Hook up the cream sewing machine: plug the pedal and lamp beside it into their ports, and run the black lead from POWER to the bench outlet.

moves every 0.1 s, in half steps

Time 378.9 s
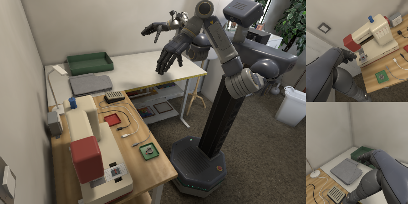C537 R500591542442571460428479566096t515488623i521606624m504606625r487607622l472604602e554617599 L524582421500600500583500555096t515512623i521394624m504394625r487393622l472396602e589580393

R504498499 L504498499
hold
R502500499e502502499 L504492501e500494500
L502486501e500488500
R504500501e506504500 L502480499e500482500
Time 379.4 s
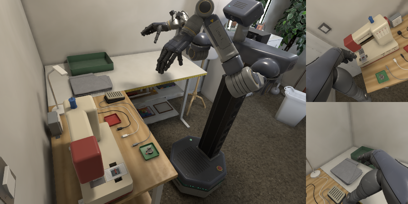C537 R500592542442571460428479566096t515488623i521606624m504606625r487607622l472604602e554617598 L524580422500600500583500555096t515512623i521394624m504394625r487393622l472396602e589578393

Re509504498 L504476499e500478500
Re511504497 L504468499e500470500
Re512504495 L504464499e500466500
Re514506493 L504462499e500464500
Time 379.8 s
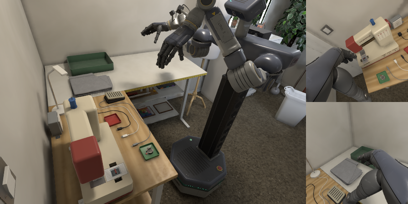C537 R500592542442571460428479566096t515488623i521606624m504606625r487607622l472604602e556618598 L524573421500600500583500555096t515512623i521394624m504394625r487393622l472396602e589572393

Re517506492 L504460499e500462500
Re519506491 L502458499e500460500
Re522508489 L502458499e500460500
Re523508485 L504458501e498460499
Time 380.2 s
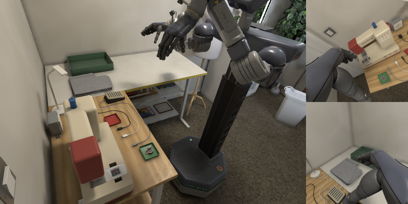C537 R500592542442571460428479566096t515488623i521606624m504606625r487607622l472604602e561619596 L524565421500600500583500555096t515512623i521394624m504394625r487393622l472396602e589563393

Re526510482 L504460501e498460499
Re527512478 L504462499e501462498
Re521514477 L504466499e501466498
Re513516475 L504470499e500472500
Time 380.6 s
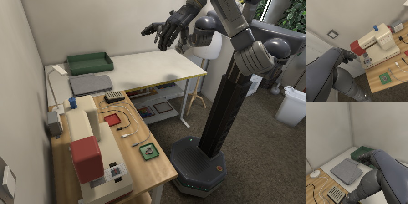C537 R500592542442571460428479566096t515488623i521606624m504606625r487607622l472604602e566622591 L524556422500600500583500555096t515512623i521394624m504394625r487393622l472396602e589554393

Re507514475 L502474499e500476500
R502496499e506512479 L502480499e500482500
Re502506484 L504486499
L504492499
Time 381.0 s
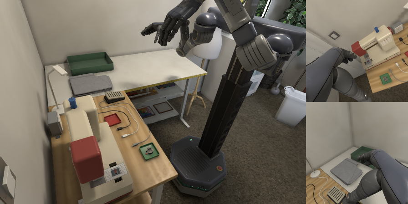C537 R500591542442571460428479566096t515488623i521606624m504606625r487607622l472604602e568624586 L524552421500600500583500555096t515512623i521394624m504394625r487393622l472396602e589550393

hold
hold
hold
B501501502
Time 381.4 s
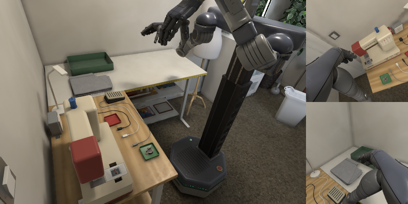C537 R500591542442571460428479566096t515488623i521606624m504606625r487607622l472604602e568624586 L524552421500600500583500555096t515512623i521394624m504394625r487393622l472396602e589550393

B507507512
B516518527
B525530544
B532538556
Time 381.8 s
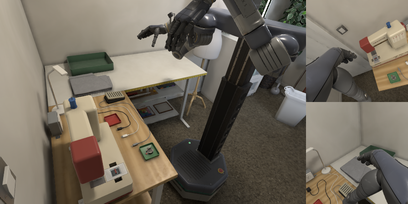C537 R495592519447571454422480559096t515488623i521606624m504606625r487607622l472604602e560624573 L531551402500600499578500563096t515512623i521394624m504394625r487393622l472396602e596550381

B536543564
B538545567
B536544565
B531539557
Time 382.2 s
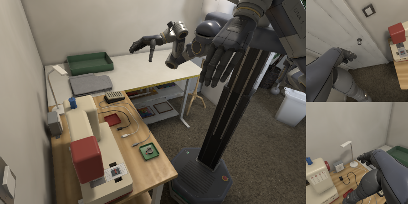C537 R491591464457572445412479542096t515488623i521606624m504606625r487607622l472604602e544624533 L550552356500600501564499577096t515512623i521394624m504394625r487393622l472396602e618550352

B525530545
B517519530
B507508514
hold
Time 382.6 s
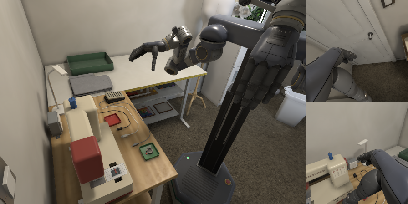C537 R494591445461571442409479536096t515488623i521606624m504606625r487607622l472604602e541625513 L561552342500600501558500582096t515512623i521394624m504394625r487393622l472396602e631550340

hold
hold
hold
R505498489
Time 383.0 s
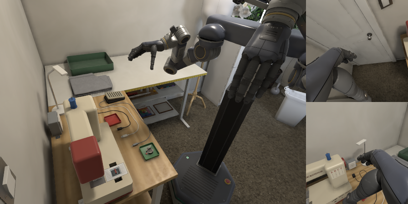C537 R493591448461571442409479536096t515488623i521606624m504606625r487607622l472604602e540624513 L559552344500600500558500582096t515512623i521394624m504394625r487393622l472396602e630550341

hold
hold
hold
hold
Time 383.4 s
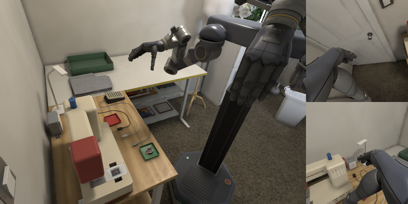C537 R493591447461571442409479536096t515488623i521606624m504606625r487607622l472604602e540624513 L559552343500600500558500582096t515512623i521394624m504394625r487393622l472396602e630550341

hold
Ri499500500m500495500r500499500 L504500498
Ri497500500m500471496r500482501l500495503
Ri495500500m501447477r501452490l503467506
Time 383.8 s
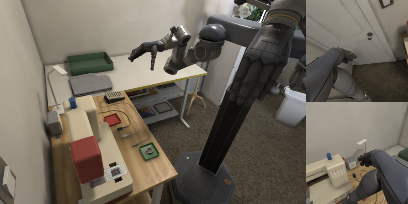C537 R493591447461571442409479536093t515488623i519606624m504586623r488595623l472601604e540624513 L559552343500600500558500582096t515512623i521394624m504394625r487393622l472396602e630550341

Rm502448460r502438461l507440489
Ri497500500m502470456r502457450l507443460
Rm501490472r501483462l502472455
Rm500499489r501498481
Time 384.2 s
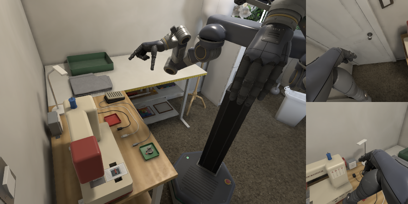C537 R493591447461571442409479536072t515488623i515605624m506544576r490540572l478538566e540624513 L559552343500600500558500582096t515512623i521394624m504394625r487393622l472396602e630550341

Rm500499497l500501489
R501500498t500503501i500493502r500500495l501500496
R493512490500504500500t500511501i500484501e491516479
R482526477498506499500t500511501i500485501e487534453
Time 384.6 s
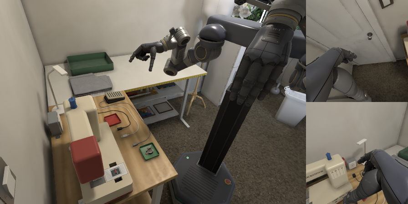C537 R492593445460571442410479537058t515495625i515593626m506544575r490540566l479539560e540626511 L560552343500600500558500582096t515512623i521394624m504394625r487393622l472396602e630550341

R470544463498510496500t500512500i500490499e493554425
R463560453498516496500t500511500i500488500e507558423
R472576447498520496500t500513500i500487500e526554434
R486582448498522496500t500513500i500487500e540550445
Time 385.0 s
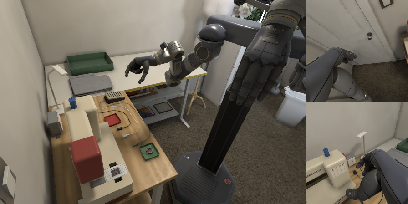C537 R484608435456572446414484548036t515510624i515578625m506544575r490540566l479539560e542637497 L559552343500600500558500582096t515512623i521394624m504394625r487393622l472396602e630550341

R503586452498522496500t500511500i500488500e555548449
R516588457498522496500t500510500i500490500e569546449
R522590459496524495500t500509500i500495500e575542451
R525590459496524495500t500510500i500496500e560526465
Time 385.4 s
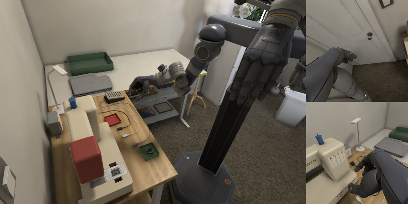C537 R487628425451573452423489562018t515522624i515568625m506543575r490540566l479539560e556647485 L560552343500600500558500582096t515512623i521394624m504394625r487393622l472396602e630550341

R525590459498522496500t500508498i501489497m500500499l500500499e544514477
R525590459498522496500t500501500i500498500e519508484
R526592462496522495500t500507498i500494498e502502487
R526592464498522493500t502521494i503483494m500500497r500501498l501500498e509506477
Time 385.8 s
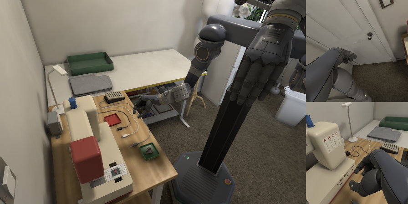C537 R492648416445573459434492575007t515530623i516560624m506543574r490540566l478539559e561650482 L559552343500600500558500582096t515512623i521394624m504394625r487393622l472396602e630550341

R526590474498522493500t500500501i500501500m500500501r500501500l501500500
R529590484498522493500i498510503r500500501
R530586497496522495500t499489503m500500502l500500501e505502494
R528580506496520495500
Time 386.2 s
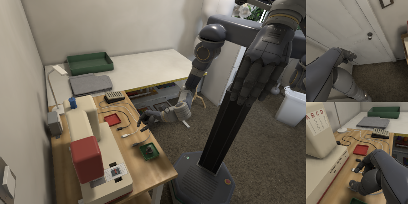C537 R497667413442575467447496585011t515528624i515565625m506543574r490540566l479539559e564651479 L560552343500600500558500582096t515512623i521394624m504394625r487393622l472396602e630550341

R527576514498518493500
R526572522498518493500e482494511
R522556521498514496500e480494510
R515538513498510496500e493498502
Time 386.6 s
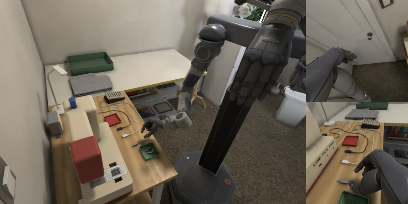C537 R502681417441576473457499590012t515528624i515566626m506543574r490540566l479539559e561649481 L559552343500600500558500582096t515512623i521394624m504394625r487393622l472396602e630550341

R509520509500506497500e502502497
hold
hold
hold
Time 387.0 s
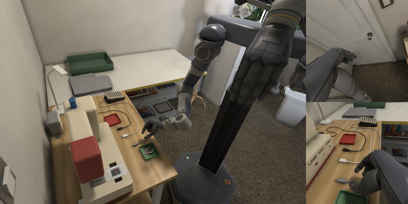C537 R503683418441577474458500591012t515528624i515566626m506543574r490540566l479539559e560650481 L560552343500600500558500582096t515512623i521394624m504394625r487393622l472396602e630550341

hold
hold
R504498501
hold
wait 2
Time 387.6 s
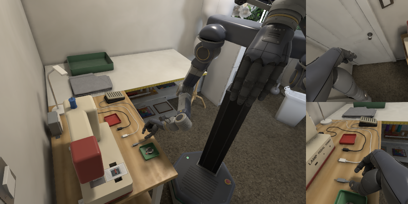C537 R503683418442577474458500591012t515528624i515566626m506543574r490540566l479539559e561650481 L560552343500600500558500582096t515512623i521394624m504394625r487393622l472396602e630550341

R488508496501498496500t500502500i500497500
R474516491503494492500t500508498i501491498m500500498r500500498l500500499
R465522487505492489500t500504499i500496499m500500499r500501500l501500500
R462526487505490489500t500500501i500501500m500500501e528510466
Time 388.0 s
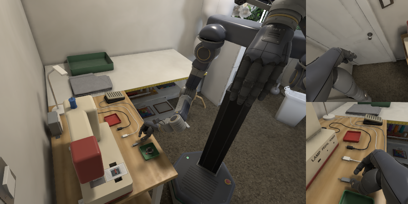C537 R497687415448581473455500589004t515533623i516560624m506543573r490540566l479539559e565651477 L559552343500600500558500582096t515512623i521394624m504394625r487393622l472396602e630550341

R468530489504490491500t500497501m500500501r500500501l500500501e499502477
R477532491502494494500
R486530495501498496500
R494526498
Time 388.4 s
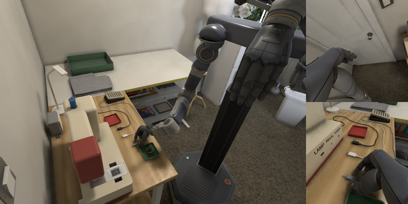C537 R492694413453584473451500587008t515530624i516563625m506543574r490540566l478539560e563651474 L559552343500600500558500582096t515512623i521394624m504394625r487393622l472396602e630550340

R500518500
hold
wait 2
Rt500501500
Rt500505500i500496500
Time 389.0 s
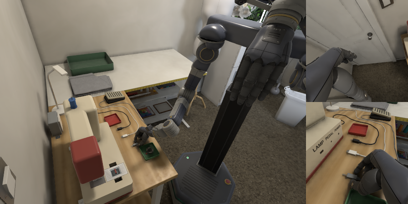C537 R492696413453584473451501587008t515530624i516563625m506543574r490540566l478539560e562651474 L560552343500600500558500582096t515512623i521394624m504394625r487393622l472396602e630550341

hold
Rt499504500i500496500
Rt500504500i501496500
Rt500501500i500499500
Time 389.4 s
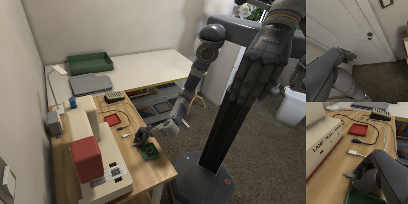C537 R492696413453584473451501587002t515534625i516559626m506543574r490540566l478539560e562651474 L560552343500600500558500582096t515512623i521394624m504394625r487393622l472396602e630550341

Rt501511496i502489496m500500498r500500498l501500498
R502500501t503521491i504479490m500500497r500500497
Rt503527488i505474487m500500497r500500497l501500497
R498484503m500500497r500500497
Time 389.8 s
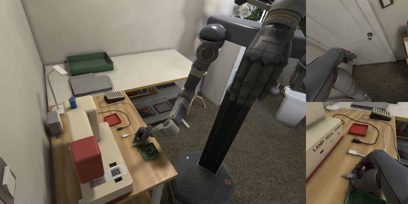C537 R492696413453584473451501587000t514537623i520557625m506543572r490540564l479539558e562651474 L560552343500600500558500582096t515512623i521394624m504394625r487393622l472396602e630550341

R495462506500504500500m500500497r500500497l501500497
R474460516500508500500t507525489m500500497r500500497
R443472527500508500500t507526489i504476489m500500497r500500497l500500498
R422484535500508500500m500500497r500501497l500500498e442486507
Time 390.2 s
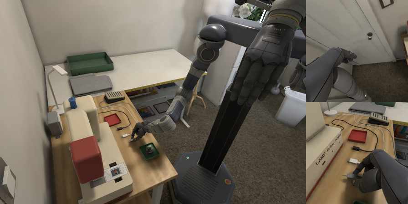C537 R485689416451584475455501589000t514536624i516557625m506544568r490540560l479539555e557650474 L560552343500600500558500582096t515512623i521394624m504394625r487393622l472396602e630550341

R418490537500508500500e440482508
R430494528499508502500m500500497r500501498l500501498
R449496515
R473496503500502500500
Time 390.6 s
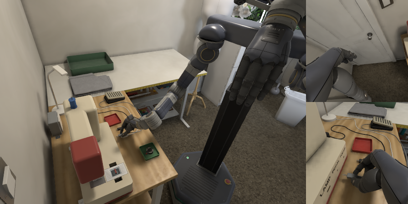C537 R470688422450584477460501592000t514537624i517557625m507544565r490541558l479540552e547647475 L559552343500600500558500582096t515512623i521394624m504394625r487393622l472396602e630550341

R492496501t506526488m500501498r500501499l500501499
hold
hold
Rt505525489i504475488r499501499l500501499
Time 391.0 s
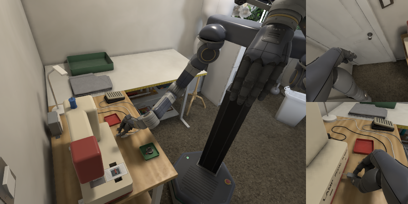C537 R469688422450584478460501592000t516537623i516558625m507545563r490542557l478541551e545646475 L560552343500600500558500582096t515512623i521394624m504394625r487393622l472396602e630550341

hold
R498498499
R494500498
R492500497
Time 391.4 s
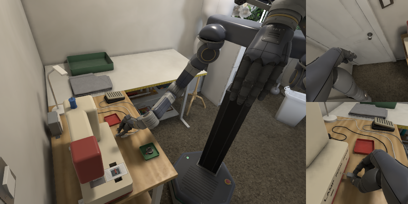C537 R468688421450584478460500592000t516537624i517558625m507545563r490542556l478542551e545646474 L559552343500600500558500582096t515512623i521394624m504394625r487393622l472396602e630550341

R494500495
R494498495
R492496497
R495496496
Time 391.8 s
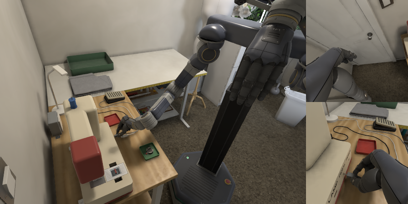C537 R466688420450584478460501592000t516537623i517558625m507545563r490542556l478542551e542645473 L559552343500600500558500582096t515512623i521394624m504394625r487393622l472396602e630550341

hold
hold
hold
R497500498t506531484i506468482r500501500
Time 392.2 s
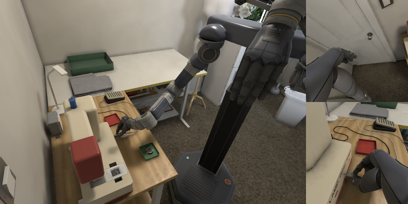C537 R466688420450584478460501592000t516537623i517558625m507545563r490542556l478542551e542645473 L560552343500600500558500582096t515512623i521394624m504394625r487393622l472396602e630550341

R495498496t506532483i506467481
R493498492t507534483i507466481
R490498490
R488498489
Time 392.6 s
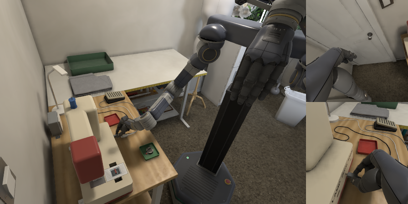C537 R465688419450584478461500592000t516538623i516558625m507545563r490543556l478542551e540644472 L560552343500600500558500582096t515512623i521394624m504394625r487393622l472396602e630550341

R488498486
R485498484
R483498483
R480498480t505533483i508464480
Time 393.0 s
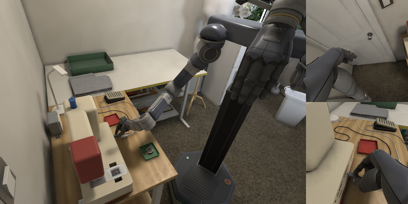C537 R464688418451584479462500592000t514539623i516559626m507545563r490543556l478542551e538643470 L560552344500600500558500582096t515512623i521394624m504394625r487393622l472396602e630550341

R480500480
R481500481
hold
hold
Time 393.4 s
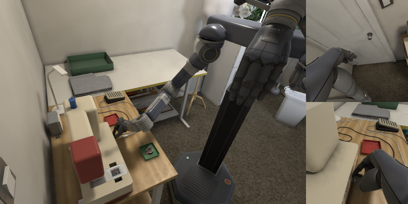C537 R461688417450584479462500592000t511541622i515561626m507545563r490543556l478542551e536642469 L559552343500600500558500582096t515512623i521394624m504394625r487393622l472396602e630550341

hold
R502498497t506523489i506470486
R503498502t502508497i502489497
R503498502t499500500i500501500
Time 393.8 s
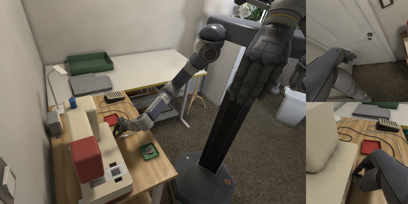C537 R461688417450584478461500592000t512540623i515561626m507545563r490543556l478542551e537643470 L559552343500600500558500582096t515512623i521394624m504394625r487393622l472396602e630550341

Rt500499500i500503500
R504498501t500498500i499503500
R506496505t500496500i499503500
R516480512t502490501i500506499m500499505r500498503l501498503e505502511
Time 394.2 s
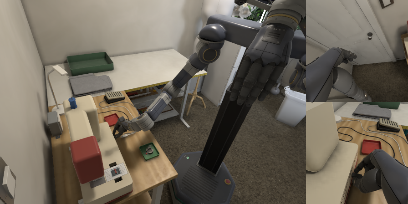C537 R462687417450584478460501592002t511538623i515565626m507545563r490543556l478542551e538643470 L559552343500600500558500582096t515512623i521394624m504394625r487393622l472396602e630550340

R530466520t503490501i500503499m500499504r500497504l500499503e519508521
R548472543498498506500i500501499m500499508r500498506l501498506e558522535
R562488558497498510500i500499500l500499504e614538534
R554496552496498509500t501498501i500499500m500501504e632538505
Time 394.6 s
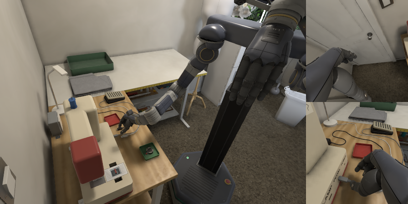C537 R471682425448582476459500591013t514528624i515568625m507543570r490540562l478540556e552648477 L559552343500600500558500582096t515512623i521394624m504394625r487393622l472396602e630550341

R538500536498498506500m500500502r500500502l500500502e626528473
R527502527498498506500i500499500m500500502r500500502e628518440
R526502526498498506500r500500502l501500502e641502405
R527500527498500506500m499500502r500500502e626486399
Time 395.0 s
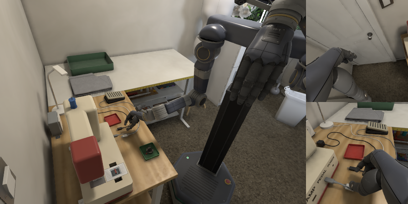C537 R477682432445579473458501591014t515526625i515568626m507543573r490540564l478540558e582652465 L559552343500600500558500582096t515512623i521394624m504394625r487393622l472396602e630550341

R530502530500500507500e598476423
R531504535500498507500e577474450
R524504528
R512500514499500502500
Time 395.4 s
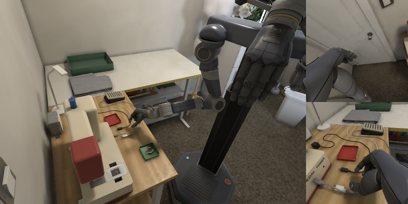C537 R483683438442577472456499590014t515526625i515567626m506543574r490540566l479540559e599647452 L560552343500600500558500582096t515512623i521394624m504394625r487393622l472396602e630550341

R502500504
hold
hold
hold
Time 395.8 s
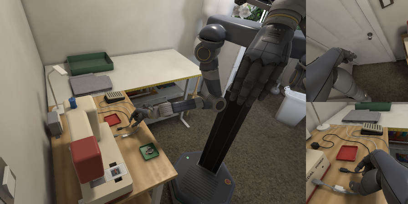C537 R483683438442577472457500590014t515526625i515567626m506543574r490540566l479540559e600647452 L559552343500600500558500582096t515512623i521394624m504394625r487393622l472396602e630550341

R489510495e475512521
R475524487499502502500e449522542
R464534478e425526554
R461538472
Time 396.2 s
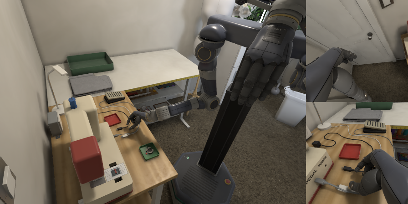C537 R478688435441576473457500590014t515526625i515567626m506543574r490540566l479540559e590651459 L560552343500600500558500582096t515512623i521394624m504394625r487393622l472396602e630550341

R482530464
R506516458
R514510468498500499500
R507510488
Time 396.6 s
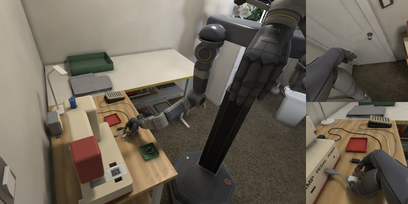C537 R476693427441576473458500591013t515527625i515567626m506543574r490540566l479540559e576652469 L559552343500600500558500582096t515512623i521394624m504394625r487393622l472396602e630550341

R503516500
R500520503
R500516503
hold
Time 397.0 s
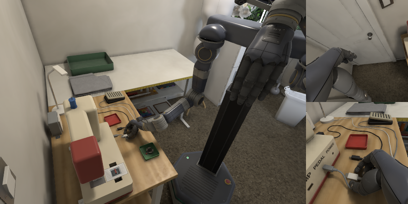C537 R476696427441576472458500591013t516527625i515567626m506543574r490540566l479540559e575652470 L560552343500600500558500582096t515512623i521394624m504394625r487393622l472396602e630550341

Rt500499499
Rt499499499
Rt499504500i500495500
Rt499503500
R504502501t500503501i500494500
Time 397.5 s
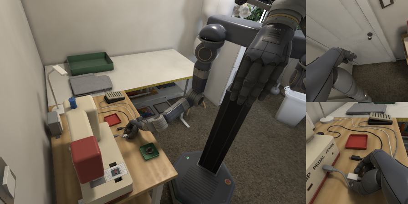C537 R476696427441576473458500591010t515529624i516565626m506543574r490540566l479540559e575652470 L560552343500600500558500582096t515512623i521394624m504394625r487393622l472396602e630550341

Rt499504500i500493500
Rt499504500i500493500
Rt499505500i500493500
Rt500505499i501492498
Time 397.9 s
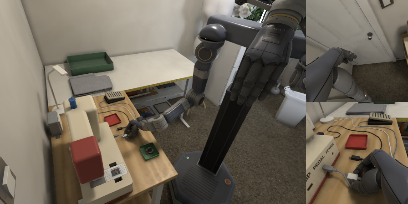C537 R476696427441576473458500591006t515531625i515560627m506543574r490540566l479540559e575652469 L560552343500600500558500582096t515512623i521394624m504394625r487393622l472396602e630550341

Rt501516495i503483494m500500498r500500498l500500499
Rt502525491i505474489m501500497r500500497l500500497
Rt502527490i505473488l501500497
Rm500500497r500500497
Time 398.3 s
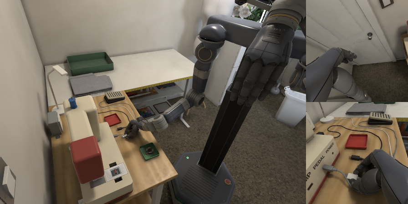C537 R476696427441576472458500591004t516532625i516558626m507543571r490540563l479540556e575652469 L560552343500600500558500582096t515512623i521394624m504394625r487393622l472396602e630550341

Ri505474489m500500497r500500497l501501498
Rm500500497l500500498
R502502501m500500497r500500497l500500498
R503500502m500500497l500500498
R508488513
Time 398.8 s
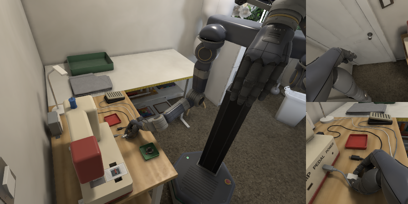C537 R476696428442576472458500591004t516532625i516558626m506544567r490540559l479540553e576652469 L560552343500600500558500582096t515512623i521394624m504394625r487393622l472396602e630550341

R512470521m500500497r500501498l500501498
R509448511t501519494i503481493m500500497r500501498
R505440489t501514496i503486495l500501498
R503462462m500501498r500501499l500501499
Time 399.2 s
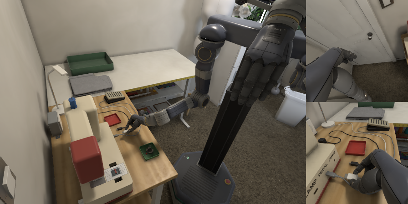C537 R478686427441576472458500591004t515532625i516558627m507544564r490541557l478541551e581652466 L560552343500600500558500582096t515512623i521394624m504394625r487393622l472396602e630550341

R501490441e360492559
R496504435t501515496i502485495m500501499r500501499e356482528
R491504434500502500500t502517495i502482494r499501499
R486506448t502520493i502480492
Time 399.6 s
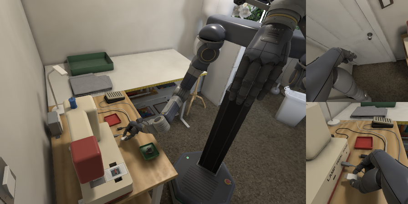C537 R476686413441576473459500591005t515532625i517558627m507545562r490542556l478542551e554650472 L559552343500600500558500582096t515512623i521394624m504394625r487393622l472396602e630550341

R480506466t502517495i502482493r500501500
R483504485t502515495i501485494
Rt502514496i502486495
hold
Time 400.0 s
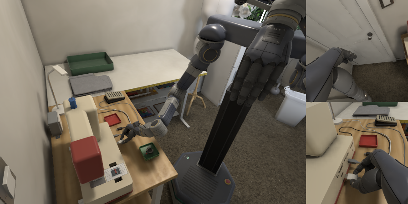C537 R473688410441576473459500591005t515532625i516558626m507545562r490543556l478542551e547647469 L560552343500600500558500582096t515512623i521394624m504394625r487393622l472396602e630550341

hold
R500498500
R496500499498506499500
R490500500497510498500
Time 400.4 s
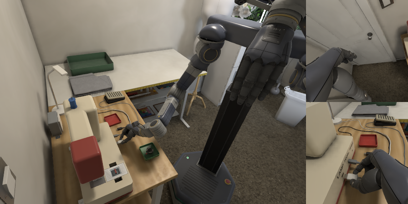C537 R472688410441576474461501592005t515532625i517558626m507545562r490543556l478542551e546647469 L560552343500600500558500582096t515512623i521394624m504394625r487393622l472396602e630550341

R491498499497508498500
R492498497
R492498497
R492498497
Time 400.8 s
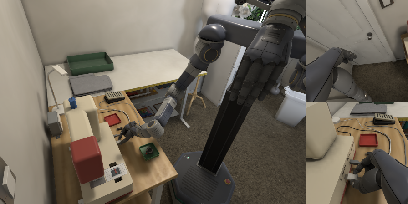C537 R470688409441577475464502593005t514532625i517558626m507545562r490543556l478542551e543646467 L560552343500600500558500582096t515512623i521394624m504394625r487393622l472396602e630550341

Rt503516495i502483494
Rt504518494i502481493
Rt505521493i503479492
Rt505523492i504477490
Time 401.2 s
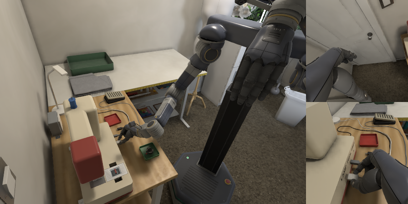C537 R470688409441577475464502593004t513533625i516559626m507545562r490543556l478542551e543646466 L560552343500600500558500582096t515512623i521394624m504394625r487393622l472396602e630550341

Rt506528489i506471487
R497498498t507537482i507462478m500500501
R496498495t508538481i506461477
R496500492
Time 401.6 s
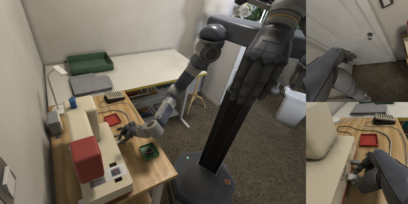C537 R470688409441577475464502593003t513534624i516558626m507545563r490543556l478542551e543646466 L560552343500600500558500582096t515512623i521394624m504394625r487393622l472396602e630550341

R493500490t509538481
R489498487
R488498486
R486500485
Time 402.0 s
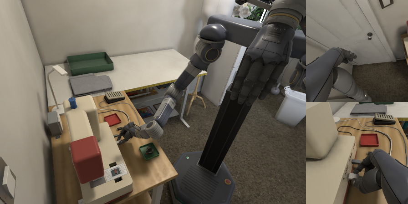C537 R469688408441577476464502593002t512536623i515560627m507545563r490543556l478542551e541645465 L560552344500600500558500582096t515512623i521394624m504394625r487393622l472396602e630550341

R486500482t510535483m500500499
R484500481
R489500485
Rt508534483
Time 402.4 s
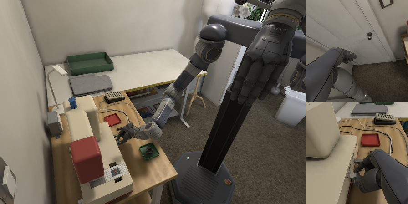C537 R468687407441577476465502594001t511538623i515563627m507545563r490543556l478542551e539644463 L560552344500600500558500582096t515512623i521394624m504394625r487393622l472396602e630550341

hold
R489502487
hold
R491502491t507525489i507465485
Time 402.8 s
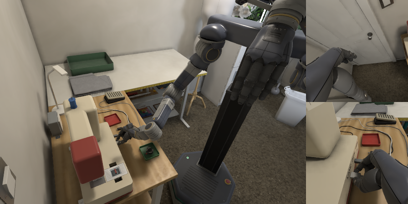C537 R468687406441577476465502594000t510539623i515564627m507545563r490543556l478542551e539644463 L560552343500600500558500582096t515512623i521394624m504394625r487393622l472396602e630550341

R498500499t502508498i502487497
R506498505t500499500i500501500
R506498505t500498500i500502500
Rt500497499i500503499
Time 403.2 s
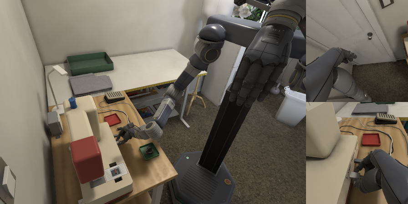C537 R469687406441577475463502593004t510537623i515566627m507545562r490543556l478542551e541645464 L559552343500600500558500582096t515512623i521394624m504394625r487393622l472396602e630550340

Rt500496500i499503499
R506494505t502493501m500499505r500499502l501498502
R516480512t503495501i500499499m500499504r500498506l501497503e505502511
R525468523t504496501i501497499m500499508r500499504l500499503e516508522
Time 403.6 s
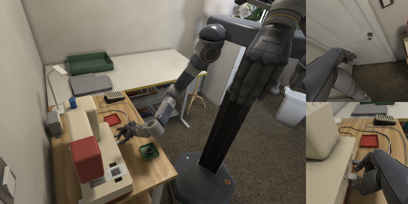C537 R471685408441577475463502593010t512530624i515568626m507544566r490541560l479539553e542645466 L560552343500600500558500582096t515512623i521394624m504394625r487393622l472396602e630550341

R525472551502498501500m500500505r500499503l500501504e548518540
R521482580502496501500i500498500r500500502l500500505
R516492593500496503500m499500502e637534523
R514500597500496503500m499500502r500500502l501499503e671528476
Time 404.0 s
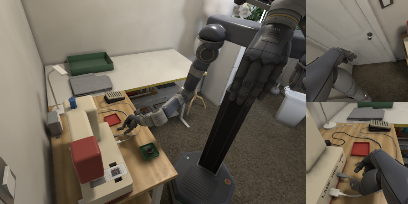C537 R474682425441576473460502592010t514529624i515566626m506543571r490541563l478539558e561651473 L559552344500600500558500582096t515512623i521394624m504394625r487393622l472396602e630550341

R511502597500496503500m500500502r500500502e672508438
R509504596502496504500m500500502r500500502
R510506581m500500502r500500502
R508504560503498502500
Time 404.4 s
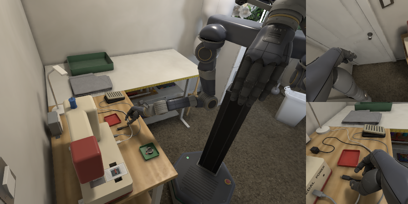C537 R476682443441576472458500591010t514529624i515566626m506543574r490541565l479539560e591650460 L560552343500600500558500582096t515512623i521394624m504394625r487393622l472396602e630550341

R504502535r500499501
hold
hold
hold
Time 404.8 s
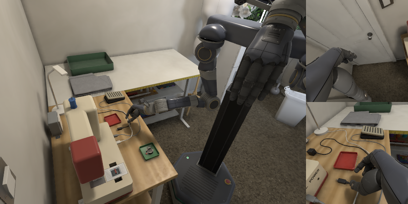C537 R476683446441576473458500591010t514529624i515566626m506543574r490540566l479539560e594649458 L560552343500600500558500582096t515512623i521394624m504394625r487393622l472396602e630550341

hold
hold
R494498481t500501500i500498499
R487498461497498500500
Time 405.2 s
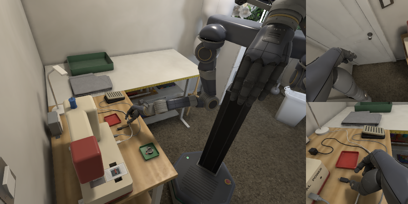C537 R475682443441576472457500590009t514530624i515564625m506543574r490540566l479539560e592650459 L560552343500600500558500582096t515512623i521394624m504394625r487393622l472396602e630550341

R479496440498496499500i500499500
R476496425500496500500
R477498423500496500500
R478504432500496500500
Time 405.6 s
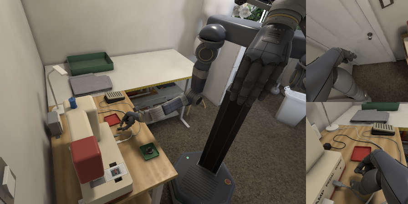C537 R470682427441575471455500589009t515530624i515564626m506543574r490540566l479539560e573652470 L559552343500600500558500582096t515512623i521394624m504394625r487393622l472396602e630550341

R479512450
R482522470498498499500
R489528485
R493526492
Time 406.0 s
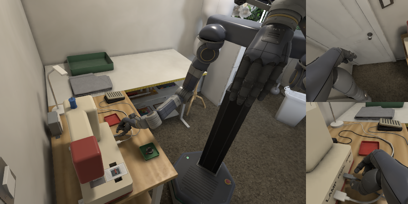C537 R466688421442576470454500589009t515530624i515564626m506543574r490540566l479539560e559651473 L559552343500600500558500582096t515512623i521394624m504394625r487393622l472396602e630550341

R497516498
hold
hold
hold
Rt501504500i501494500
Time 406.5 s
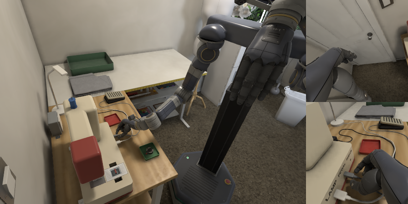C537 R466689421442576469454501589009t515530624i515564626m506543574r490540566l479539560e558650473 L559552343500600500558500582096t515512623i521394624m504394625r487393622l472396602e630550341

hold
Rt500504500i500493499
Rt500503500i500494499
Rt500501500i500497500
Rt501509497i502490497m500500499r500500499l500500499
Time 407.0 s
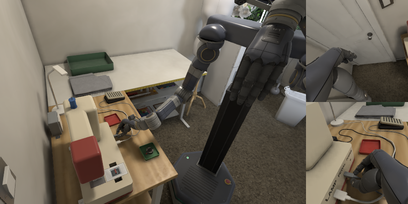C537 R466689421442576470454501589002t515534624i516557626m506543574r490540566l479539560e558650473 L559552343500600500558500582096t515512623i521394624m504394625r487393622l472396602e630550341

Rt502519493i503481492m500500497r500500497l500500497
Rt503526489i505474487
Rm500500497r500500497l501500497
Rt504527487i506472485m500500497r500500497l501501498
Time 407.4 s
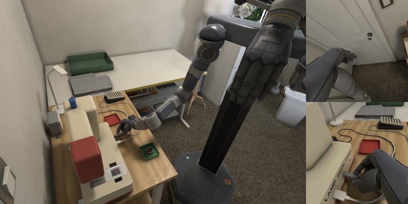C537 R466689421442576470454501589000t515537623i516555625m506544571r491540562l479539556e558650473 L560552343500600500558500582096t515512623i521394624m504394625r487393622l472396602e630550341

Rm500500497l501501498
Rt503527488m500500497r500500497l500500498
Rm500500497l500500498
R498498496i506472485m500500497r500501497l500500498
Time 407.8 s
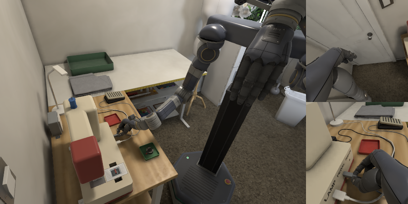C537 R466689421442576470454501589000t516538623i516555625m506544567r491540559l479540553e558650473 L560552343500600500558500582096t515512623i521394624m504394625r487393622l472396602e630550341

R496498495
R496496495i506471485m500500497l500501498
R494496491r499501499
R493496490
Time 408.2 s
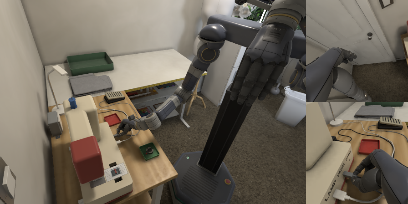C537 R466689421442576470455500589000t515539623i516555625m506544564r490541557l479541551e557650472 L560552343500600500558500582096t515512623i521394624m504394625r487393622l472396602e630550341

R489494487t503527487m500501499r499501499l500501499
R489494485
R487494483
R486494482i506470484r500502499e474492501
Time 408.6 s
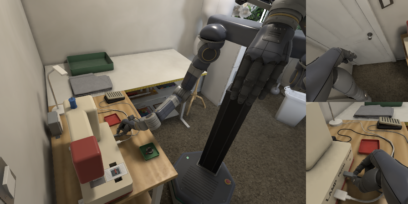C537 R466689421442577471456501590000t515539623i516556625m506545563r490542556l478542551e555650472 L560552344500600500558500582096t515512623i521394624m504394625r487393622l472396602e630550341

R484494481
hold
hold
hold
R495496494t504523489i506472486r500500501l500500501
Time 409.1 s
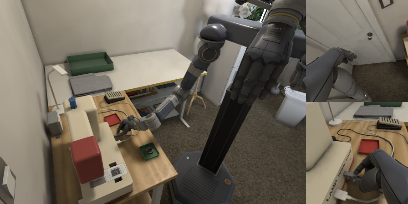C537 R466689420442577472456500590000t515539623i516556625m506545563r490543556l478542551e553649472 L560552344500600500558500582096t515512623i521394624m504394625r487393622l472396602e630550341

R502498504t502511496i503486494m500499504r500498504l501499503
R502500504t500495500i500503499m500497506r500498507l501498507
Rt499490501i499509500m500499506r500498508l500498504
Rt499490501i498510500
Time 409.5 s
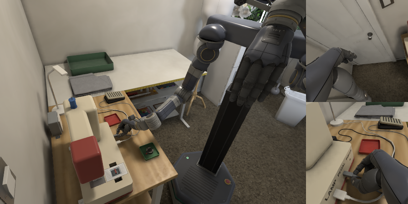C537 R466689421442576470454501589001t515535623i516559625m506543569r490541562l479540556e557650473 L559552343500600500558500582096t515512623i521394624m504394625r487393622l472396602e630550340

R505494504i498509500m500500502r500499503l500500502
R516480509t500498501i499503501m500500502r500500502
R527468520m500500502r500500501
R533470546500502500500i500498500m500500502l500500502
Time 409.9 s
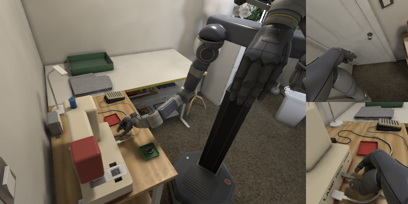C537 R469686423442576469454501589012t515528625i515567626m507543571r490540566l478540558e563651473 L559552343500600500558500582096t515512623i521394624m504394625r487393622l472396602e630550340

R534478569500504500500m500500502
R529486583499506502500m500500502
R525494585500506503500
R521500570
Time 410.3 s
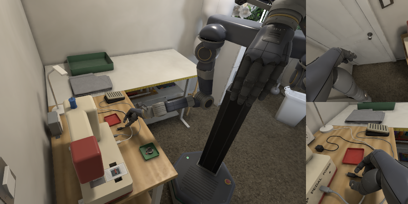C537 R475682439441575471457501590010t515529625i515565625m507543574r490540566l478539559e589651461 L560552343500600500558500582096t515512623i521394624m504394625r487393622l472396602e630550341

R515502548502504501500
R507500525
hold
hold
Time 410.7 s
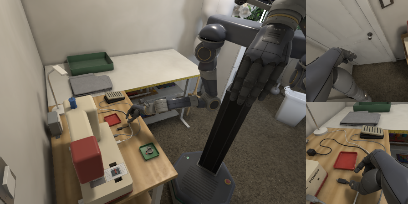C537 R476683446440575473459500591010t515529625i515565625m507543574r490540566l478539560e594649457 L559552343500600500558500582096t515512623i521394624m504394625r487393622l472396602e630550341

hold
hold
R502500501
R491508496
R475522487
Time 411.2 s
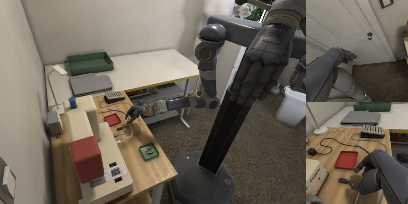C537 R475684445440575473459500591010t515529625i515565625m507543574r490540566l478539560e593650458 L560552343500600500558500582096t515512623i521394624m504394625r487393622l472396602e630550341

R463534483
R461544482
R469544485
R483540493
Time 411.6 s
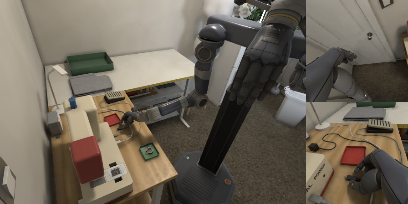C537 R467694441440575473459500591010t515529625i515565625m507543574r490540566l478539560e579652467 L559552343500600500558500582096t515512623i521394624m504394625r487393622l472396602e630550340

R495528496
hold
hold
R502500501
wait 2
Rt499505499i500496500
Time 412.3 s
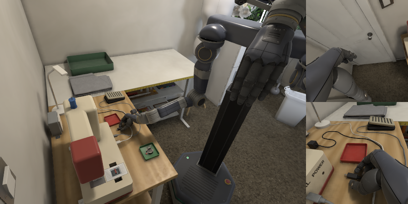C537 R467696441440575473459500591010t516529625i515565625m507543574r490540566l478539560e577652468 L560552343500600500558500582096t515512623i521394624m504394625r487393622l472396602e630550341

Rt499506500
Ri500495500
Rt500504500i501495500
Rt499505500i500495500
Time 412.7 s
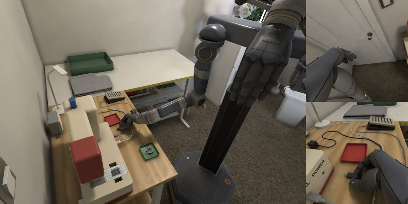C537 R467696441440575473459500591003t516534625i515560626m507543574r490540566l478539560e577652468 L560552343500600500558500582096t515512623i521394624m504394625r487393622l472396602e630550341

Rt499502499i500498499
Rt500512496i502489496m500501499r500500499l501500499
Rt502522491i504479491m500500497r500500497l501500497
Ri503481492
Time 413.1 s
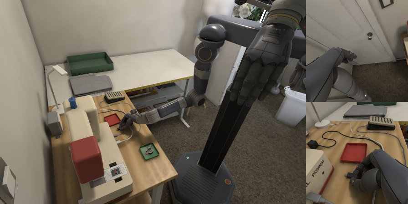C537 R467696441440575473459500591000t516536624i516558625m507544573r490540565l479540558e577652468 L560552343500600500558500582096t515512623i521394624m504394625r487393622l472396602e630550341

Rt500512496i501489496m500500497r500500497l501500497
R502496501m500500497r500500497l501500498
R503482500i502488496m500500497l500500498
R499466494m500500497r500500497l500500498
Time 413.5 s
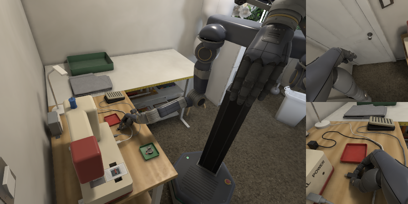C537 R467695441440575473459500591000t516536624i516559625m507543569r490540561l479540555e577652468 L559552343500600500558500582096t515512623i521394624m504394625r487393622l472396602e630550341

R492462477500504500500
R484466461m500500497r500501497l500501498e417494539
R480480463500502500500
R482492477m500500497r500501498l500501498
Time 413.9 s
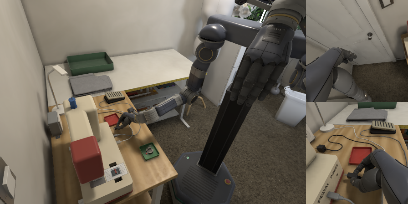C537 R463688434440575474461500592000t516536624i516559625m507544566r490541558l479540553e564651474 L560552343500600500558500582096t515512623i521394624m504394625r487393622l472396602e630550340

R489496487
hold
Rt501512496m500501499r499501499l500501499
hold
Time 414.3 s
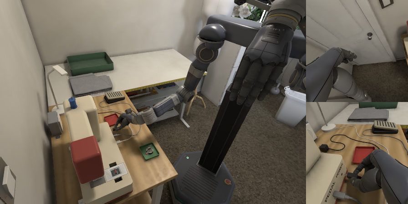C537 R462688432440575474461500592000t516536624i516559625m507544564r490541557l478541551e561651474 L559552343500600500558500582096t515512623i521394624m504394625r487393622l472396602e630550340

R502498501
R498498499
R494500498
R494500498
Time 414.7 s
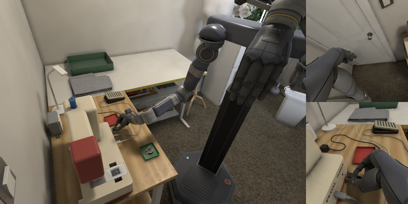C537 R461688432440575474461500592001t516536624i516559625m507545563r490542556l478542551e559650474 L559552343500600500558500582096t515512623i521394624m504394625r487393622l472396602e630550340

R495498496
R494496495
R494496495
hold
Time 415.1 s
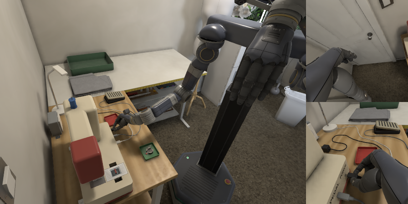C537 R459688431440576474461500592001t515536624i516559625m507545563r490542556l478542551e556650474 L560552343500600500558500582096t515512623i521394624m504394625r487393622l472396602e630550340

R500498497t502513496i502486495r500501499
Rt503516494i503484493
Rt503519493i504481492
Rt504525490i505476489
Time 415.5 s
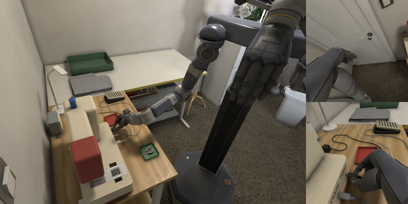C537 R459688431440576474461500592000t516536624i517559625m507545563r490543556l478542551e556650474 L560552343500600500558500582096t515512623i521394624m504394625r487393622l472396602e630550341

R498500499t505532484i506468483
R498498496t505534482i506466481
R496498495t505531485i507469484
R493498492t505534482i507466481
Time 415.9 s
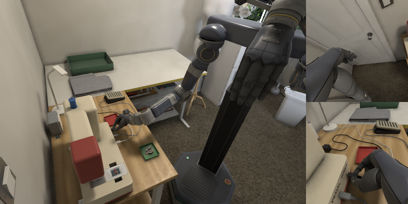C537 R459688430440576474461500592000t515537624i516559625m507545563r490543556l478542551e555649474 L560552343500600500558500582096t515512623i521394624m504394625r487393622l472396602e630550341

R491498489
R491498486
R489498485
R489498482t506532483
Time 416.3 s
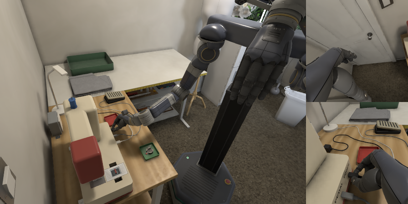C537 R458688430440576475462500592000t515538623i516559625m507545563r490543556l478542551e552649474 L560552344500600500558500582096t515512623i521394624m504394625r487393622l472396602e630550341

R489498482
R488496479
Rt506532483
hold
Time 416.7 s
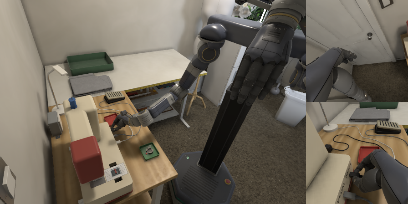C537 R457688429440576476463500593000t512541622i515562626m507545563r490543556l478542551e550648473 L560552344500600500558500582096t515512623i521394624m504394625r487393622l472396602e630550341

hold
hold
R500498497t506523490i505470487
R507498508t502508497i502489497
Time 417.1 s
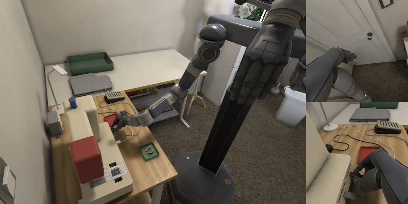C537 R457688429440576475462500593000t511541622i516562626m507545563r490543556l478542551e551648473 L560552343500600500558500582096t515512623i521394624m504394625r487393622l472396602e630550340

R505498506t499499500i499501500
Rt499499500i499502500
Rt499498500i499503500
R506494505t500497499i500503499
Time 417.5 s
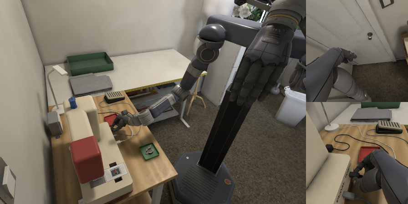C537 R457688429440575474461500592001t511538623i515565626m507545563r490543556l478542551e553649474 L559552343500600500558500582096t515512623i521394624m504394625r487393622l472396602e630550340

R515480511t502483501i500511499m500500502r500499504l500498504e511504505
R523464517497500500500t503482502m499499507r500499503l500499503e527506507
R519462521488498499500i500507500m499499509r500498506l501498506
R508464526480494500500r500499504l501500503
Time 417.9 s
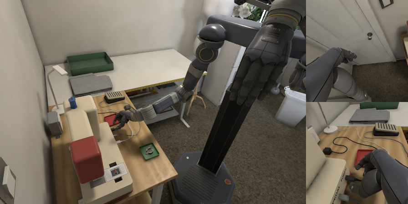C537 R461682432440575471460504592023t513522624i515575625m506544569r490541560l478540554e560650475 L559552343500600500558500582096t515512623i521394624m504394625r487393622l472396602e630550341

R500468530473490500500t501497500m500500504l500500503
R493472530468488499500m500500502r500500502l500500502
R489474529467488501500t501499500m500500502r500500502
R490476527472490502500r500500502
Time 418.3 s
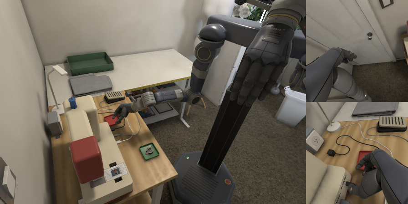C537 R459676437444566450453524585026t514519624i515576625m506543574r490541564l478540558e571652472 L560552343500600500558500582096t515512623i521394624m504394625r487393622l472396602e630550341

R493482522477492501500r500500502l501500501
R495488516484494501500
hold
R500496503r500500501l500499501
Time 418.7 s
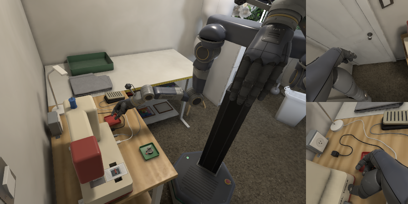C537 R458673441446559440449533579026t515519624i515576625m506543574r490541565l479540559e574652471 L559552343500600500558500582096t515512623i521394624m504394625r487393622l472396602e630550341

hold
hold
B501499500
B504492500
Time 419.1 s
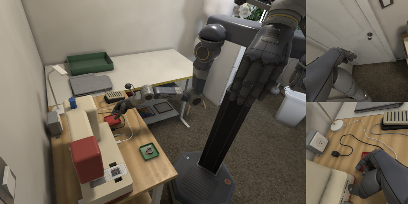C537 R458673440446559440449533579026t515519624i515576625m506543574r490540566l478539560e573652471 L559552343500600500558500582096t515512623i521394624m504394625r487393622l472396602e630550340

B510480500
B517466500
R490508503498500499500 B523456500
B525451500
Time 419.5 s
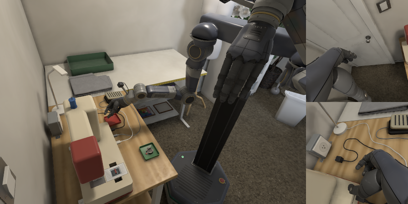C537 R444672442446559440449533579026t515519624i515576625m506543574r490540566l478539560e558652473 L546552345500600500558500582096t515512623i521394624m504394625r487393622l472396602e615550343

R495504504 B524451500
B521458500
B516469500
B509484500
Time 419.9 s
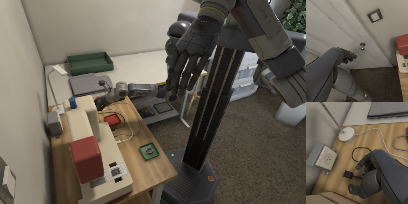C537 R422674446446559440449534579026t515519624i515576625m506543574r490540566l478539560e539652475 L523552349501600500558500582096t515512623i521394624m504394625r487393622l472396602e596550346

hold
hold
hold
hold
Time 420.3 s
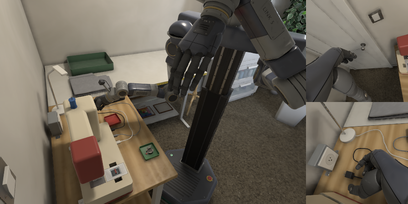C537 R423672445446559440449533579026t515519624i515576625m506543574r490540566l478539560e538652475 L525552348500600500558500582096t515512623i521394624m504394625r487393622l472396602e595550345

hold
hold
hold
hold
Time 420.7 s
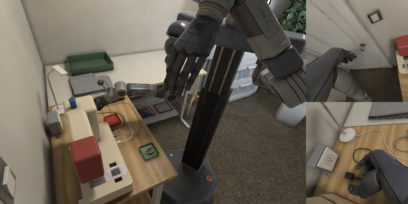C537 R421673446446559440449534579026t515519624i515576625m506543574r490540566l478539560e537652476 L523552349500600500558500582096t515512623i521394624m504394625r487393622l472396602e594550346

hold
R492514494
R474536488 L502500501
R461552482e452496522
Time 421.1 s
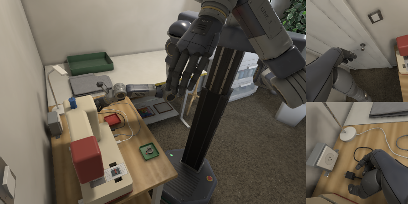C537 R419677444446559440449534579026t515519624i515576625m506543574r490540566l478539560e534652478 L524552348500600500558500582096t515512623i521394624m504394625r487393622l472396602e594550346

R455560480
R464558481
R477548488502502501500
R488538493
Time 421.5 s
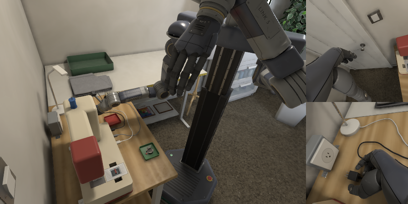C537 R411689440446559441449533579026t515519624i515576625m506543574r490540566l478539560e524651481 L523552348500600500558500582096t515512623i521394624m504394625r487393622l472396602e594550346

R494530498
R500518500
hold
hold
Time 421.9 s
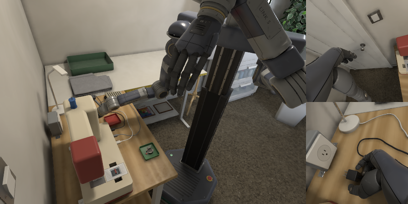C537 R410694439445559441450533580026t515519624i515576625m506543574r490540566l478539560e523650481 L523552348500600500558500582096t515512623i521394624m504394625r487393622l472396602e594550346

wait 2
Rt500504500i500496500
Rt500505500i500495500
Rt500505500
Rt500504500i500495500
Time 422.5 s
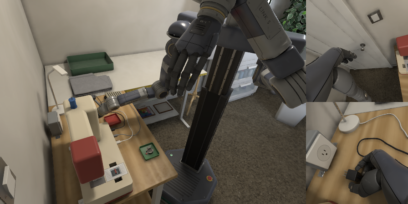C537 R410694439445559441450533580019t515524624i515571625m506543574r490540566l478539560e523650481 L523552348500600500558500582096t515512623i521394624m504394625r487393622l472396602e594550346

Rt500504500i500495500
Rt500504500i500495500
Rt500504500i500495500
Rt500505499i500494499
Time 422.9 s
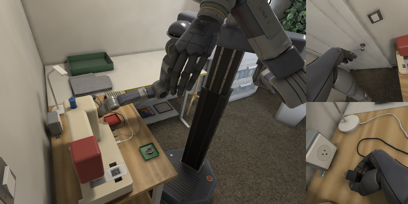C537 R410694440445559441450533580014t515526625i515567626m506543574r490540566l478539560e523650481 L523552348500600500558500582096t515512623i521394624m504394625r487393622l472396602e594550346

Rt502519494i503481494m500500497r500500498l501501498
Rt503532487i505469486r500500497
Rt504537484i506464483m500500497l501500497
Rm500500497r500500497l501500497
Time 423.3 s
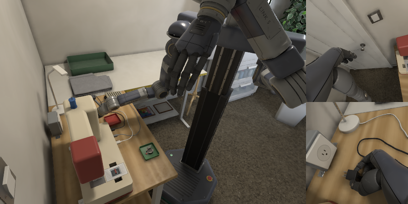C537 R410694439445559441450533580010t515530624i516565625m506544571r490540563l479539557e523650481 L523552348500600500558500582096t515512623i521394624m504394625r487393622l472396602e594550346

R502496501m500500497r500500497
R502480501i506464483m500500497r500500497l500500498
R499464502m500500497r500500497l500500498
R481454506
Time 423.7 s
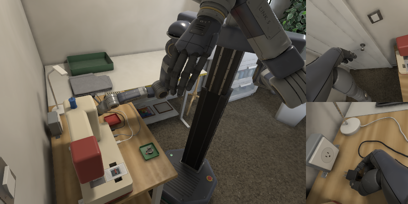C537 R409689440445559441450533580010t515530624i515565625m506544567r490540560l479539554e523650481 L523552348500600500558500582096t515512623i521394624m504394625r487393622l472396602e594550346

R460456510t504536484m500500497r500501497l500501498
R444470516e436476523
R438484517m500500497l500501498e433472520
R451492509
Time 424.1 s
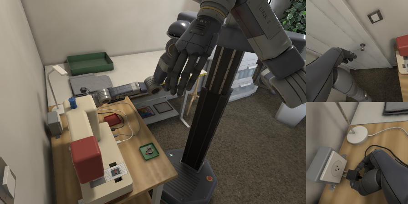C537 R397684443445559441449533580009t515530624i515566625m506544564r490541557l478541552e511646485 L523552349500600500558500582096t515512623i521394624m504394625r487393622l472396602e594550346

R468496499m500501498r500501499l500501499
R487496498
hold
Ri507463482r499501499
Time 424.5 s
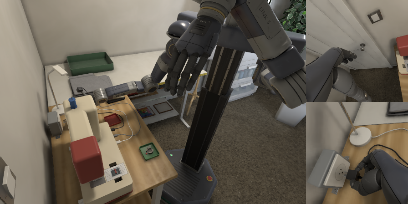C537 R394684442445559441450533580010t515530624i515566625m506545562r490542557l478541551e506644485 L523552348500600500558500582096t515512623i521394624m504394625r487393622l472396602e594550346

hold
R502498501
hold
R501498498502502501500
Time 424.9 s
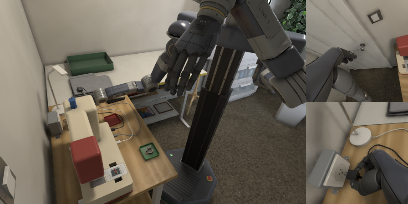C537 R393684442445559441450533580010t515530624i516566625m506545562r490543556l478541551e506644485 L523552349500600500558500582096t515512623i521394624m504394625r487393622l472396602e594550346

R500498497508504503500
R498498496511506505500
R495498496511508505500
R495498496508506506500
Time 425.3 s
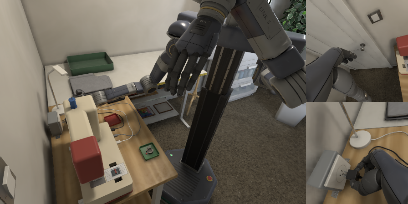C537 R392684441441561448452525584010t515530624i516566625m506545562r490543556l478541551e505644483 L523552348500600500558500582096t515512623i521394624m504394625r487393622l472396602e594550346

R495498496
R494498495
R490496493
R492498494
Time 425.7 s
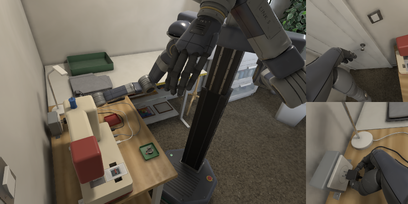C537 R390684441440561449453524585010t514530624i516566625m506545562r490543556l478541551e502643482 L523552349500600500558500582096t515512623i521394624m504394625r487393622l472396602e594550346

R497498498
hold
hold
hold
R498498499t506538482i507461480
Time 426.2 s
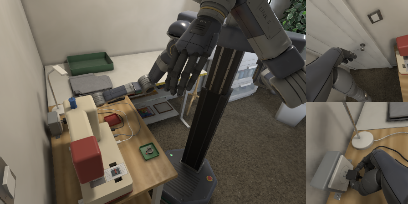C537 R390684440440561449453524585010t514530624i516566625m506545562r490543556l478541551e502642482 L523552348500600500558500582096t515512623i521394624m504394625r487393622l472396602e594550346

R495498496
R492498494t507538481i508460479
R490498493
R487496491
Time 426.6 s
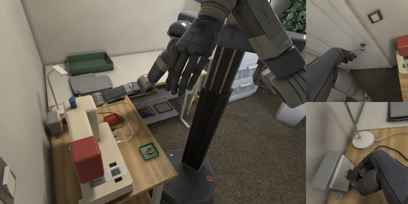C537 R389684440440561449453524585010t514531624i515566625m506545562r490543556l478541551e500642481 L524552349500600500558500582096t515512623i521394624m504394625r487393622l472396602e594550346

R485496487
R485498484
R481498481
R480496480t506537482
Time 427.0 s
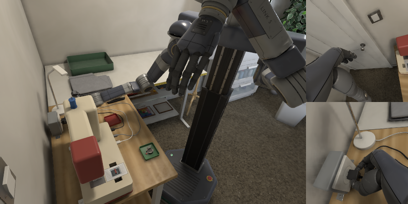C537 R387684439440562450454524585009t513532623i515567625m506545562r490543556l478541551e498640480 L524552349500600500558500582096t515512623i521394624m504394625r487393622l472396602e594550346

R479496477
R481496479
hold
hold
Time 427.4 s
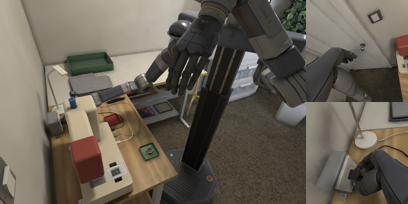C537 R386683438439562450454524586008t511533623i515567625m506545562r490543556l478541551e496639479 L524552349500600500558500582096t515512623i521394624m504394625r487393622l472396602e594550346

R489498485
R491498486t507528489i506467487
R498500496t502510497i502488497
R506504505t500499500i500501500e511504513
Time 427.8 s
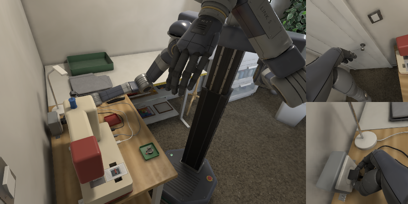C537 R386683438439562450454524585009t511532623i515567625m506545562r490543556l478541551e497640479 L524552349500600500558500582096t515512623i521394624m504394625r487393622l472396602e594550346

R508504506t500498500i500502500
Rt499498500i500503500
R506500505t499497500i500503500
R508498506t501492501i500505500m500499505r500500503l500499502
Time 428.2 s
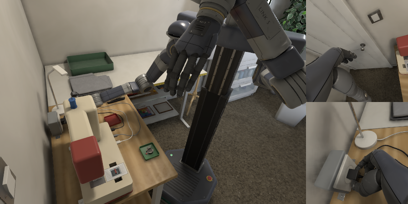C537 R387684438440561449453524585014t511529623i515571626m506545562r490543556l478541551e498640481 L523552348500600500558500582096t515512623i521394624m504394625r487393622l472396602e594550346

R512498507500498500500t503493501i500503500m500499506r500499504l501498505
R516502509500494500500i501500500m500500506r500498507l500499504
R517504510500492500500t502498501i500498500m500500506r500499504
R516504509500494500500t501499500m500500506r500501503l500500502
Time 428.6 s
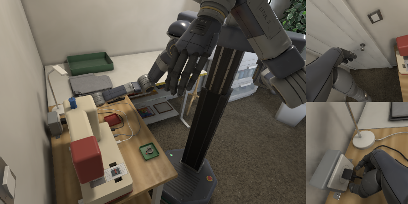C537 R390685440442562447450524583022t514522624i515573626m506544570r490541562l478540556e502642483 L523552348500600500558500582096t515512623i521394624m504394625r487393622l472396602e594550346

R511500505500496500500t501499500i500499500r500500502
Rr500500502
Rl501500502
Rr500500502
hold
Rr500499501l500499501
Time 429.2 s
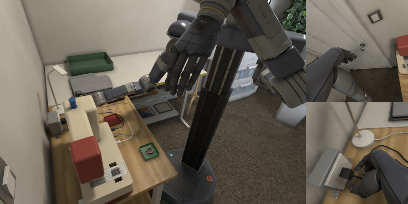C537 R391685441443562446448524582022t514521624i515573626m506544574r490540566l478539559e503643483 L523552348500600500558500582096t515512623i521394624m504394625r487393622l472396602e594550346

R503496502
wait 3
Rt501505500i500494500
R500496500
Ri500494500
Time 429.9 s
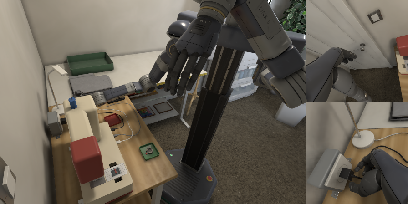C537 R390685441443562446448524582016t515525624i515568626m506544574r490540566l478539559e503643483 L523552348500600500558500582096t515512623i521394624m504394625r487393622l472396602e594550346

Rt500504500i500494500
Rt500504500i500494500
Rt500504500i501493500
Rt500504500i501493500
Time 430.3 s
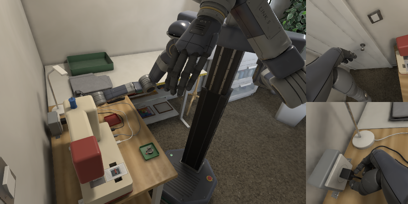C537 R390685441443562446448524582008t515529624i516560626m506544574r490540566l478539559e503643483 L523552348500600500558500582096t515512623i521394624m504394625r487393622l472396602e594550346

Rt500504500i501493500
Rt500504500i500498499
Rt500504500
Rt500504500
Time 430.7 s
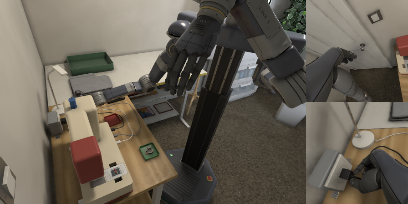C537 R390685441443562446448524582002t515534624i516559626m506544574r490540566l478539559e503643483 L523552349500600500558500582096t515512623i521394624m504394625r487393622l472396602e594550346

Rt500505500
Rt500505500i500499500
Rt500505500i500499500
Rt500507498i501491498m500500499r500500499
Rt501515494i503482494m500500497r500500497l501501498
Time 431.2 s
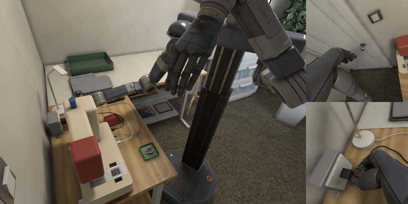C537 R391685441443562446448524582000t515538625i516560626m506544574r490540566l478539559e503643483 L523552348500600500558500582096t515512623i521394624m504394625r487393622l472396602e594550346

Rt502522491i504475490l501501497
Rm500500497r500500497
Ri503476490m500500497r500500497l501500498
Rm500500497r500500497l501500498
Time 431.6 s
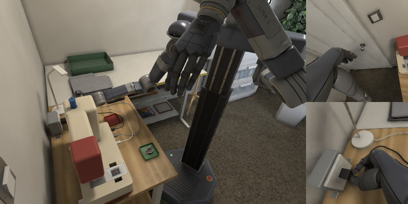C537 R391685442443562446449524583000t516538625i519559626m506544569r490540562l479540556e503643483 L523552349500600500558500582096t515512623i521394624m504394625r487393622l472396602e594550346

Rm500500497r500500497l500500498
Rm500500497r500500497l500500498
hold
Rt502523491m500500497r500501497l500501498
hold
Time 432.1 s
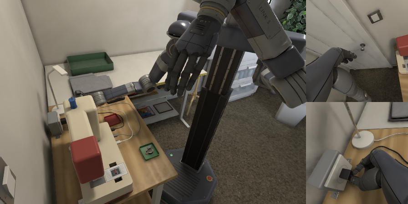C537 R391685441442562446449524583000t516538625i518559626m506544565r490541558l478540553e503643483 L523552349500600500558500582096t515512623i521394624m504394625r487393622l472396602e594550346

hold
Ri502475489m500501498r500501499l500501499
R500498497
R498498496
R498498493r500501499
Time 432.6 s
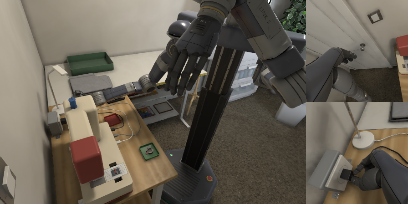C537 R390685441442562446449524583000t514538625i516559626m506545563r490542557l478541551e503642483 L523552349500600500558500582096t515512623i521394624m504394625r487393622l472396602e594550346

R494498491
R492496487
R489496485
R487494483
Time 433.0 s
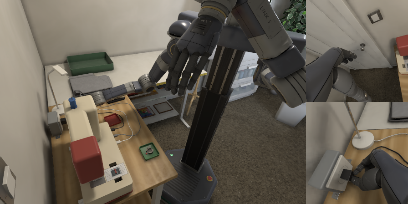C537 R390684441442563447450524583000t513538625i516559626m506545563r490542556l478542551e501642483 L524552349500600500558500582096t515512623i521394624m504394625r487393622l472396602e594550346

R486494482
hold
hold
R496496495t505518493i504480492m500500501r499501501
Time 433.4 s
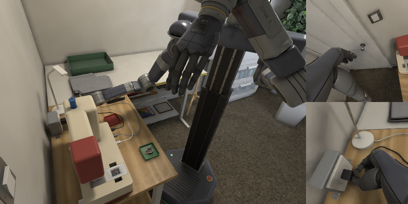C537 R390684441442563448450524584000t512538624i516559626m506545563r490542556l478542551e501641482 L524552349500600500558500582096t515512623i521394624m504394625r487393622l472396602e594550346

R505496504t503499499i501498498m500500502r500499504l500499501
R504496505t502477501i499519500m500499506r500498508l501498505
Rt501470500i498526499m500499510r500499506l501498507
Rt501473499i499529499r500500503
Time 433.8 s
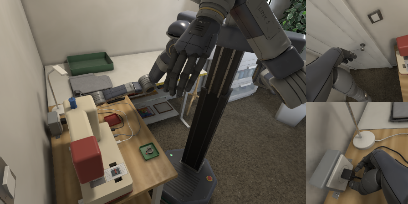C537 R390684441443562446448524582023t515521625i515574626m507544569r490541563l479539556e503642483 L523552348500600500558500582096t515512623i521394624m504394625r487393622l472396602e594550346

R506494505t500487499i499513499m500500505r500500502l500500504
R516480509i500503500r500499503
R525462513i500498500r500500502e519508514
R533448519i500498500r500500501e530510517
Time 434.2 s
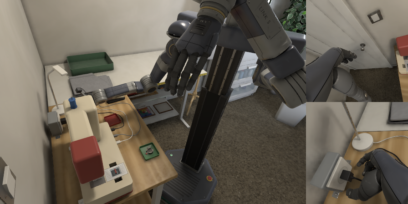C537 R393680443443562446448524582042t515508624i515586625m506544574r490540566l478539560e506644485 L523552348500600500558500582096t515512623i521394624m504394625r487393622l472396602e594550346

R543440526e541514515
R554434537e552518511
R563434543e559520504
R560436544e557518497
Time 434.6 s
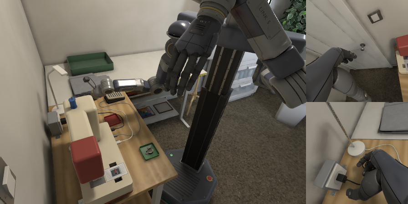C537 R403667450443562446449524582042t515508624i515585625m506544574r490541566l478539560e517648487 L523552348500600500558500582096t515512623i521394624m504394625r487393622l472396602e594550346

R555442540e551516485
R544456532e538512478
R529470521
R515486511
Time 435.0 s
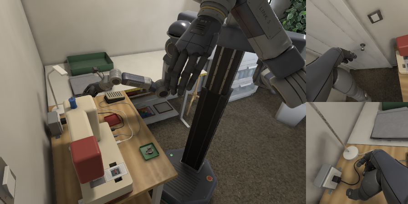C537 R413657457443562446448524582042t515508624i515585625m506544574r490541566l478539560e526650484 L523552348500600500558500582096t515512623i521394624m504394625r487393622l472396602e594550346

hold
hold
R502498501
hold
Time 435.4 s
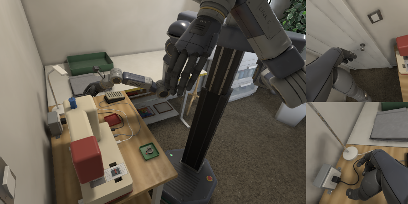C537 R413657458443562446448524582042t515508624i515585625m506544574r490541566l478539560e526650483 L523552348500600500558500582096t515512623i521394624m504394625r487393622l472396602e594550346

hold
hold
hold
hold
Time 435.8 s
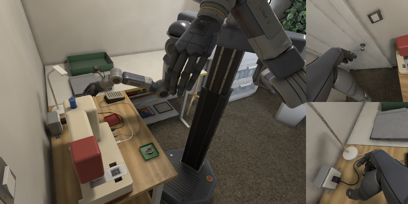C537 R413657458443562446448524582042t515508624i515585625m506544574r490541566l478539560e526650483 L523552348500600500558500582096t515512623i521394624m504394625r487393622l472396602e594550346

done
